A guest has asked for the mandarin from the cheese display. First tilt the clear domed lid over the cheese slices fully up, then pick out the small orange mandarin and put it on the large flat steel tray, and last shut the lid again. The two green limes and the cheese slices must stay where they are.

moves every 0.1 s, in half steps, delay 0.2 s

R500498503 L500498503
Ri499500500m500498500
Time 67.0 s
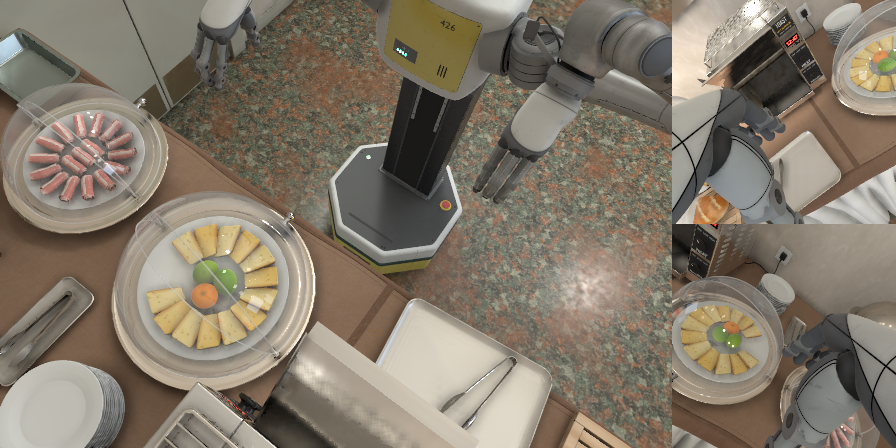C565 R460665410500600500441500419104t509490633i525612635m507613635r489613631e430641500 L574660354500600500559500581104t509510633i525388635m506387635r489387631e666647360

Ri497500500m499479498r500489501
R502500503i494500500m498453484r499455493 L502498503
Ri493500499m500441458r499436468
R502498503m501457453r500445443
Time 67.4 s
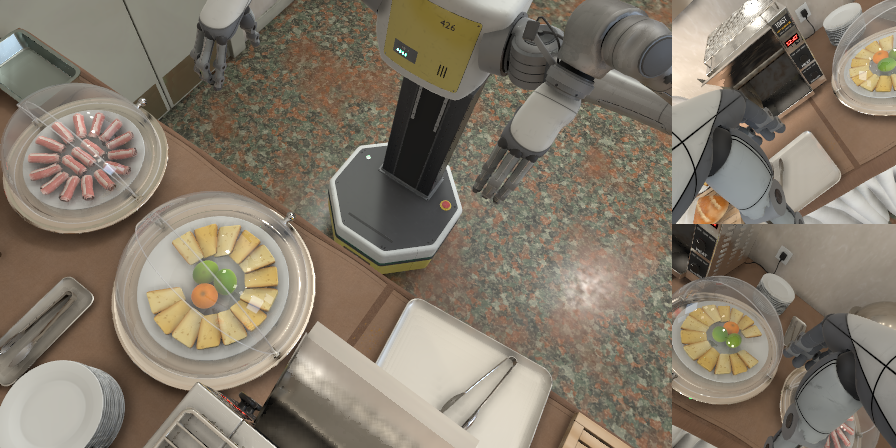C565 R460664410500600500441500419100t509490633i523612635m506600635r489607632e430641500 L574660354500600500559500581104t509510633i525388635m506387635r489387631e666647360

Rm502481466r501474448
Rr501494475
Rm500498493r501499493
Rm500500495r501500497
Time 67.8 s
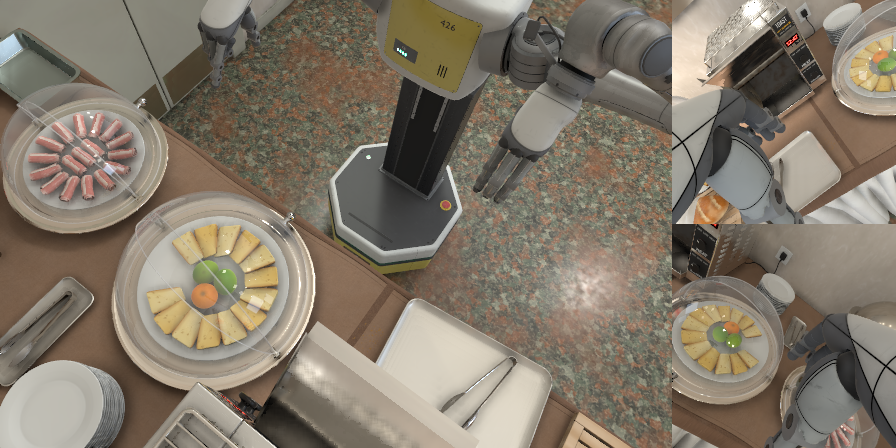C565 R460664410500600500441500419074t509490633i517612634m506548586r488543576e430641500 L574660354500600500559500581104t509510633i525388635m506387635r489387631e666647360

Rm500500496
Rr500501498
R504502502499500498500
R514510495497500492500
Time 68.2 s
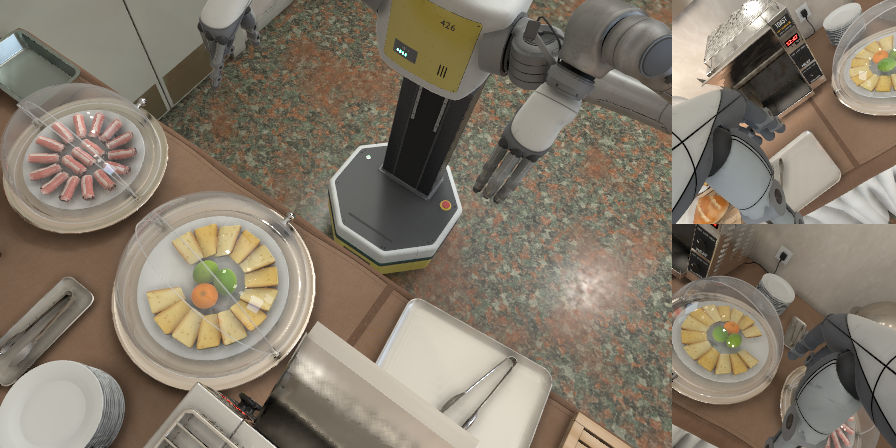C565 R460665410500600500441500419073t509490633i517612634m507547581r490543572e430641500 L574660354500600500559500581104t509510633i525388635m506387635r489387631e666647360

R528522487494502482500
R547536480492504469500e492522489
R567548476490506453500e490528490
R585554474489510438500e488538487
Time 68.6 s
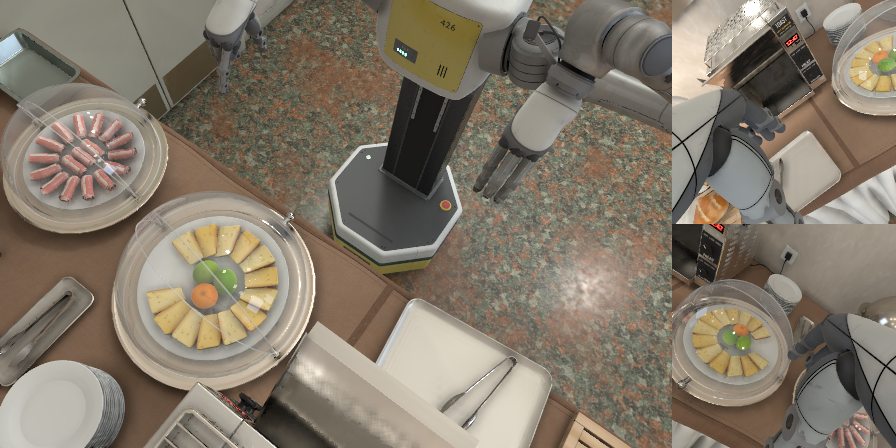C565 R465668408509600497440503420073t509490633i517612634m507547581r489543572e430642499 L574660354500600500559500581104t509510633i525388635m506387635r489387631e666647360

R603556474491516424500e484548485
R615550477498524410500e482556486
R621540482504532395500e483564488
R621526485515540382500e482576489
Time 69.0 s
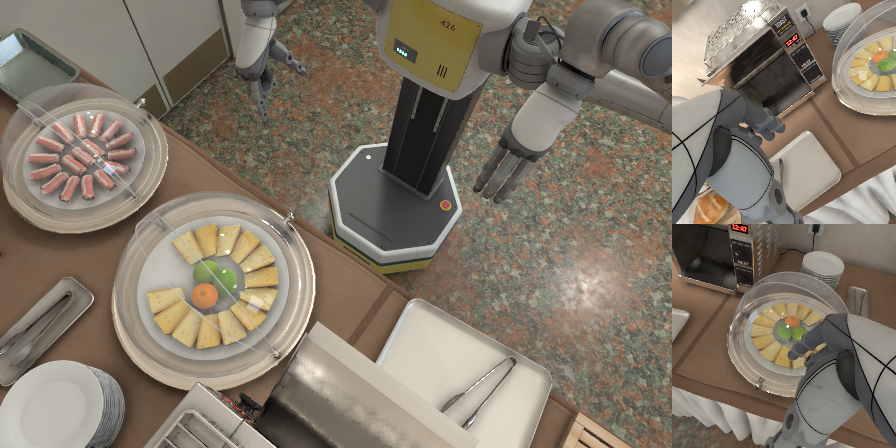C565 R485678401551586489440526425073t509490633i517612634m507547581r489543572e427649497 L574660354500600500559500581104t509510633i525388635m506387635r489387631e666647360

R609508486525546372500e482582493
R589494486539554364500e485588496
R560486480551558357500e488592501
R531488475565560352500
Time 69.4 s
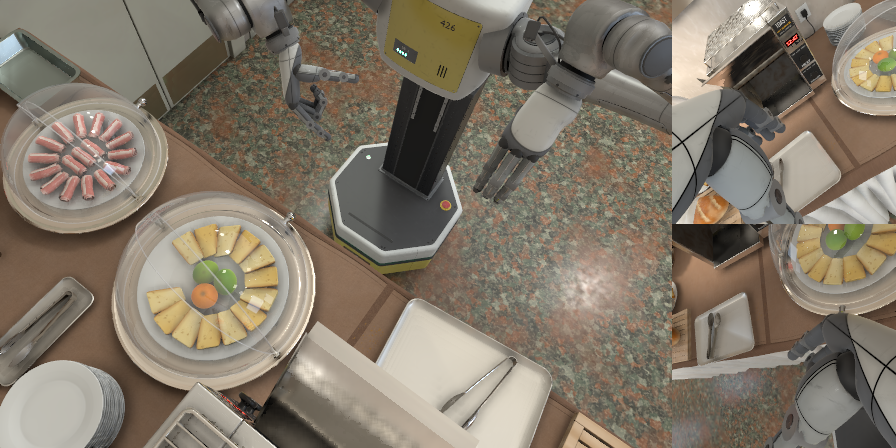C565 R510680397593524473464577447073t509490633i517612634m507547581r489543572e424662494 L574660354500600500559500581104t509510633i525388635m506387635r489387631e666647360

R499500468575562352500
R472520466583560354500
R453542467586558357500
R441568471586556361500
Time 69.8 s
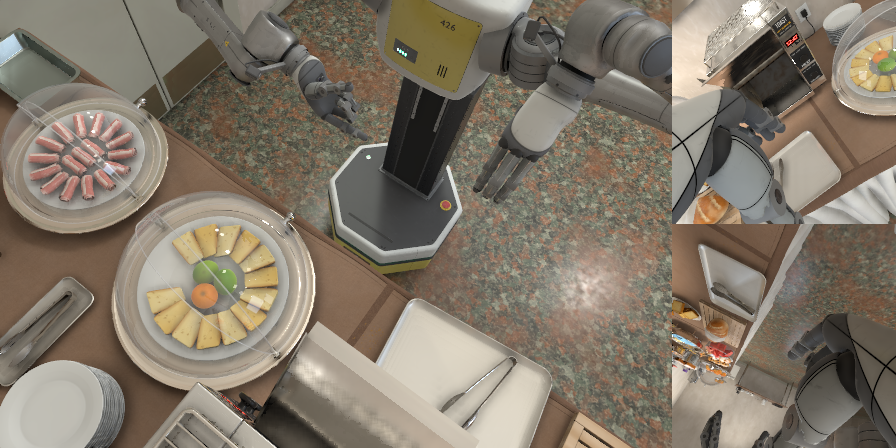C565 R514676389561462430544589490073t509490633i517612634m507547581r489543572e422679495 L574660354500600500559500581104t509510633i525388635m506387635r489387631e666647360

R438590481584556368500
R442606493578552377500e515588526
R452614506572550389500
R462614516565546402500
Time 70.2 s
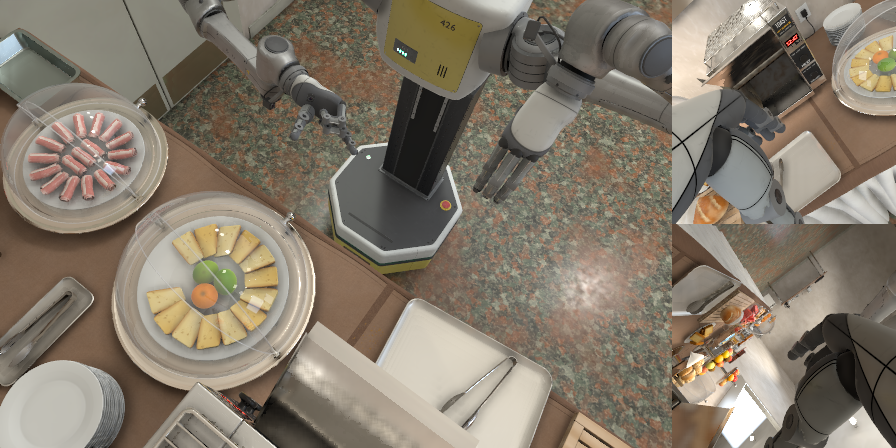C565 R499692382496489401598516495073t509490633i517612634m507547581r489543572e423698499 L574660354500600500559500581104t509510633i525388635m506387635r489387631e666647360

R472608523558542417500e515556524
R480594527547536433500e513540520
R489576526538530447500
R494554522527522463500
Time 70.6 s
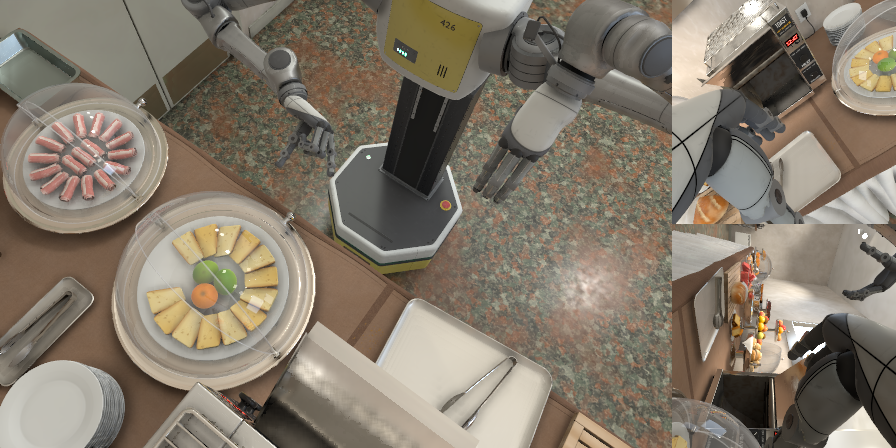C565 R491717385477543413584463460073t509490633i517612634m507547581r489543572e427712505 L574660354500600500559500581104t509510633i525388635m506387635r489387631e666647360

R498532517516514478500
R499514508508506491500
R501502504503502498500
R501498502
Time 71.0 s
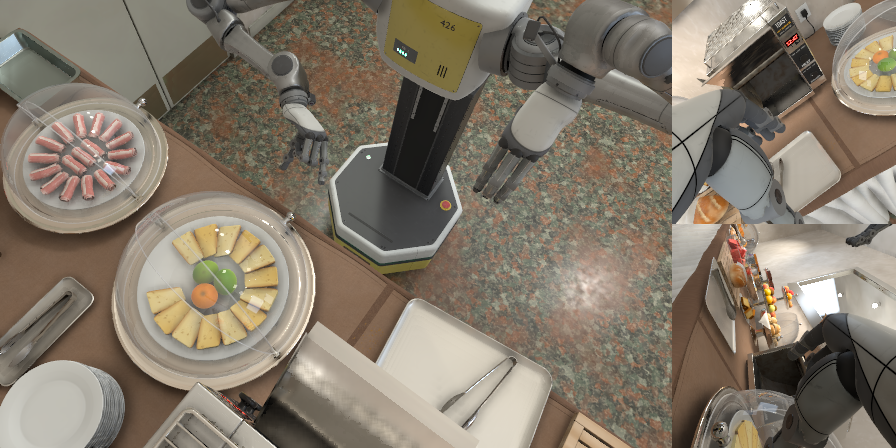C565 R490728389478562425567453442073t509490633i517612634m507547581r489543572e428717508 L574660354500600500559500581104t509510633i525388635m506387635r489387631e666647360

hold
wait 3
R501496504
hold
hold
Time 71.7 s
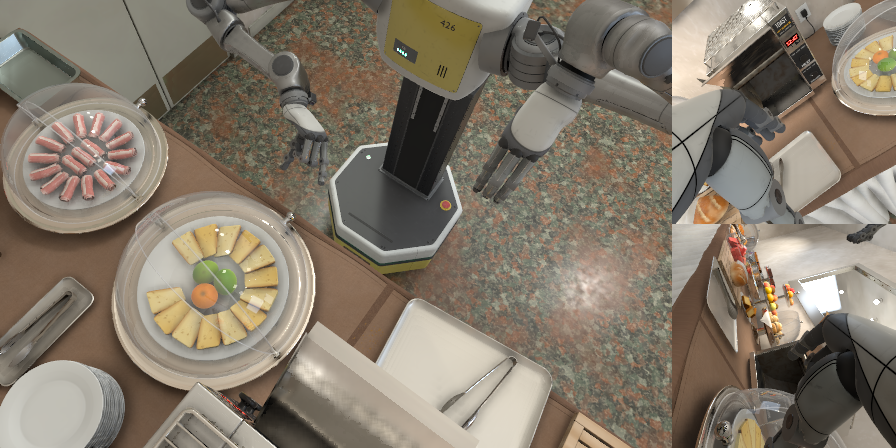C565 R490728389478563425566453442073t509490633i517612634m507547581r489543572e428717508 L574660354500600500559500581104t509510633i525388635m506387635r489387631e666647360

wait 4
R495508494t501504501i500492502
R489520486t501508501i499489502
R485530479t501510500i499486501
R483534478t502511500i500488500
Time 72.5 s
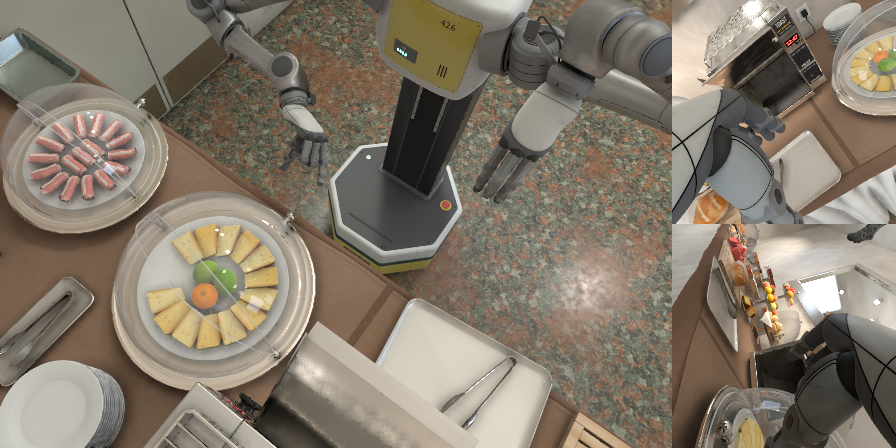C565 R489729389478563425566453442069t509492634i517608635m507547581r489543572e428717508 L574660354500600500559500581104t509510633i525388635m506387635r489387631e666647360

R483538473t502510500i500490500
R484542472t502510500i500491500
R486544471497500500500t502510500i500490500
R487542472t502511500i500489500
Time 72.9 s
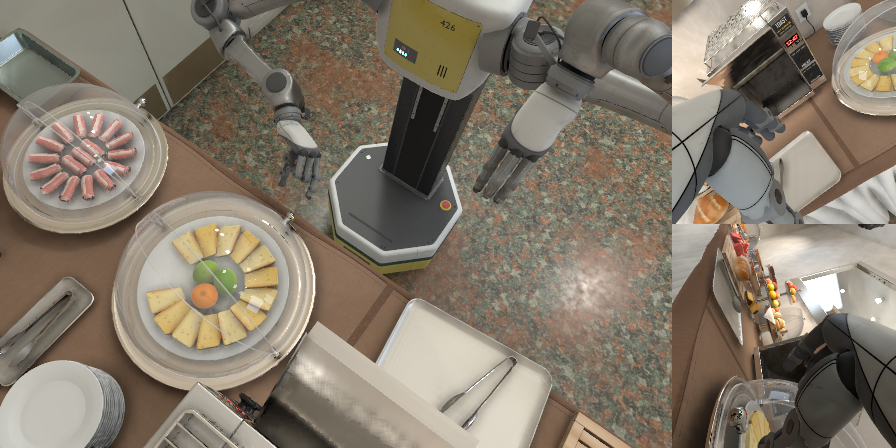C565 R486737383478563425566453442049t511505634i516593636m507547581r489543572e430722507 L574660354500600500559500581104t509510633i525388635m506387635r489387631e666647360

R489540476t502511500i500490500
R492534479t502510500i500495500
R495530484t499498500
R496524485t500505499i501490498m500500498r500500498
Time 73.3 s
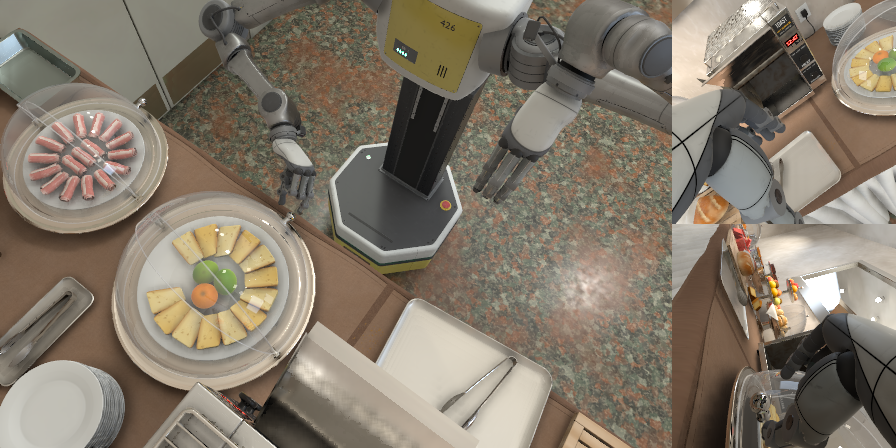C565 R483746377479562424566453442029t513518634i516581636m507547580r489543572e434730505 L574660354500600500559500581104t509510633i525388635m506387635r489387631e666647360

R497520490t500498500i500498500m500501500r500500499
R497514492t501503500m500500501r501500500
R498508497t500502500i499500500m500500501r500500501
Rt501514498i501487497m500500498r500500499
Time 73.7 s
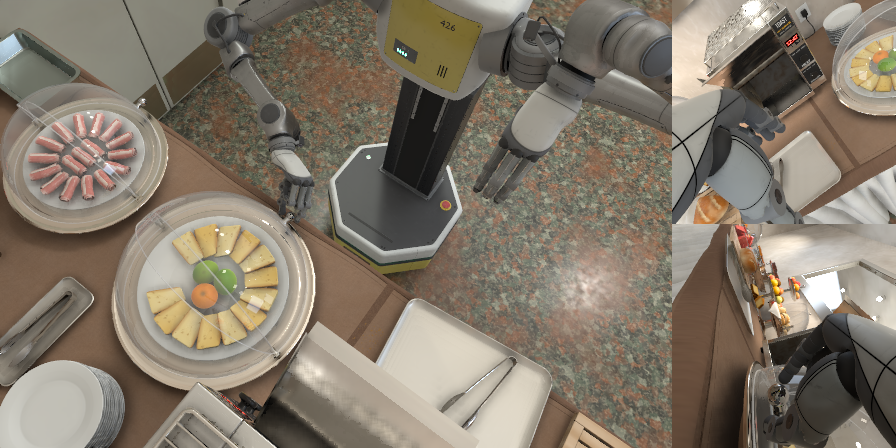C565 R482751374478562425566453442025t514521634i517576635m507547579r489543570e437734503 L574660354500600500559500581104t509510633i525388635m506387635r489387631e666647360

Rt500501500i500501500m500500499r499500500
Rt500501500i500501500
Rt499497501i499505501m500500502r500500501
Rt500502501i499502501m500500501
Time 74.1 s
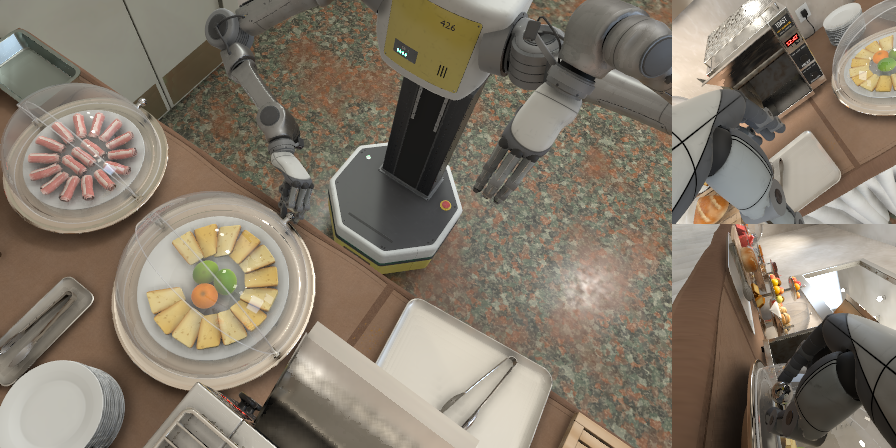C565 R482752373478562424566453442017t515527633i517573635m507547579r489543570e437735503 L574660354500600500559500581104t509510633i525388635m506387635r489387631e666647360

Rt501503501
Rt501505500i500501500
Rt501505500
Rt501505500
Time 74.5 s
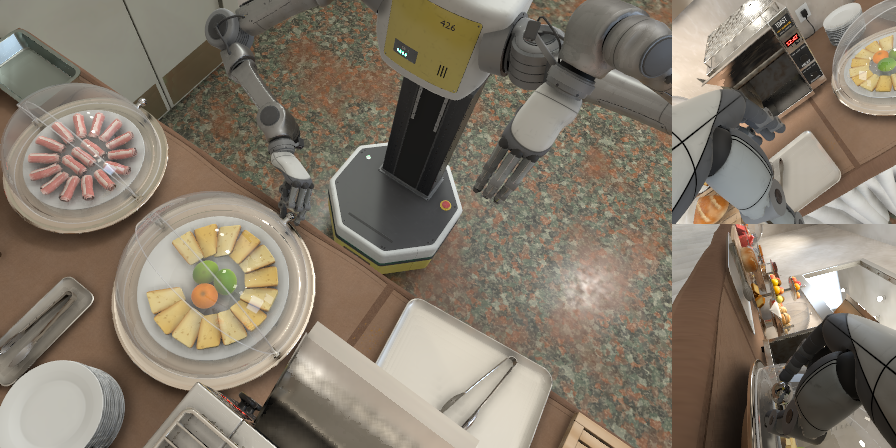C565 R482752373478562425566453442019t515527634i516577636m507547580r489543571e437735503 L574660354500600500559500581104t509510633i525388635m506387635r489387631e666647360

Rt501504500
Rt501504500
Rt501504500i500501500
hold
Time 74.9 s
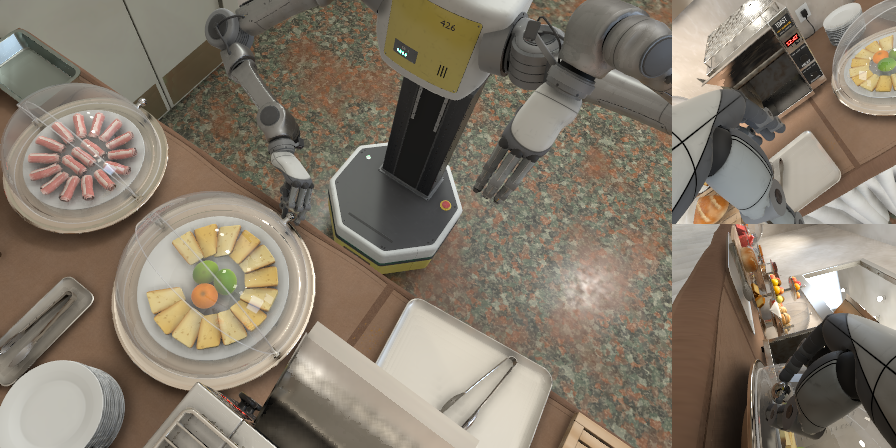C565 R482752373478562425566453442013t516533634i516577635m507547580r489543571e437735503 L574660354500600500559500581104t509510633i525388635m506387635r489387631e666647360

Rt500499500
Rt500504498i500495499m500500499r500500499
Rt501512496i501487497m500500497r500500497
Rt502519493i502480495m500500496
Rt501519494i502483496r500500497
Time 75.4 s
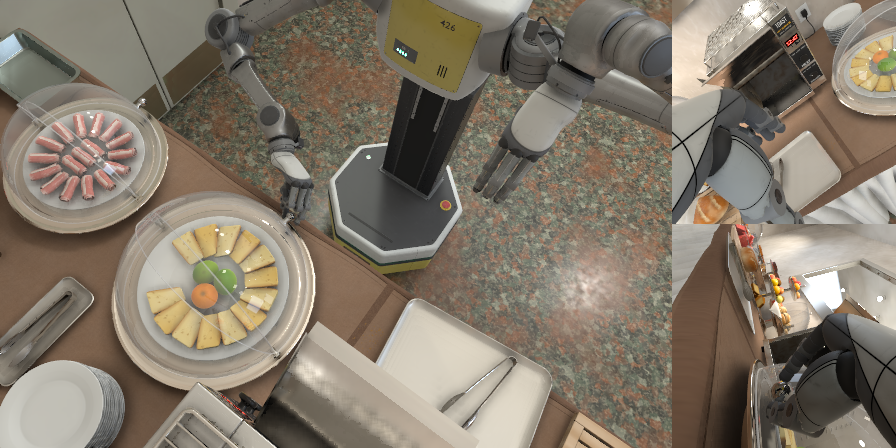C565 R482752373478562425566453442010t516535634i517575635m507547580r489543571e437735503 L574660354500600500559500581104t509510633i525388635m506387635r489387631e666647360

Rt502518493m500500497r500500497
R502494503502500499500t502519494i502486496m500500497r500500497
R500480500506500495500t502519494m500500497r500500497
R498464497510500490500t502519494m500500497r500501497
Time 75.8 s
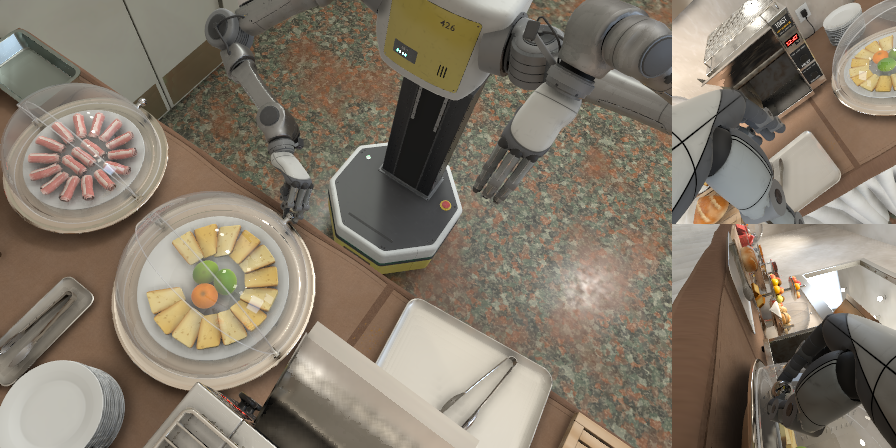C565 R482752373478562425566453442004t516538633i517569634m507547575r489544567e437735503 L574660354500600500559500581104t509510633i525388635m506387635r489387631e666647360

R494448495514500485500t502519493m500500497r500501497
R491440492518500481500t502519493m500500497r500501497e456400468
R486430485521500477500t502519493m500500497e454378462
R481424482525500474500t502519493m500501498r500501498e460364460
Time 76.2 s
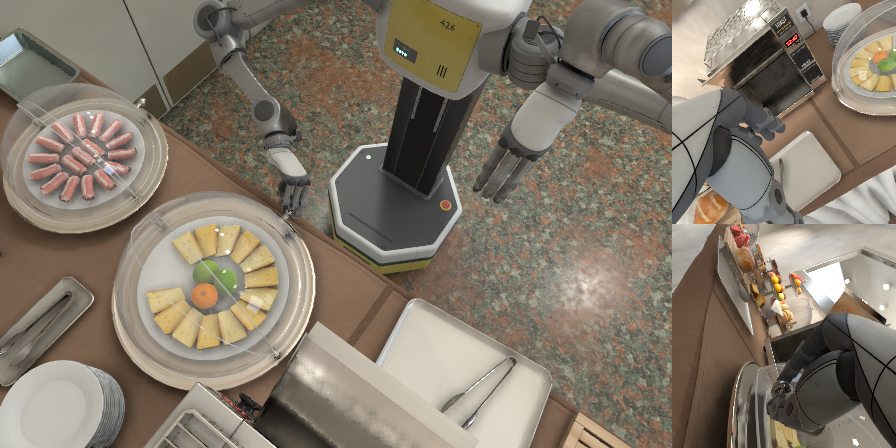C565 R481745373484569430562452438004t516538634i517569634m507547571r489544563e432726500 L574660354500600500559500581104t509510633i525388635m506387635r489387631e666647360

R477422475527500473500t502519493m500501498e469356461
R473422470527500473500t502519493m500501499r500502499
R469426468527500473500t502519493m500501499 L501500502
R467430465527500473500t502519493
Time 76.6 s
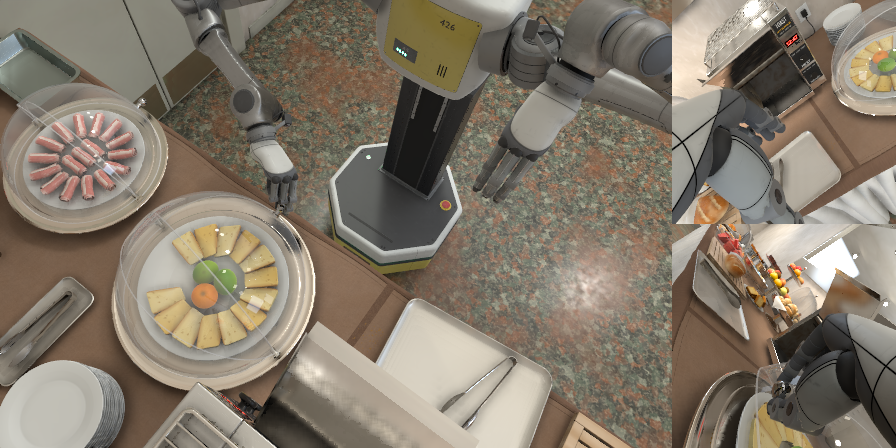C565 R477731369497582443554453430004t516538634i517568634m507548568r489545561e424700493 L574659354500600500559500581104t509510633i525388635m506387635r489387631e666647360

R469442468522500476500t502519493
R475456473517500482500t502519493
R482468476514500485500t502519493
R478468474514502485500t502519493
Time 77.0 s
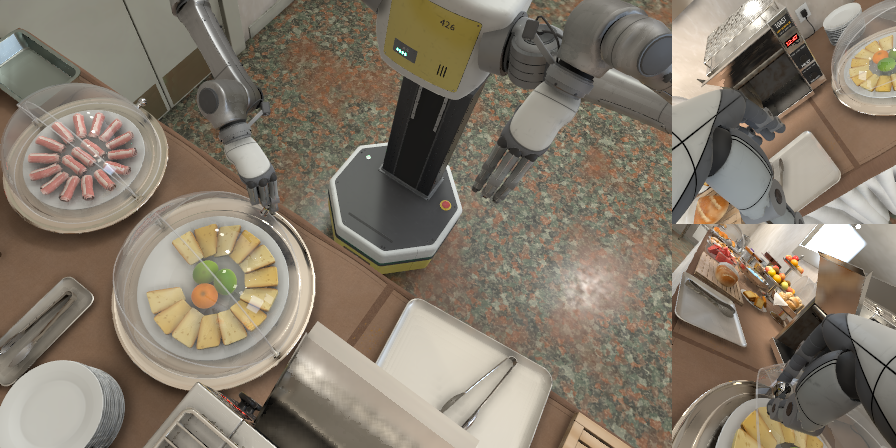C565 R472719363514590458546457423005t516538634i517568634m507549568r489547560e424667485 L574660354500600500559500581104t509510633i525388635m506387635r489387631e666647360

R468460467517502482500t502519493
R459452458520502480500t502519493e599380402
R454452455525500479500t502519493e575444410
R453460453527500475500t502519493e548496417
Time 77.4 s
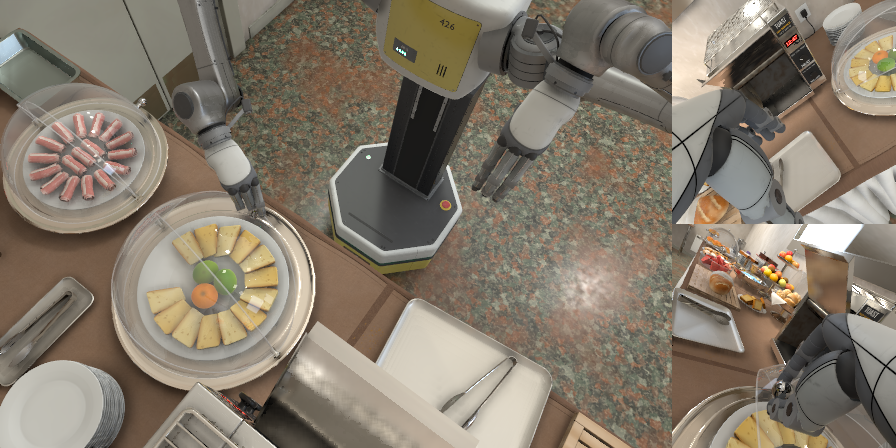C565 R466712358525591468541460418005t516538633i517568634m507549568r489547560e438636472 L574659355500600500559500581104t509510633i525388635m506387635r489387631e666647360

R450464453527500475500t502519493e528530420
R454470455524500475500t502519493e511556427
R460478460522500479500t502519493e502570436
R466484468517500482500t502519494e500574443
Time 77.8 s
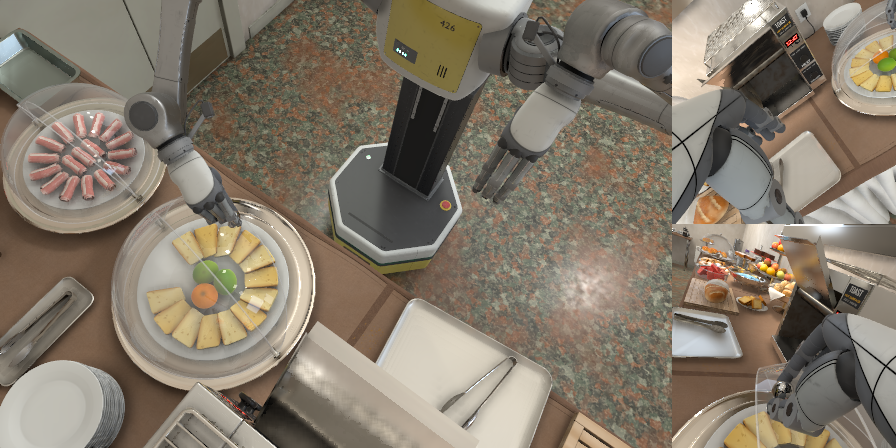C565 R457704349541590484534469411004t517538633i517568634m507549568r489547560e449630456 L574660354500600500559500581104t509510633i525388635m506387635r489387631e666647360

R475490476512500486500t502519494e500570453
R481492482509500488500t502518493e503562460
R490496490507500492500t502518493e503548470
R498498497t502519493e501528484
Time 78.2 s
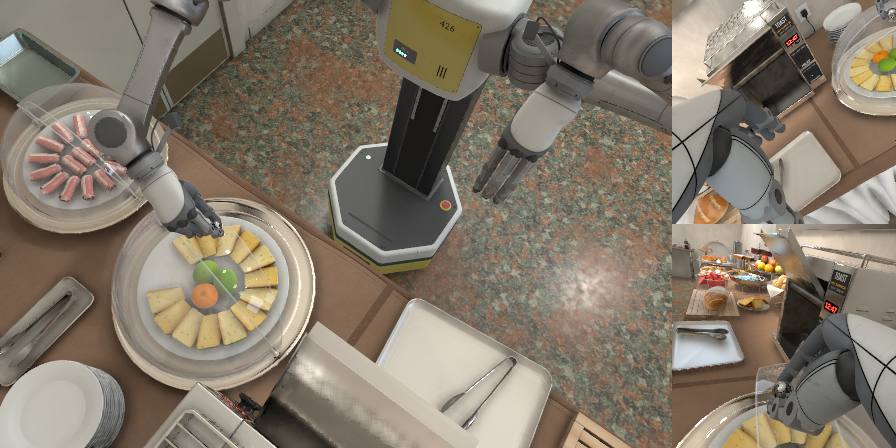C565 R450700343551586494531475408004t517538634i517569634m507549568r489547560e450643446 L574660354500600500559500581104t509510633i525388635m506387635r489387631e666647360

Rt502520493
Rt502520493
Rt502520493
Rt502519493 Li499500500m500503500
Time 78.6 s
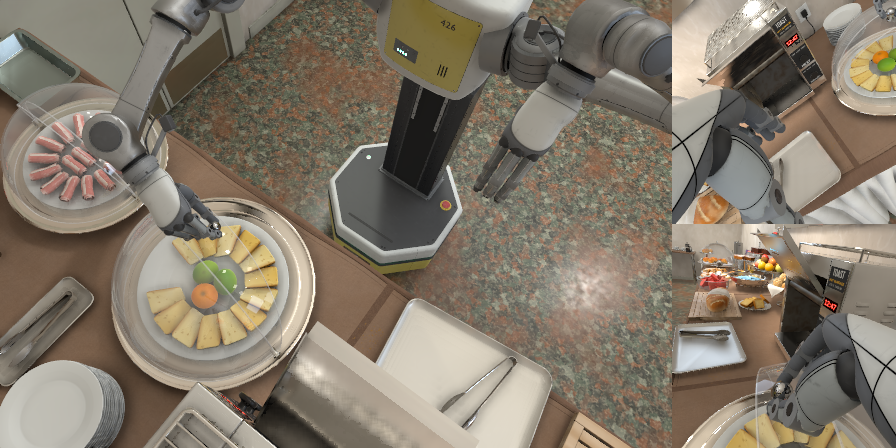C565 R450700342553585497531477408005t516537634i517568634m507549568r489547560e450647443 L574660354500600500559500581104t509510633i525388635m506387635r489387631e666647360

Rt502520493 Li497500500m499521497r499514501
Rt502520493 Li494500500m499551481r498542493
Rt502520493 Li493500500m500559454r500565465
Rt502520493 Lm501542451r501554446
Rt502520493 Li497500500m501516465r503527452
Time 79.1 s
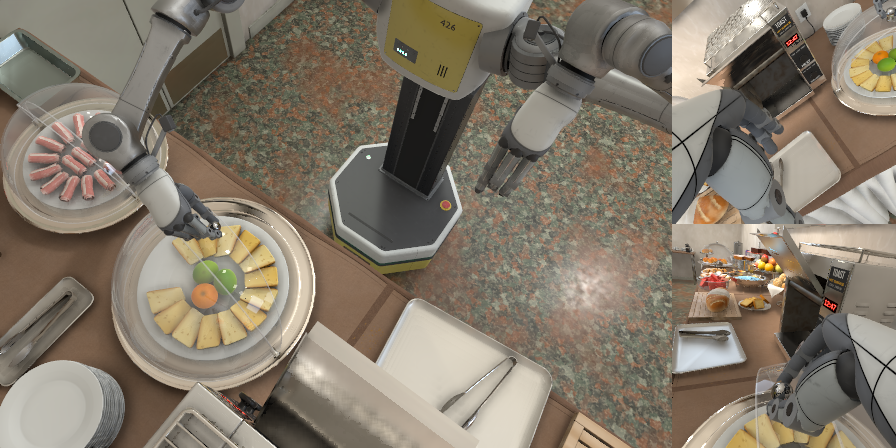C565 R450700342553585497531477408005t516537634i517568634m507549568r489547560e450647443 L574660354500600500559500581088t509510633i521388635m506425626r487416629e666647360

Rt502520493 Lr501506475
Rt502520493 Lm500500495r501502491
Rt502520493 Lm500500498r500500495
Rt502520493 L497500502r500499496
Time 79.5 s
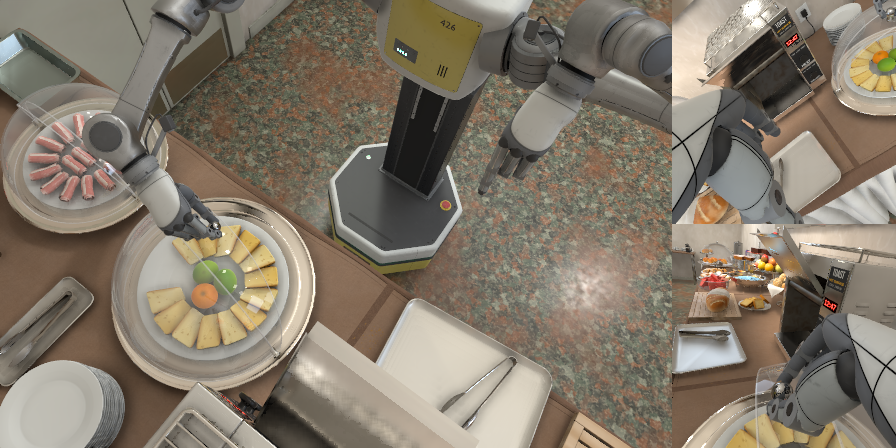C565 R450700342553585497531477408005t516537634i517568634m507549568r489547560e450647443 L574660354500600500559500581073t509510633i516388634m506453582r489457576e666647360

Rt502520493 L485506506505502504500
Rt502520493 L465514513512502509500
Rt502520493 L444522522521504515500e477510479
Rt502520493 L425530533530504520500e468512474
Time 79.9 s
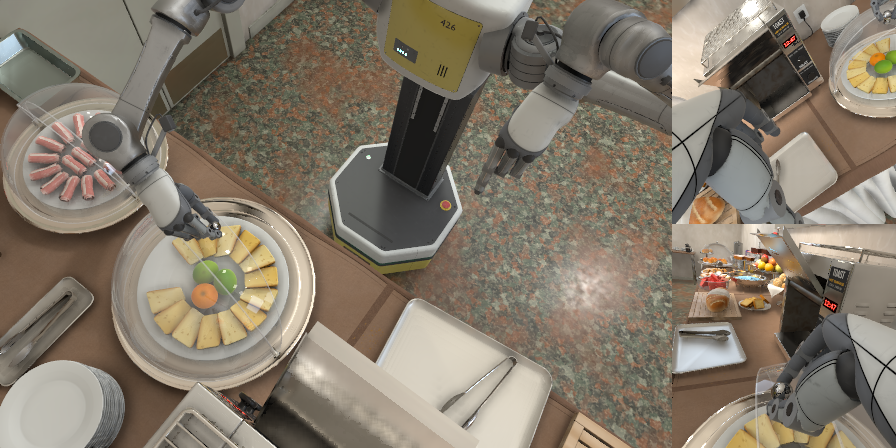C565 R450700342553585497531477408005t516537634i517568634m507549568r489547560e450647443 L572661355498600502560499580074t509510633i516388634m506453580r489457571e665647360

Rt502520493i501488496 L407536546539502526500e459518468
Rt503520493 L392542563551500529500e450522463
Rt503520493 L382542575565498531500e442532459
Rt503520493i502488496 L376538587578494532500e435540456
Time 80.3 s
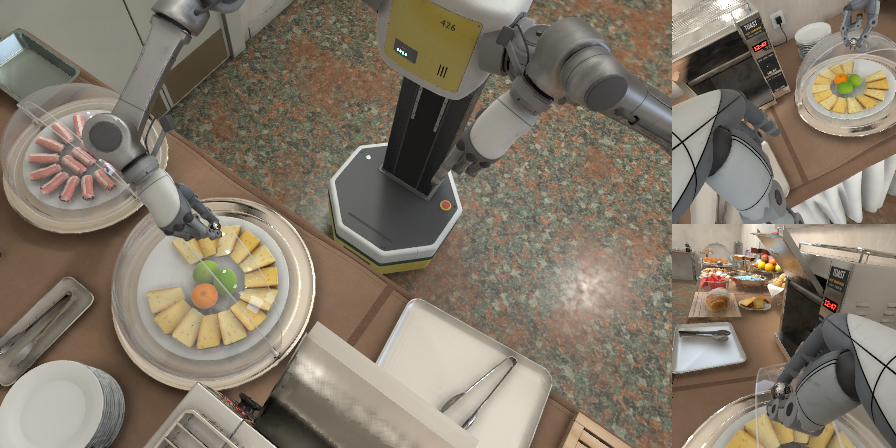C565 R450700342553585497531477408005t516537634i517568634m507549568r489547560e450647443 L555667363484596525562490578074t509510633i516388634m506453580r489457571e659649355

Rt503520493 L374532596591486529500e428548456
Rt503520493 L373522601604480523500e422556456
Rt503520493 L377516596616474516500e416564460
Rt503520493 L379510585625468507500e414572464
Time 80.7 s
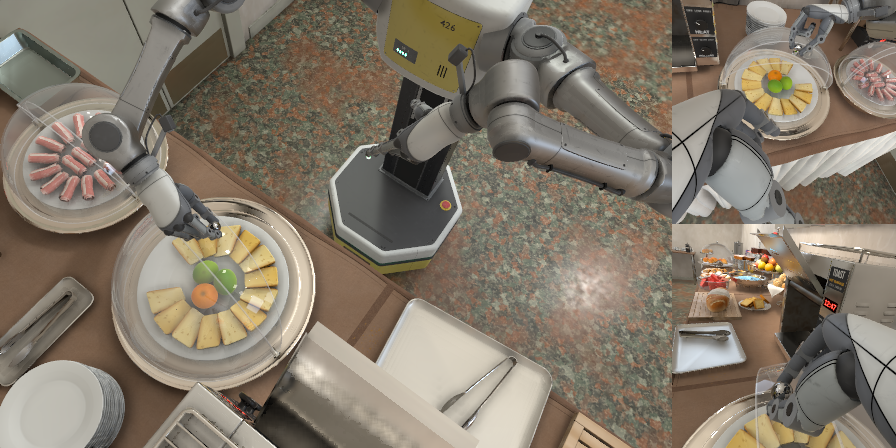C565 R450700342553585497531477408005t516537634i517568634m507549568r489547560e450647443 L529673383465563570562460567074t509510633i516388634m506453580r489457571e645656346

L380506567632460497500e409578471
L381508541635456487500e412582476
L384516514639452479500e412588486
L388526486641448472500
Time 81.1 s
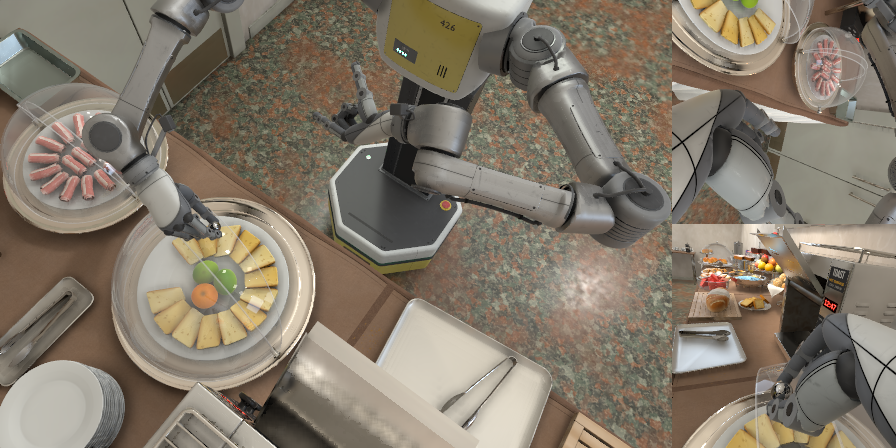C565 R450700342553585497531477408005t516537634i517568634m507549568r489547560e450647443 L503672400445490583551418525074t509510633i516388634m506453580r489457571e627669339

L394542464641444468500
L403558450638444468500
L414576442633444468500e427574512
Rt503520493 L430592440625444470500e436568515
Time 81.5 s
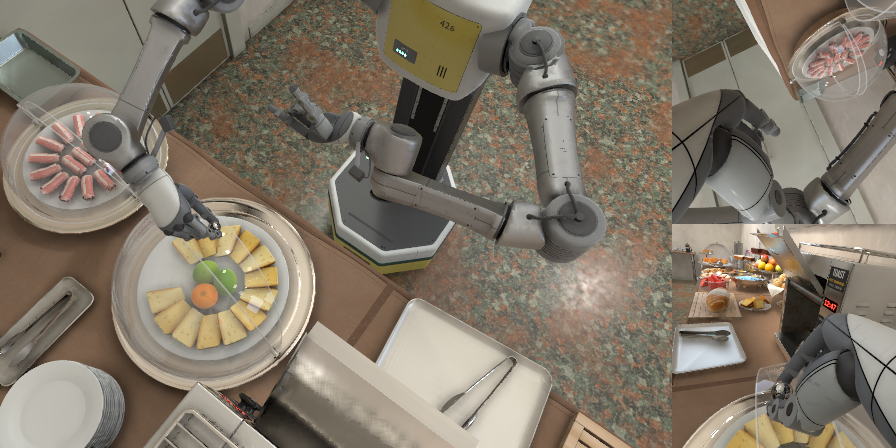C565 R450700342553585497531477408005t516537634i517568634m507549568r489547560e450647443 L479676393417449522537419455074t509510633i516388634m506453580r489457571e610685337

L447602445617446473500e437558519
L463610453608446477500e445558521
Rt503520492 L474612462597448480500e449554523
L487608475584450482500e454544522
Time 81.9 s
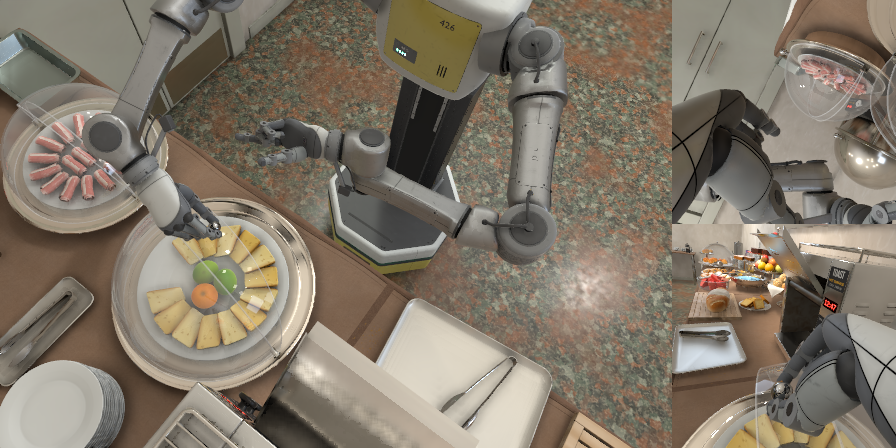C565 R450700342553585497531477408005t516537634i517568634m507549568r489547560e450647443 L465696379414478454551469420074t509510633i516388634m506453580r489457571e597698340

L496600485574454485500e458538521
L502588493562460489500e467534519
L506574498548466491500e472528519
L507558500535472494500e476520515
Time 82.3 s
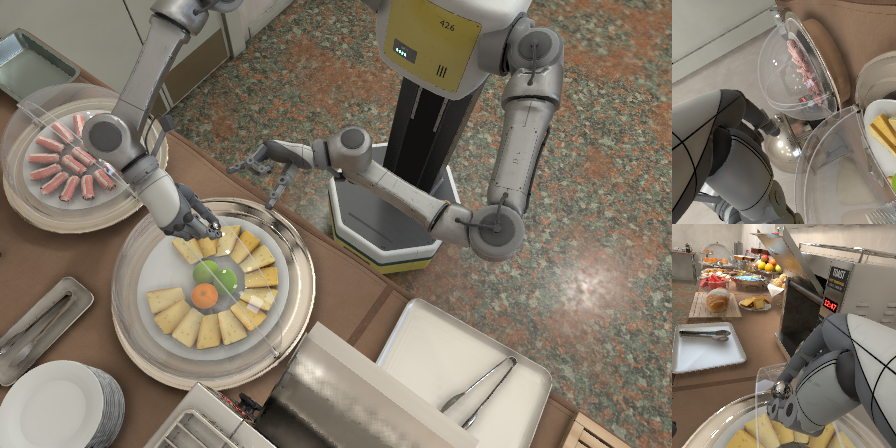C565 R450700342553585497531477408005t516537633i517568634m507549568r489547560e450647443 L463719373434522428574506433074t509510633i516388634m506453580r489457571e587708344

L507540500524480495500e483514510
L506522501515488496500e489506506
hold
L503500500
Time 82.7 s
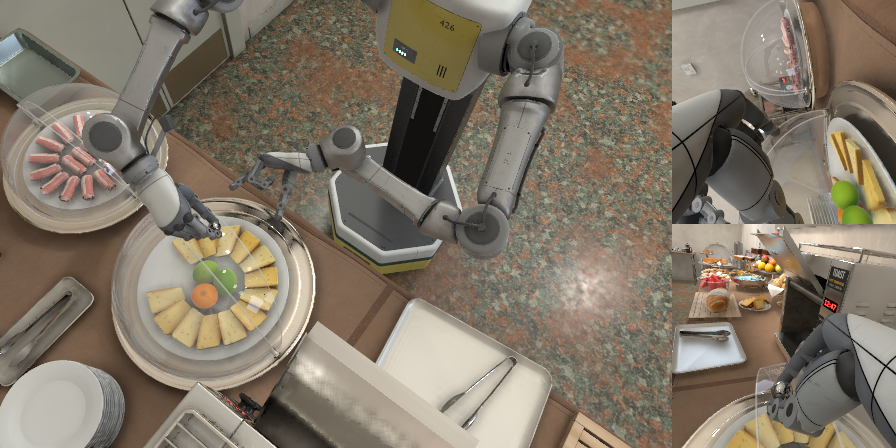C565 R450700342553585497531477408005t516537633i517568634m507549568r489547560e450647443 L464731372448542425585516450074t509510633i516388634m506453580r489457571e583713347

hold
hold
hold
hold
hold
L503498500
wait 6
L486498478t501497501i500505501
L468500454500498500500t501493501i500509501
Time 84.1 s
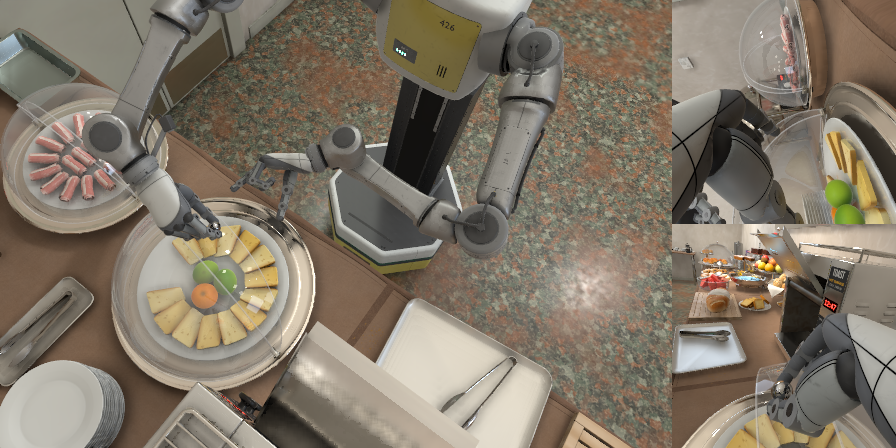C565 R450700342553585497531477408005t516537633i517568634m507549568r489547560e450647443 L465732373449543425586516451074t509510633i516388634m506453580r489457571e582713347

L454504432t502490501i500511501
L450508423t502489500i500511500e491494502
L447512412t502491500i500510500e490496503
L448518407500500503500t502491500i500505500e485502506
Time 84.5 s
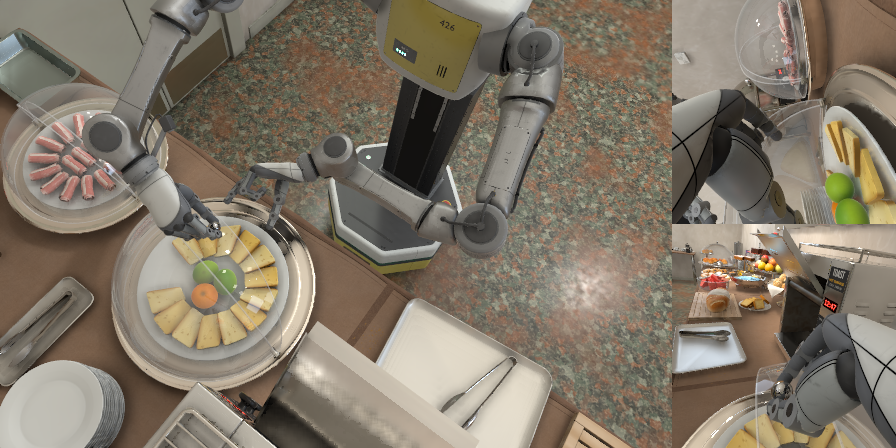C565 R450700342553585497531477408005t516537633i517568634m507549568r489547560e450647443 L459732364450543425586516452062t510503634i516397635m506453580r489457571e581712347

L448522407t501496500i500504500
L450524410501502502500t501497500
L456524418503502498500t500498500i500505500
L464524427505502496500t500489500i500512500m500500498r500500498
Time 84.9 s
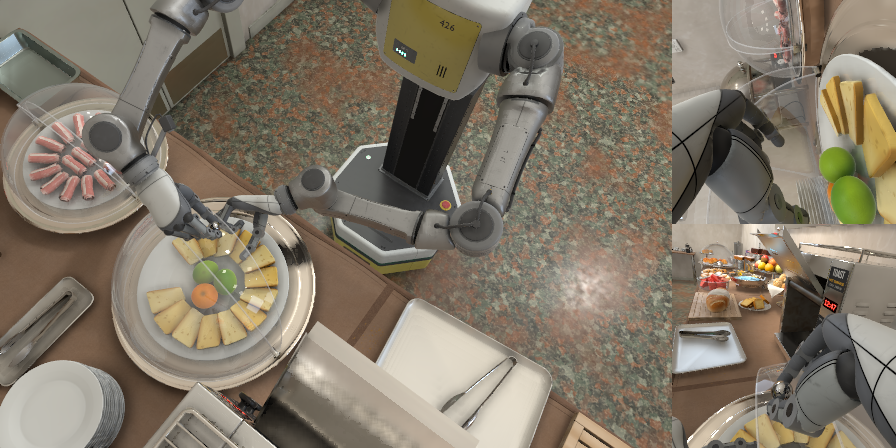C565 R450700342553585497531477408005t516537633i517568634m507549568r489547560e450647443 L448736346450543424587516453047t511493634i516406635m506453580r489457571e578711348

L471516444506502498500t500499500i499500500m501500500r500499500
L477512459506502498500i500496500m500500501r500500501
L489506478i500493500m500500501r500500501
L497502492
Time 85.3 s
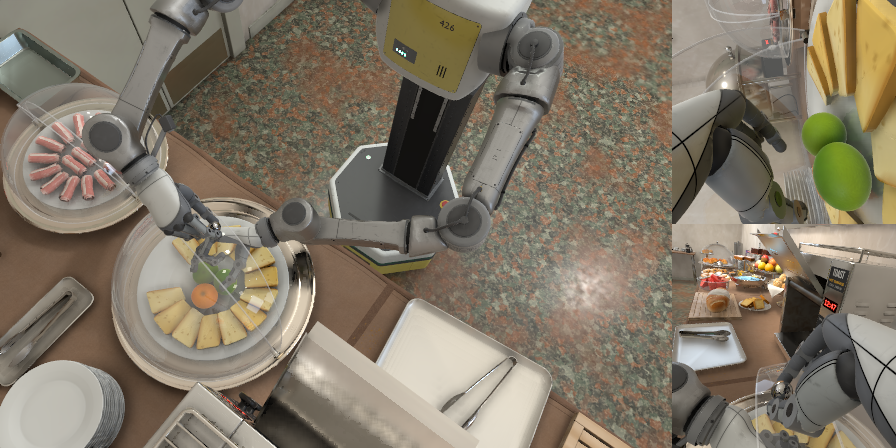C565 R450700342553585497531477408005t516537633i517568634m507549568r489547560e450647443 L440741331450546426586516452037t513486634i516414636m507453579r489456570e573712351

hold
hold
L498508494504500499500
L495516486509500496500
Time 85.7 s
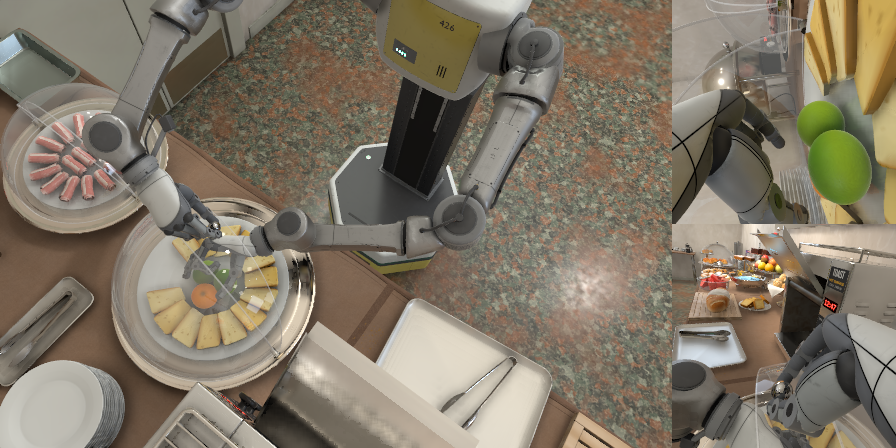C565 R450700342553585497531477408005t516537633i517568634m507549568r489547560e450647443 L438742328450547427586516452045t512491634i516408636m507453580r489456571e571712352

L494524485512502493500
L494528489516504491500
L497530492516504491500
L498526494514502492500
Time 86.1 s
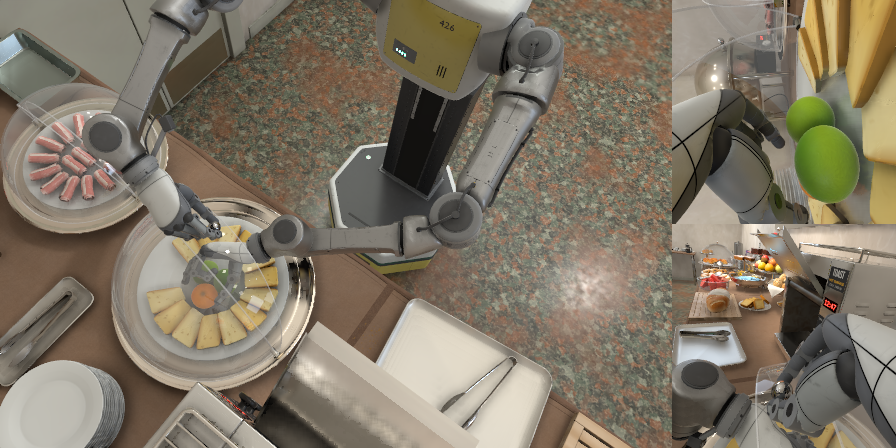C565 R450700342553585497531477408005t516537633i517568634m507549568r489547560e450647443 L437746326451554431586517452045t512491634i516408636m507453580r489456571e569710352

L499520496512502493500
L502516496511502494500
hold
L503502500
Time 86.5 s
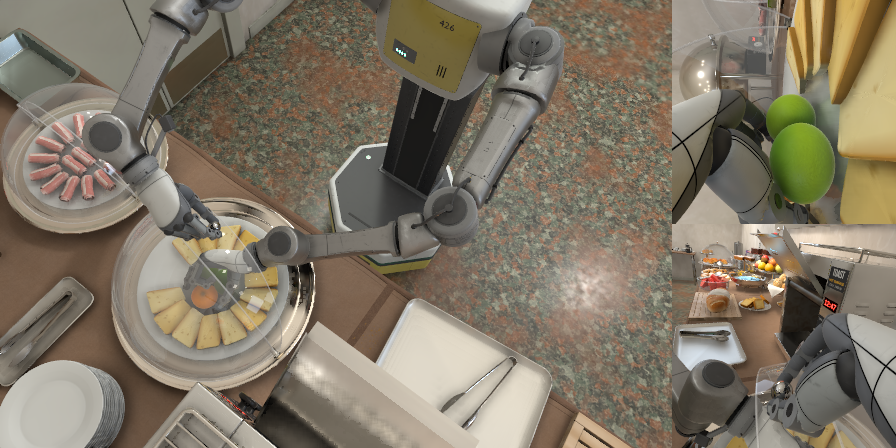C565 R450700342553585497531477408005t516537633i517568634m507549568r489547560e450647443 L436752324453563438586517452045t512491634i516408636m507453580r489456571e566706353

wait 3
Lt500499500i500501500
Lt501496500i500504500
hold
Li500505500
Lt500498500i500505500
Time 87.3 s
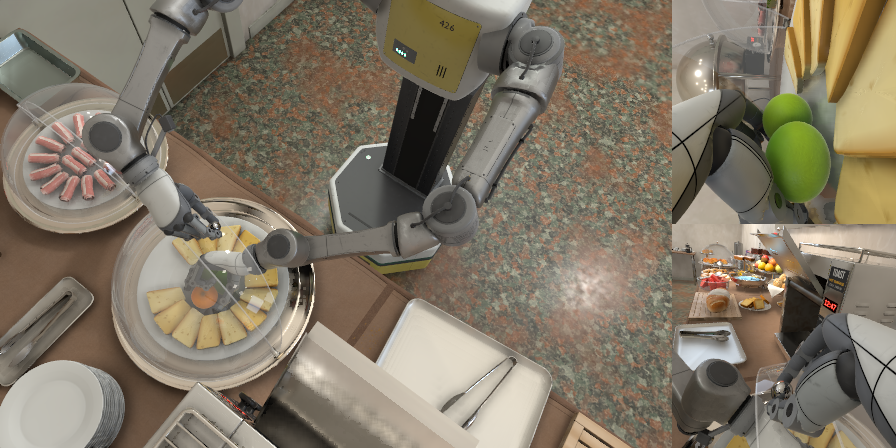C565 R450700342553585497531477408005t516537633i517568634m507549568r489547560e450647443 L436753324454564439586517452041t512489634i516410636m507453580r489456571e566705353

Lt500498500i500505500
Li500505500
Lt500498500i500505500
Lt500501500i500502500
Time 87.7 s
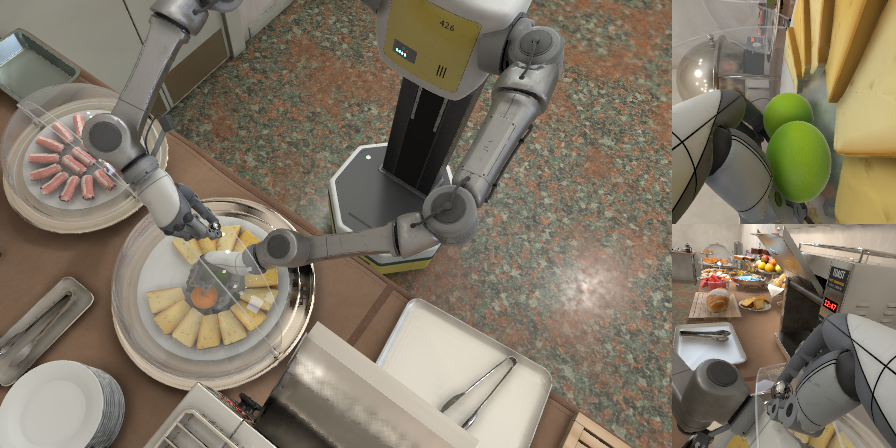C565 R450700342553585497531477408005t516537633i517568634m507549568r489547560e450647443 L436753324454564439586517452036t512487634i516415636m507453580r489456571e566705353

Lt500496499i501505499m500500499r500500499
Lt500491499i501509499m500500496r500500497
Lt501488499i501510499
L501498502t501487499i501511498m500500497r500500497
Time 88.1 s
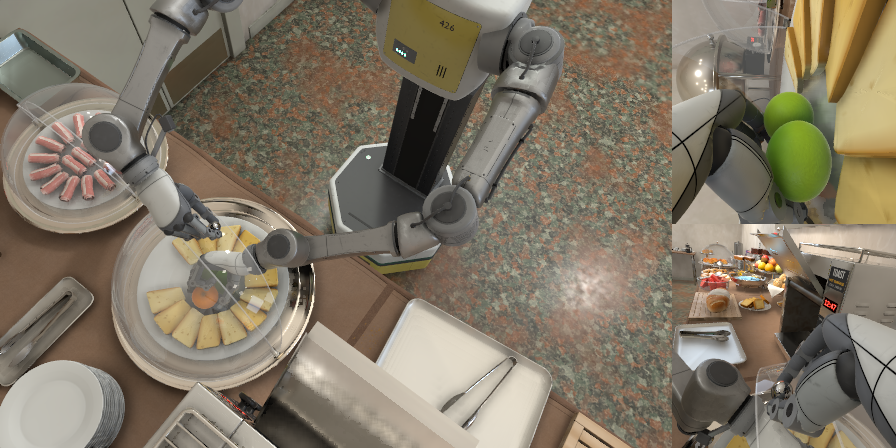C565 R450700342553585497531477408005t516537633i517568634m507549568r489547560e450647443 L436753324454564439586517452035t512487634i517418635m507453580r489456571e566705353

L502490503494500502500t501488499i501512498m500500497r500500497
L504478505489498506500t501488499m500500497r500500497
L506466508483496510500t501488499m500500497r500500497
L508458511480496513500t501488499m500500497r500499497
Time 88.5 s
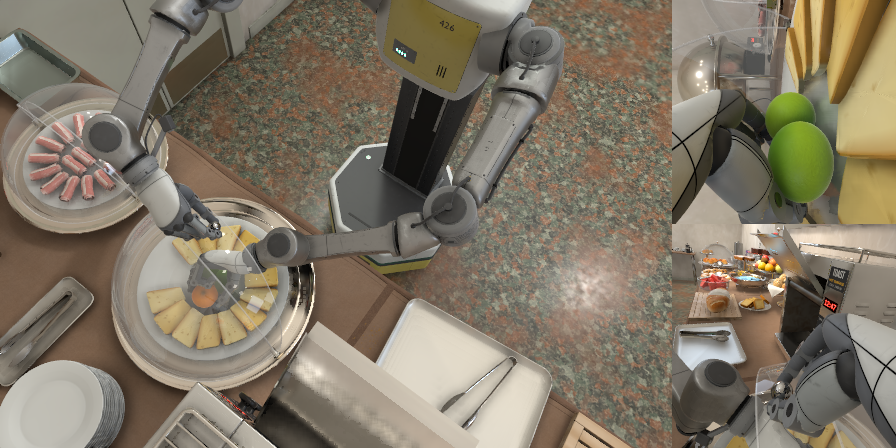C565 R450700342553585497531477408005t516537633i517568634m507549568r489547560e450647443 L436752325453562437586516452033t513485634i517419635m507453575r489456567e566706352

L512462516481496512500t501488499m500500497r500499497
L510468517484496509500t501488499m500500497r500499497
L507480512t501488499m500500497r500499497
Lt501488499m500499497
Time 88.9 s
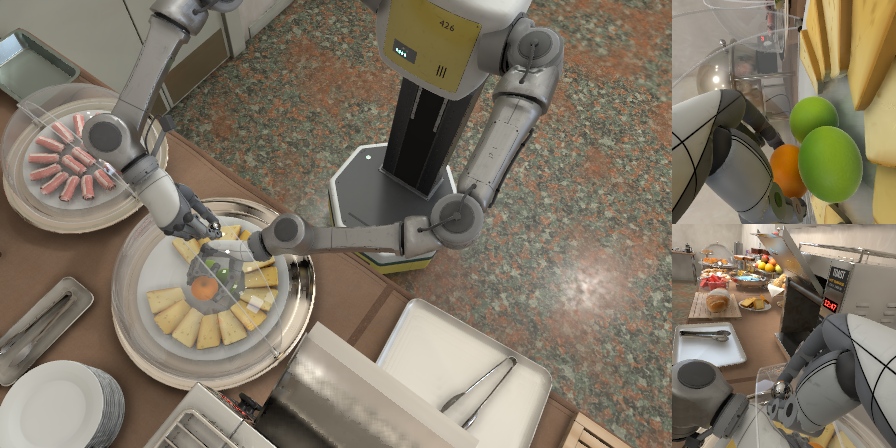C565 R450700342553585497531477408005t516537633i517568634m507549568r489547560e450647443 L438744327451550429586517452033t513485634i517419635m507453571r489455563e570711352

Lt501488499r500499499
Lt501488499r500499499
L505498504498500501500t501488499e497498500
L515490521497500502500t501489499e511498494
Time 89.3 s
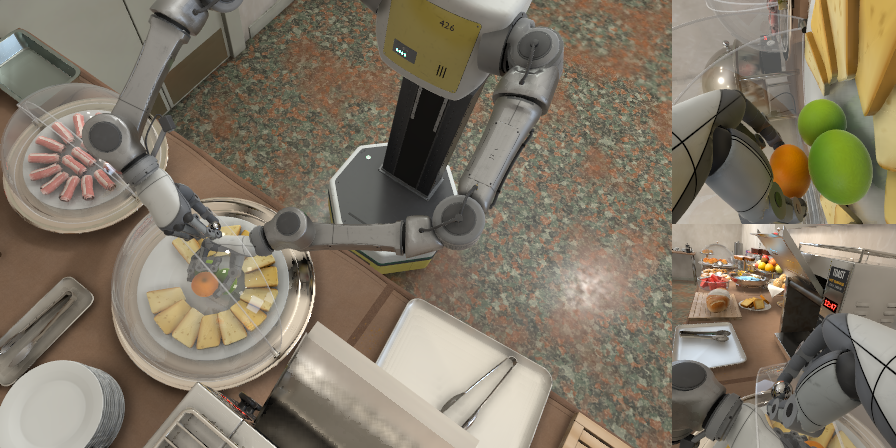C565 R450700342553585497531477408005t516537633i517568634m507549568r489547560e450647443 L438742328451548427586517452033t513485634i517419635m507452568r489454561e571713352

L525482541495500504500t501489499
R499498498498502501500 L534478559494500502500t501489499
L541476572494498502500t501488499
L548472581t501488499
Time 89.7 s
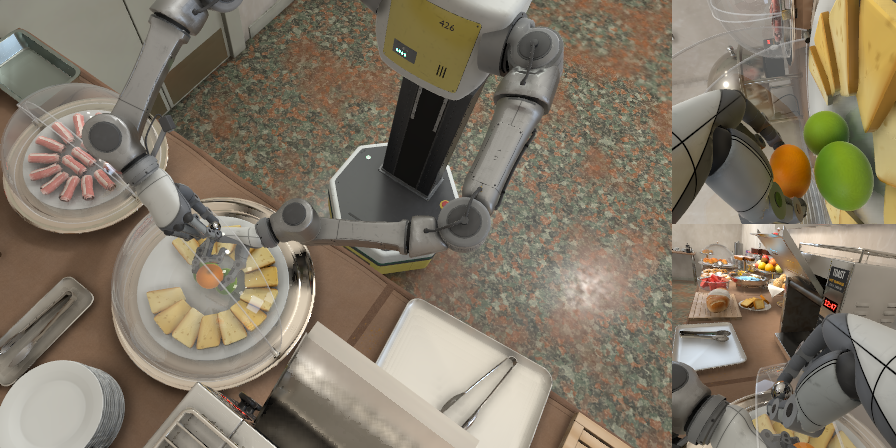C565 R450700342553585497531477408005t516537633i517568634m507549568r489547560e450647443 L441740333450545426586517452033t513485634i517419635m507452568r489454560e574712351

L559472586t501488499
L580476565502496499500t501489499e545488479
L598484535505494496500t501489499e563484474
L609490499506492495500t501489499e579484472
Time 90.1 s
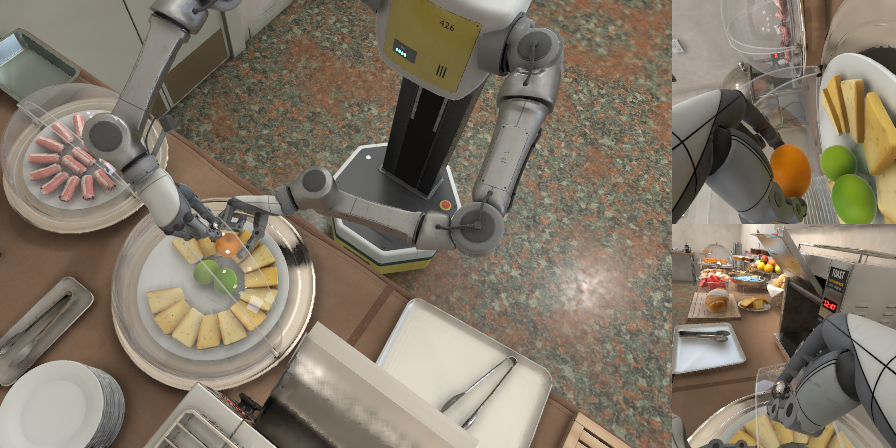C565 R450700342553585496531477408005t516537633i517568634m507549568r489547560e449646443 L452735350450543425586517452033t513484634i517419635m507452568r489454560e580712348

L610494473508490494500t501489499e590484473
L607496456508488494500t501489499e595480477
L604500445508488494500t501489499e597478483
L600502441506488495500t501489499e598476487
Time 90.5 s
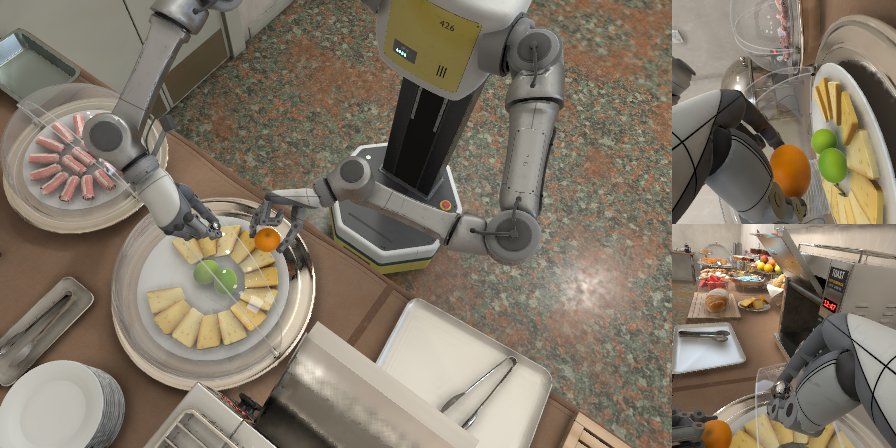C565 R450700342553585496531477408005t516537633i517568634m507549568r489547560e449647443 L474733349456548424589516458033t513485634i517419635m507452568r489454560e596709342

L599504439506488495500t501489499e598474492
Rt504519494 L599502439508488494500t501489499e599470496
L599502439508488494500t501489499e598468502
L598502437506488495500t501488499e595464507
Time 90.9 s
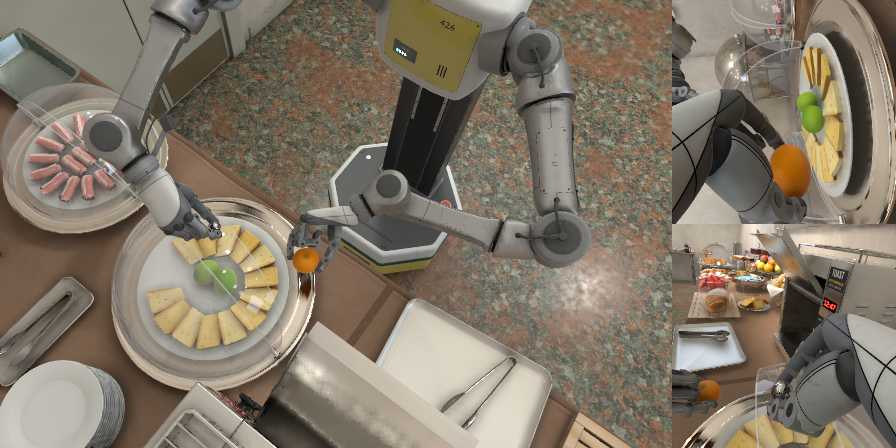C565 R450700342553585496531477408005t516537633i517568634m507549568r489547560e449647443 L494734337463553423593515466033t513485634i517419635m507452568r489454560e616704339

Rt505520493 L598504437506488495500t501488499
L596504438508488494500t501489499
L598506440508490494500t501489499
L596508438506490495500t501489499
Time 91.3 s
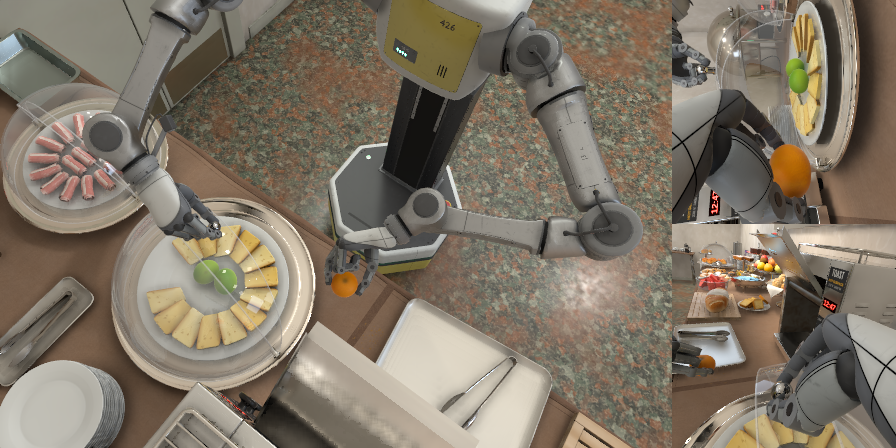C565 R450700342553585496531477408005t516537634i517568634m507549568r489547560e449647443 L515735324471558424596514474033t513484634i517419635m507452568r489454560e636697341

L596514438506488495500t501489499
L593520441506488495500t501488499
L590528440506490495500t501488499
L587540443505492496500t501489499e546490525
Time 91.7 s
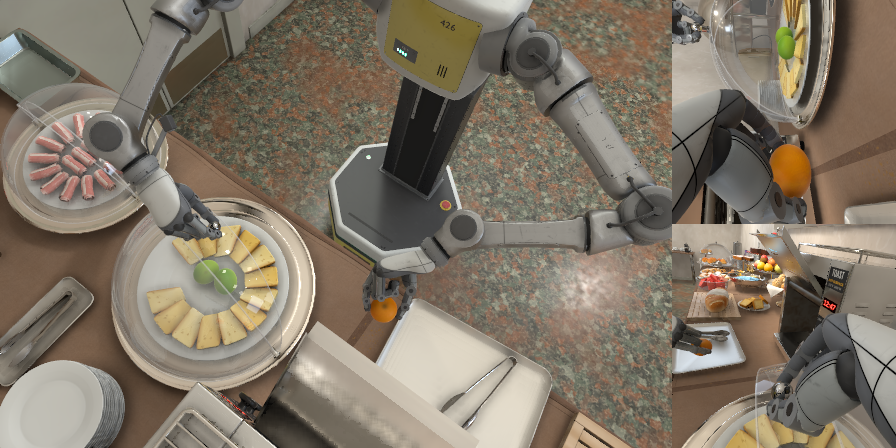C565 R450700342553585496531477408005t516537634i517568634m507549568r489547560e449647443 L535737312479563425598512482033t513485634i517419635m507452568r489454560e654690346

L581550445504492495500t501489499
L565562457502494496500t501489499
L547566465503496498500t501488499
Rt505520493 L531566477t501488499
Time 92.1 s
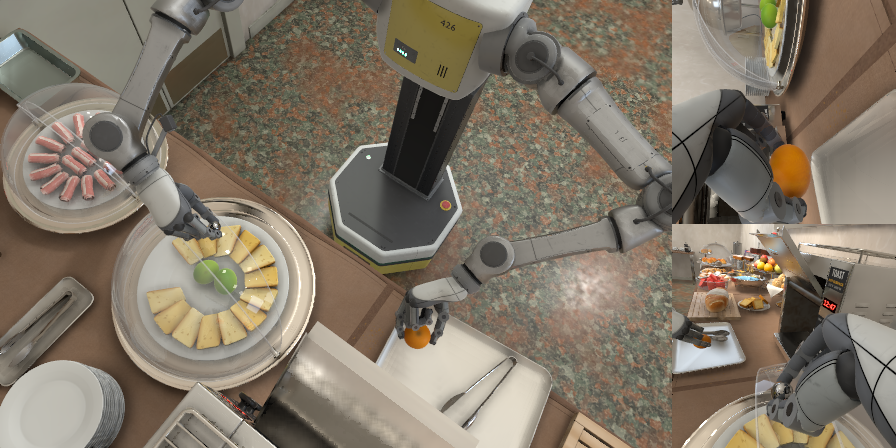C565 R450700342553585496531477408005t516537634i517568634m507549568r489547560e449647443 L553746300485566426599509488033t513485634i517419635m507452568r489454560e665688352

Rt505520493 L518556484500498500500t501489499
Rt505520493 L511544492t501489499
Rt505520493 L508530494
Rt505520493 L503514498
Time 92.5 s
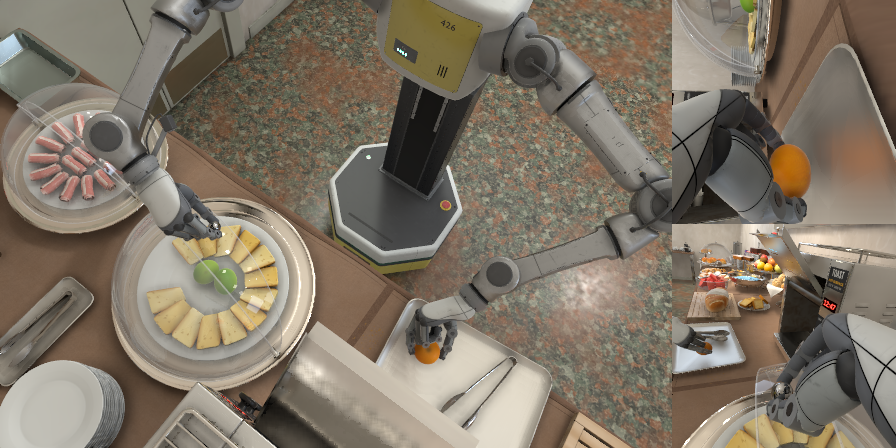C565 R450700342553585496531477408005t516537634i517568634m507549568r489547560e449647443 L559759295486567427599509490033t513484634i517419635m507452568r489454560e668696355

Rt505520493
Rt505520493 L500500503
Rt505520493 Lt501489499
Rt505520493 Lt501491499i501509499
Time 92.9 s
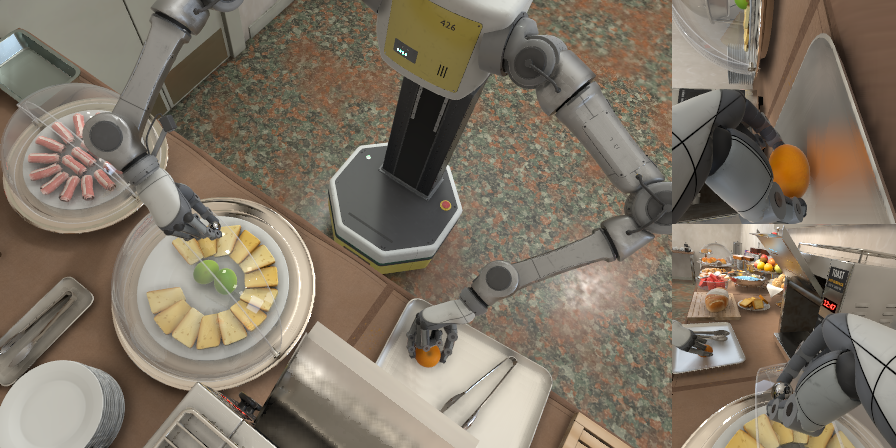C565 R450700342553585496531477408005t516537634i517568634m507549568r489547560e449647443 L560762294487567427599509490033t513484634i516419635m507452568r489454560e668700356

R500498500t505520493 Lt500497500i500503500
R501500502498500501500t505520493e496512501 Lt500501500i500499500
Rt506521492e492516503
R502500503498500501500t505521492 Lt500501500i500499500
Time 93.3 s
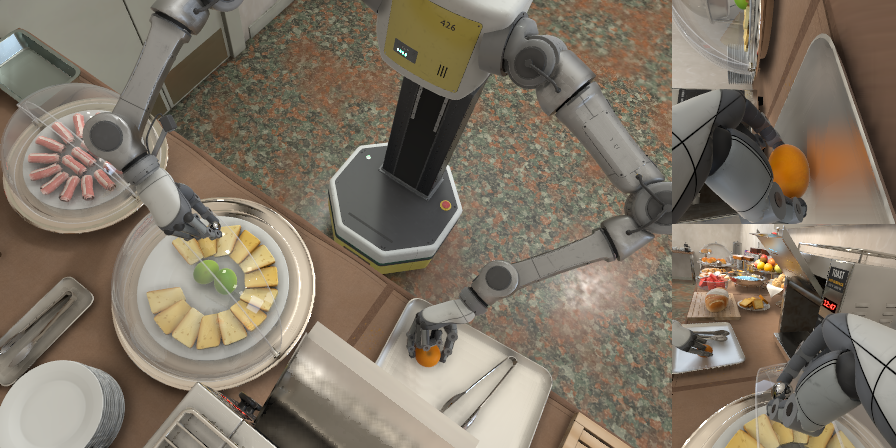C565 R450700342553585496531477408005t516537634i517568634m507549568r489547560e449647443 L560762294487567427599509490034t513485634i516418635m507452568r489454560e668700356

Rt505520493 L501498502t500501500
R505500506497500502500t505519493e490510507 Lt499503500i500497500
R512504513492500506500t505519493e479502525 Lt499506500i500491500m500501504r500501503
R523510525488500511500t505519493e471492544 Lt498509500i500488500m500501506r500502506
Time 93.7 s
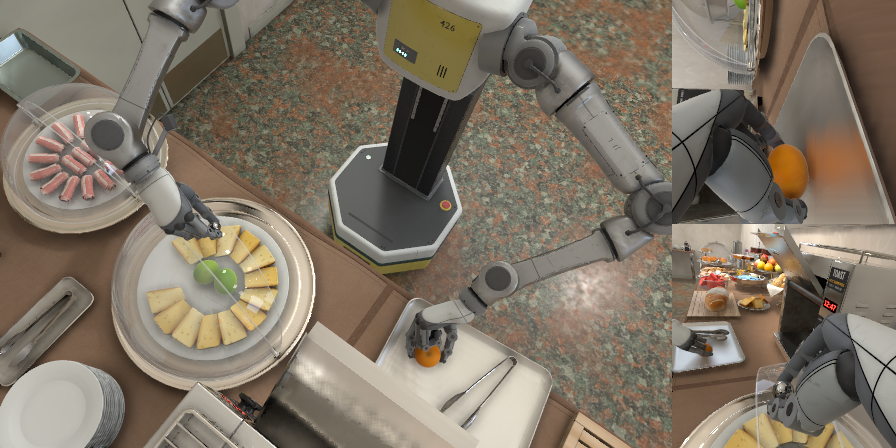C565 R450700343552585496531476408005t516538633i517568634m507549568r489547560e448647445 L560763294487567427599509490036t513486634i516416635m507452568r489454560e668700356

R536514535486500515500t505518494e467488559 Li500490500m500500506r500502508
R544520542482500519500t505518494i502486496 L501494504t499504500m500500507r500502507
R549526546478500521500t505517494 L501478504t500501500m500500506r500501505
R553532548475500523500t505518494 L502458506t500499500m500501505r500500503
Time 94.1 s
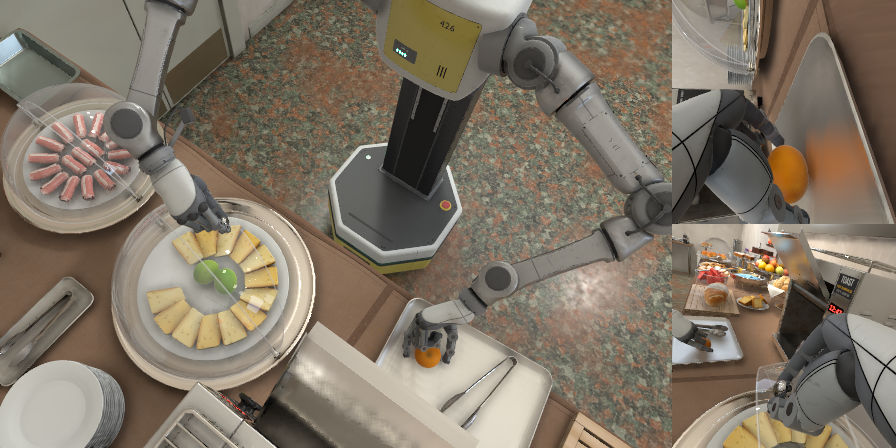C565 R454703347544589488533472410004t517539633i517569634m507549568r489547560e443644454 L560763294487567427599509490050t511495634i516405635m507452574r489456567e668700356

R554540549475500526500t505518494 L502440509r500500502
R555546551473498527500t505518494 L502428513
R553550548473498527500t505518493 L504414519m500500501
R549554546475500526500t505518493 L505408526
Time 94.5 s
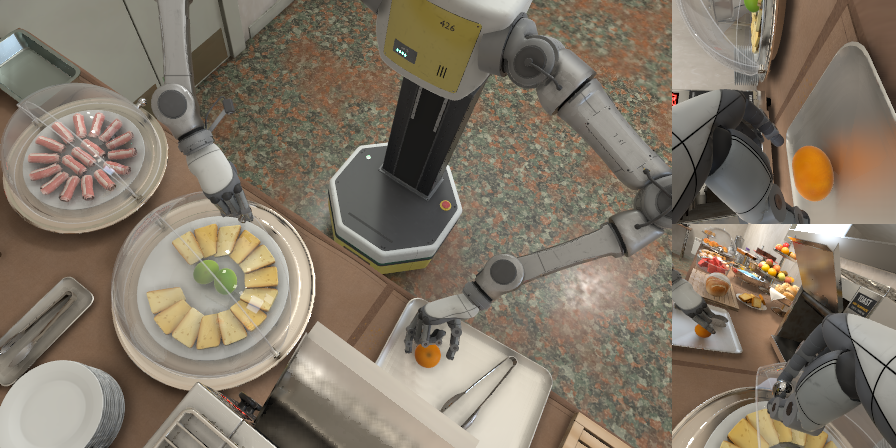C565 R464709356528592472539463416004t517538633i517569634m507549568r489547560e435644471 L560754296487567427599509490050t511495634i516404635m507453579r489457571e669694355

R547560543475500526500t505519493 L506412528e512424509
R544564539473498527500t505518493 L506422528e507436510
R540566537472498526500t505518493 L505436524e507450510
R537570533472498526500t505518493 L504450519
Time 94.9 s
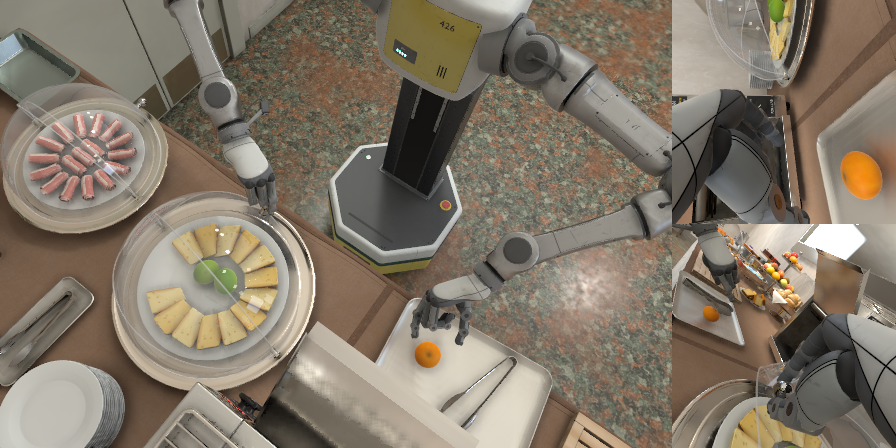C565 R472721364510589456547457423004t517538633i517569634m507549568r489547560e426660483 L561736300487567427599509490050t511495634i516404635m507453580r489457571e672679357

R533574531472500526500t505518493 L504472512
R530574527473500527500t505518493
R525574521476500525500t505518494
R520568517478498521500t505518494
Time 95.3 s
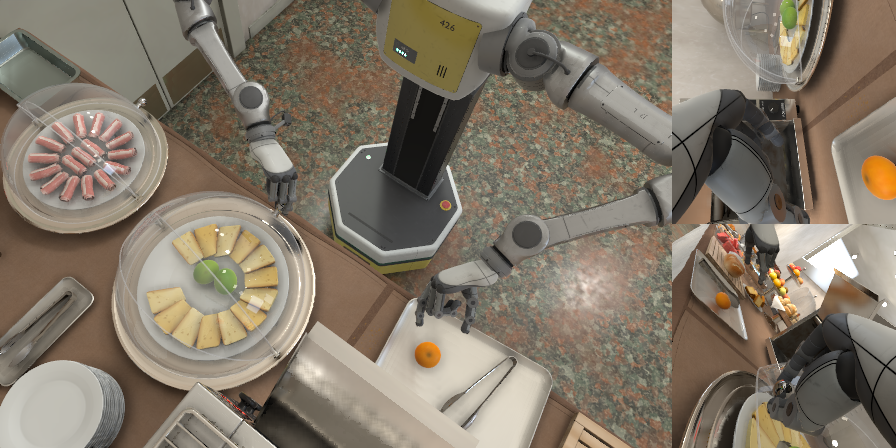C565 R478734370493579439556453432004t517538633i517569634m507549568r489547560e423687490 L561727304487567427599509490050t511495634i516404635m507453580r489457571e674671359

R515560514482498519500t505518493
R513552510485500516500t505518493
R509540508487500512500t505518493
R506530505492500509500t505518493
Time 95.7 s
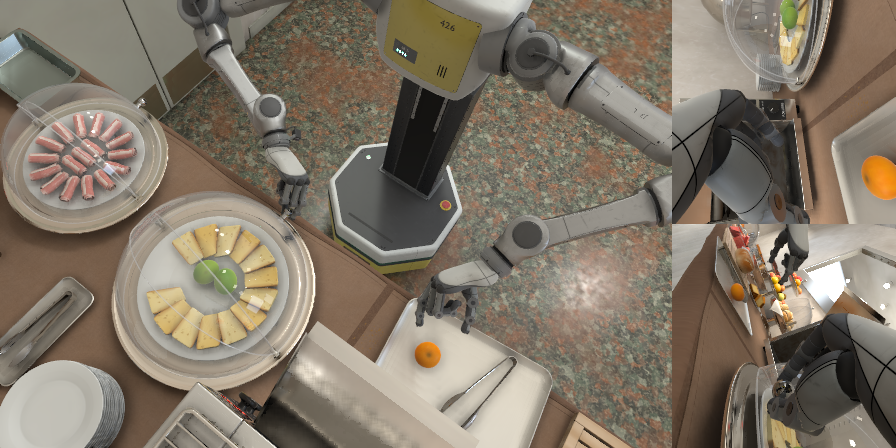C565 R481746373482567428564453439004t517538633i517569634m507549568r489547560e426710495 L561728304487567427599509490050t511495634i516404635m507453580r489457571e674671359

Rt505518494
R504506502498498501500t505518494
Rt505518494
R502500503500500500500t505518493
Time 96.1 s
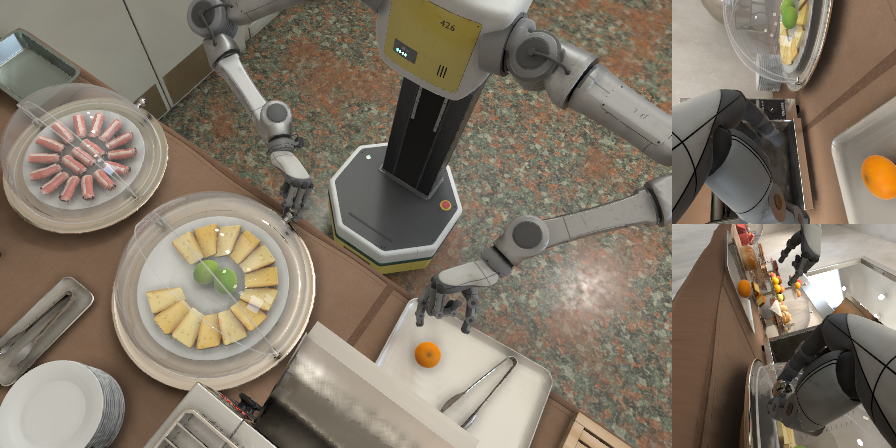C565 R482751373478563425566453441004t517538633i517569634m507549568r489547560e430720498 L561728304487567427599509490050t511495634i516404635m507453580r489457571e674671359

Rt505518493
Rt505518493
Rt505518494
Rt505518494
Rt505518494
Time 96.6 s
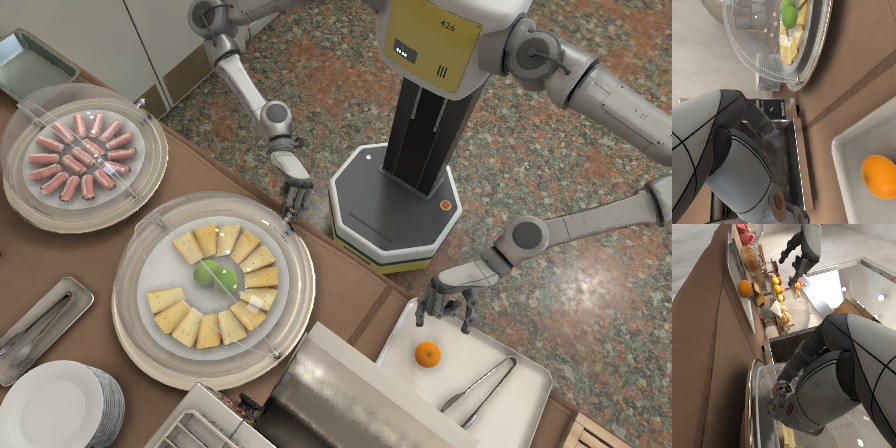C565 R482751373478562425566453442004t517538634i517569634m507549568r489547560e430721498 L561728304487567427599509490050t511495634i516404635m507453580r489457571e674671359

Rt505518493 L501496504
Rt505518493
Rt505518493
Rt505518494
Rt505518494
Rt503509497i501493498
R504500502t500500499i500500501
Rt500499500i500501500
R505498504
Rt500501500i500501500
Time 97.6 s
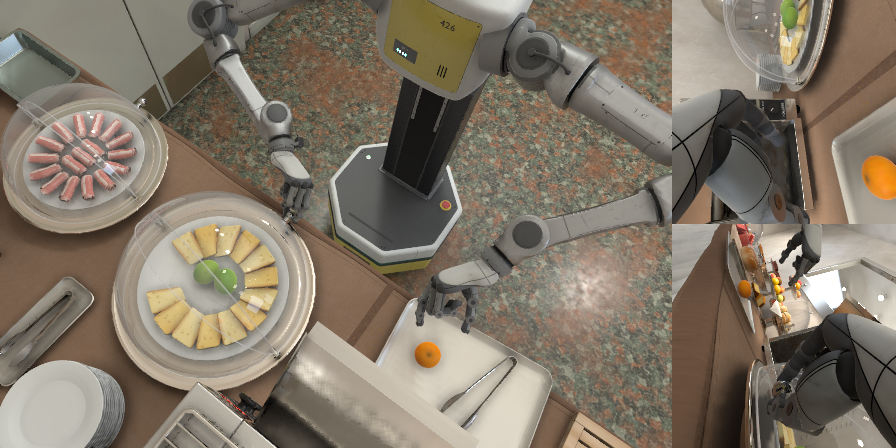C565 R482751373478562425566453442006t516537634i517569635m507549568r489547560e430721498 L561727304487567427599509490050t511495634i516404635m507453580r489457571e674670359

R504498505t500501499i500502500
R502498506t500498499i500505500m500500501
R502498506t498488499i499510500m500499506r500498505
R503490508t497483500i499513501m500498508r500497507
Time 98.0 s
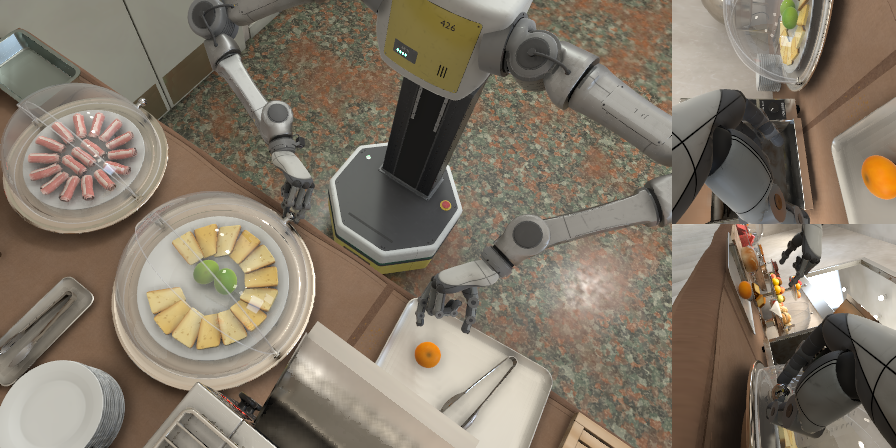C565 R483751373478562425566453442009t516534634i517571635m507549568r489547560e430721498 L561727304487567427599509490050t511495634i516404635m507453580r489457571e674670359

R505480516m500498508r500497507
R507466522t499494500m500500506r500499506
R506454525t500499500i500501500m500500504
R508442524i500499500r500500503
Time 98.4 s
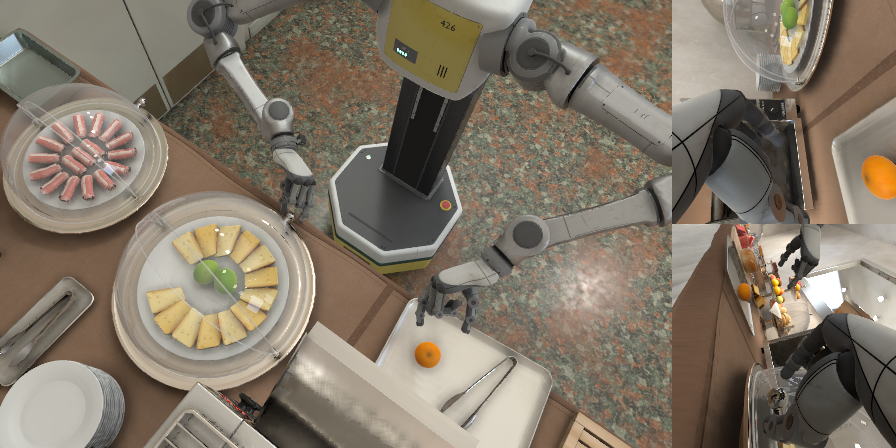C565 R483749375478562425566453442029t513519634i516583636m507547575r489544567e429719499 L561727304487567427599509490050t511495634i516404635m507453580r489457571e674670359

R507430522m500500502
R506428518e480432500
R505430516i500499500e485432496
R505438514e487442500 L500498503
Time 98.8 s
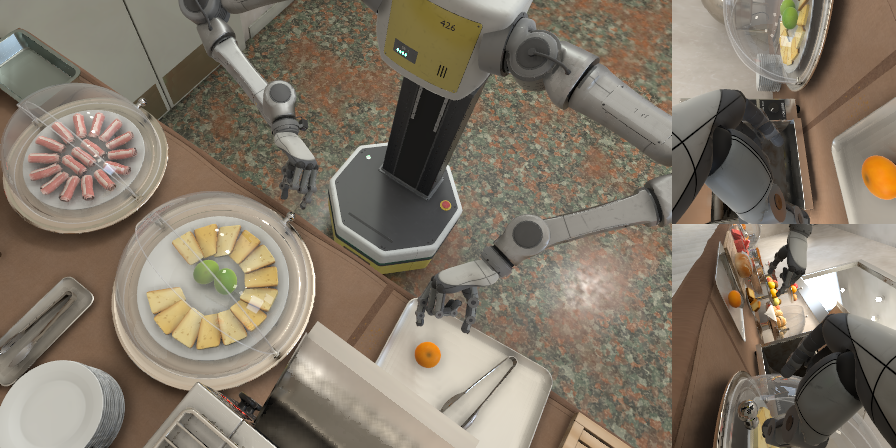C565 R485738380478562425566453442031t513518634i516584636m507547579r489543571e426709500 L561727304487567427599509490050t511495634i516404635m507453580r489457571e674670359

R504448512e493454498
R503464508
R501482504
hold
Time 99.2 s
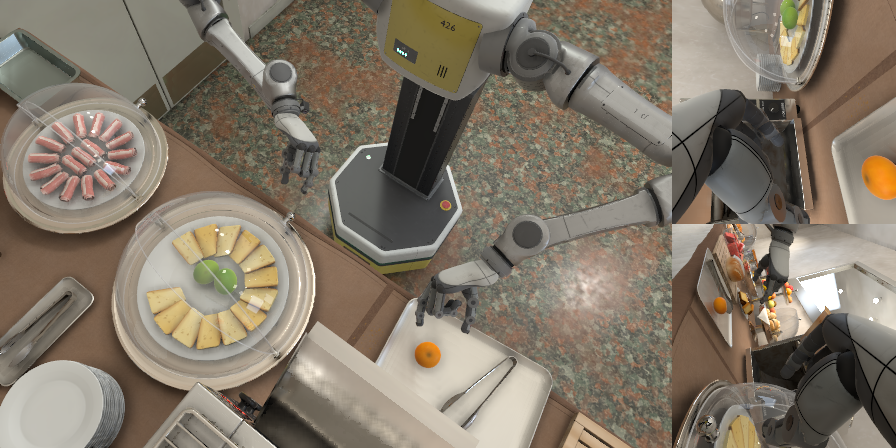C565 R486726382478563425566453442030t513518634i516583636m507547580r489543571e423697500 L561727304487567427599509490050t511495634i516404635m507453580r489457571e674671359

hold
hold
hold
hold
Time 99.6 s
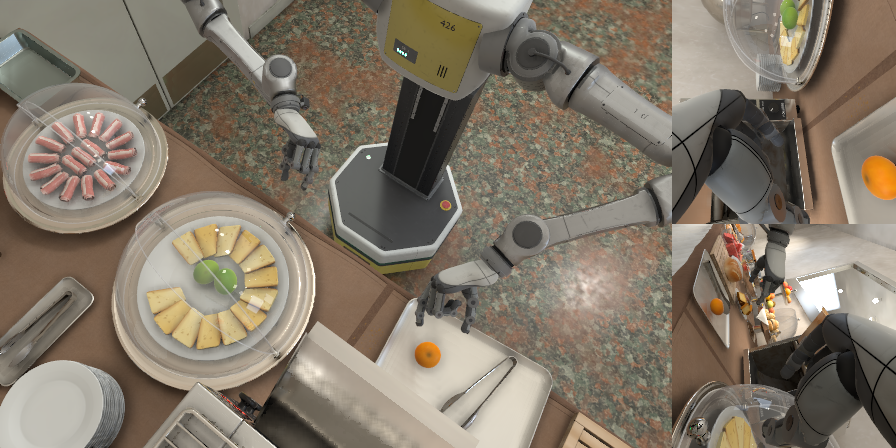C565 R486724382478563425566453442030t513518634i516583636m507547580r489543571e423695500 L561727304487567427599509490050t511495634i516404635m507453580r489457571e674671359

hold
hold
hold
hold
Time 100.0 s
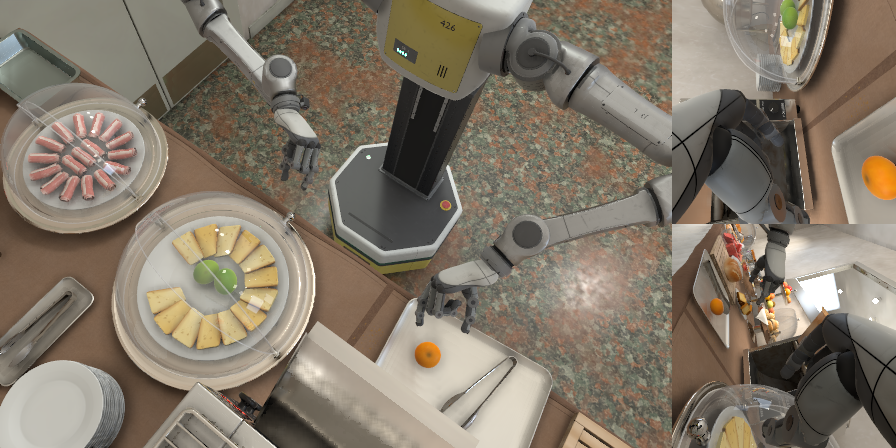C565 R486724382478562425566453442030t513518634i516583636m507547580r489543571e423695500 L561727304487567427599509490050t511495634i516404635m507453580r489457571e674671359

hold
hold
hold
hold
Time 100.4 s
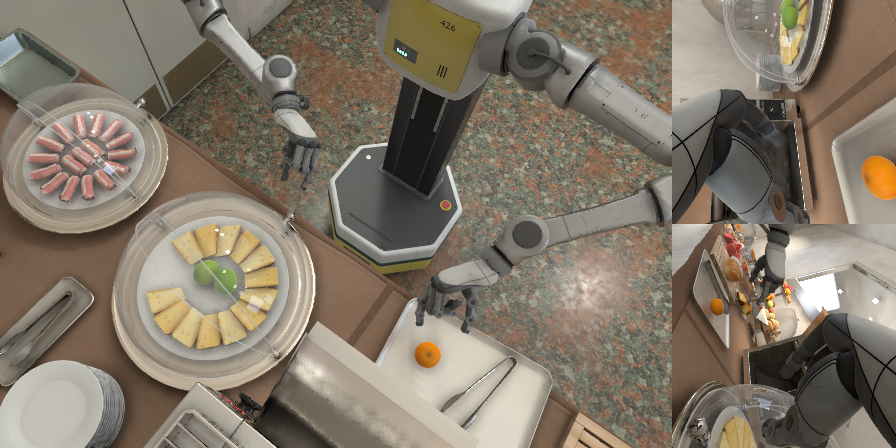C565 R486724382478562425566453442030t513518634i516583636m507547580r489543571e423695500 L561727304487567427599509490050t511495634i516404635m507453580r489457571e674671359

done
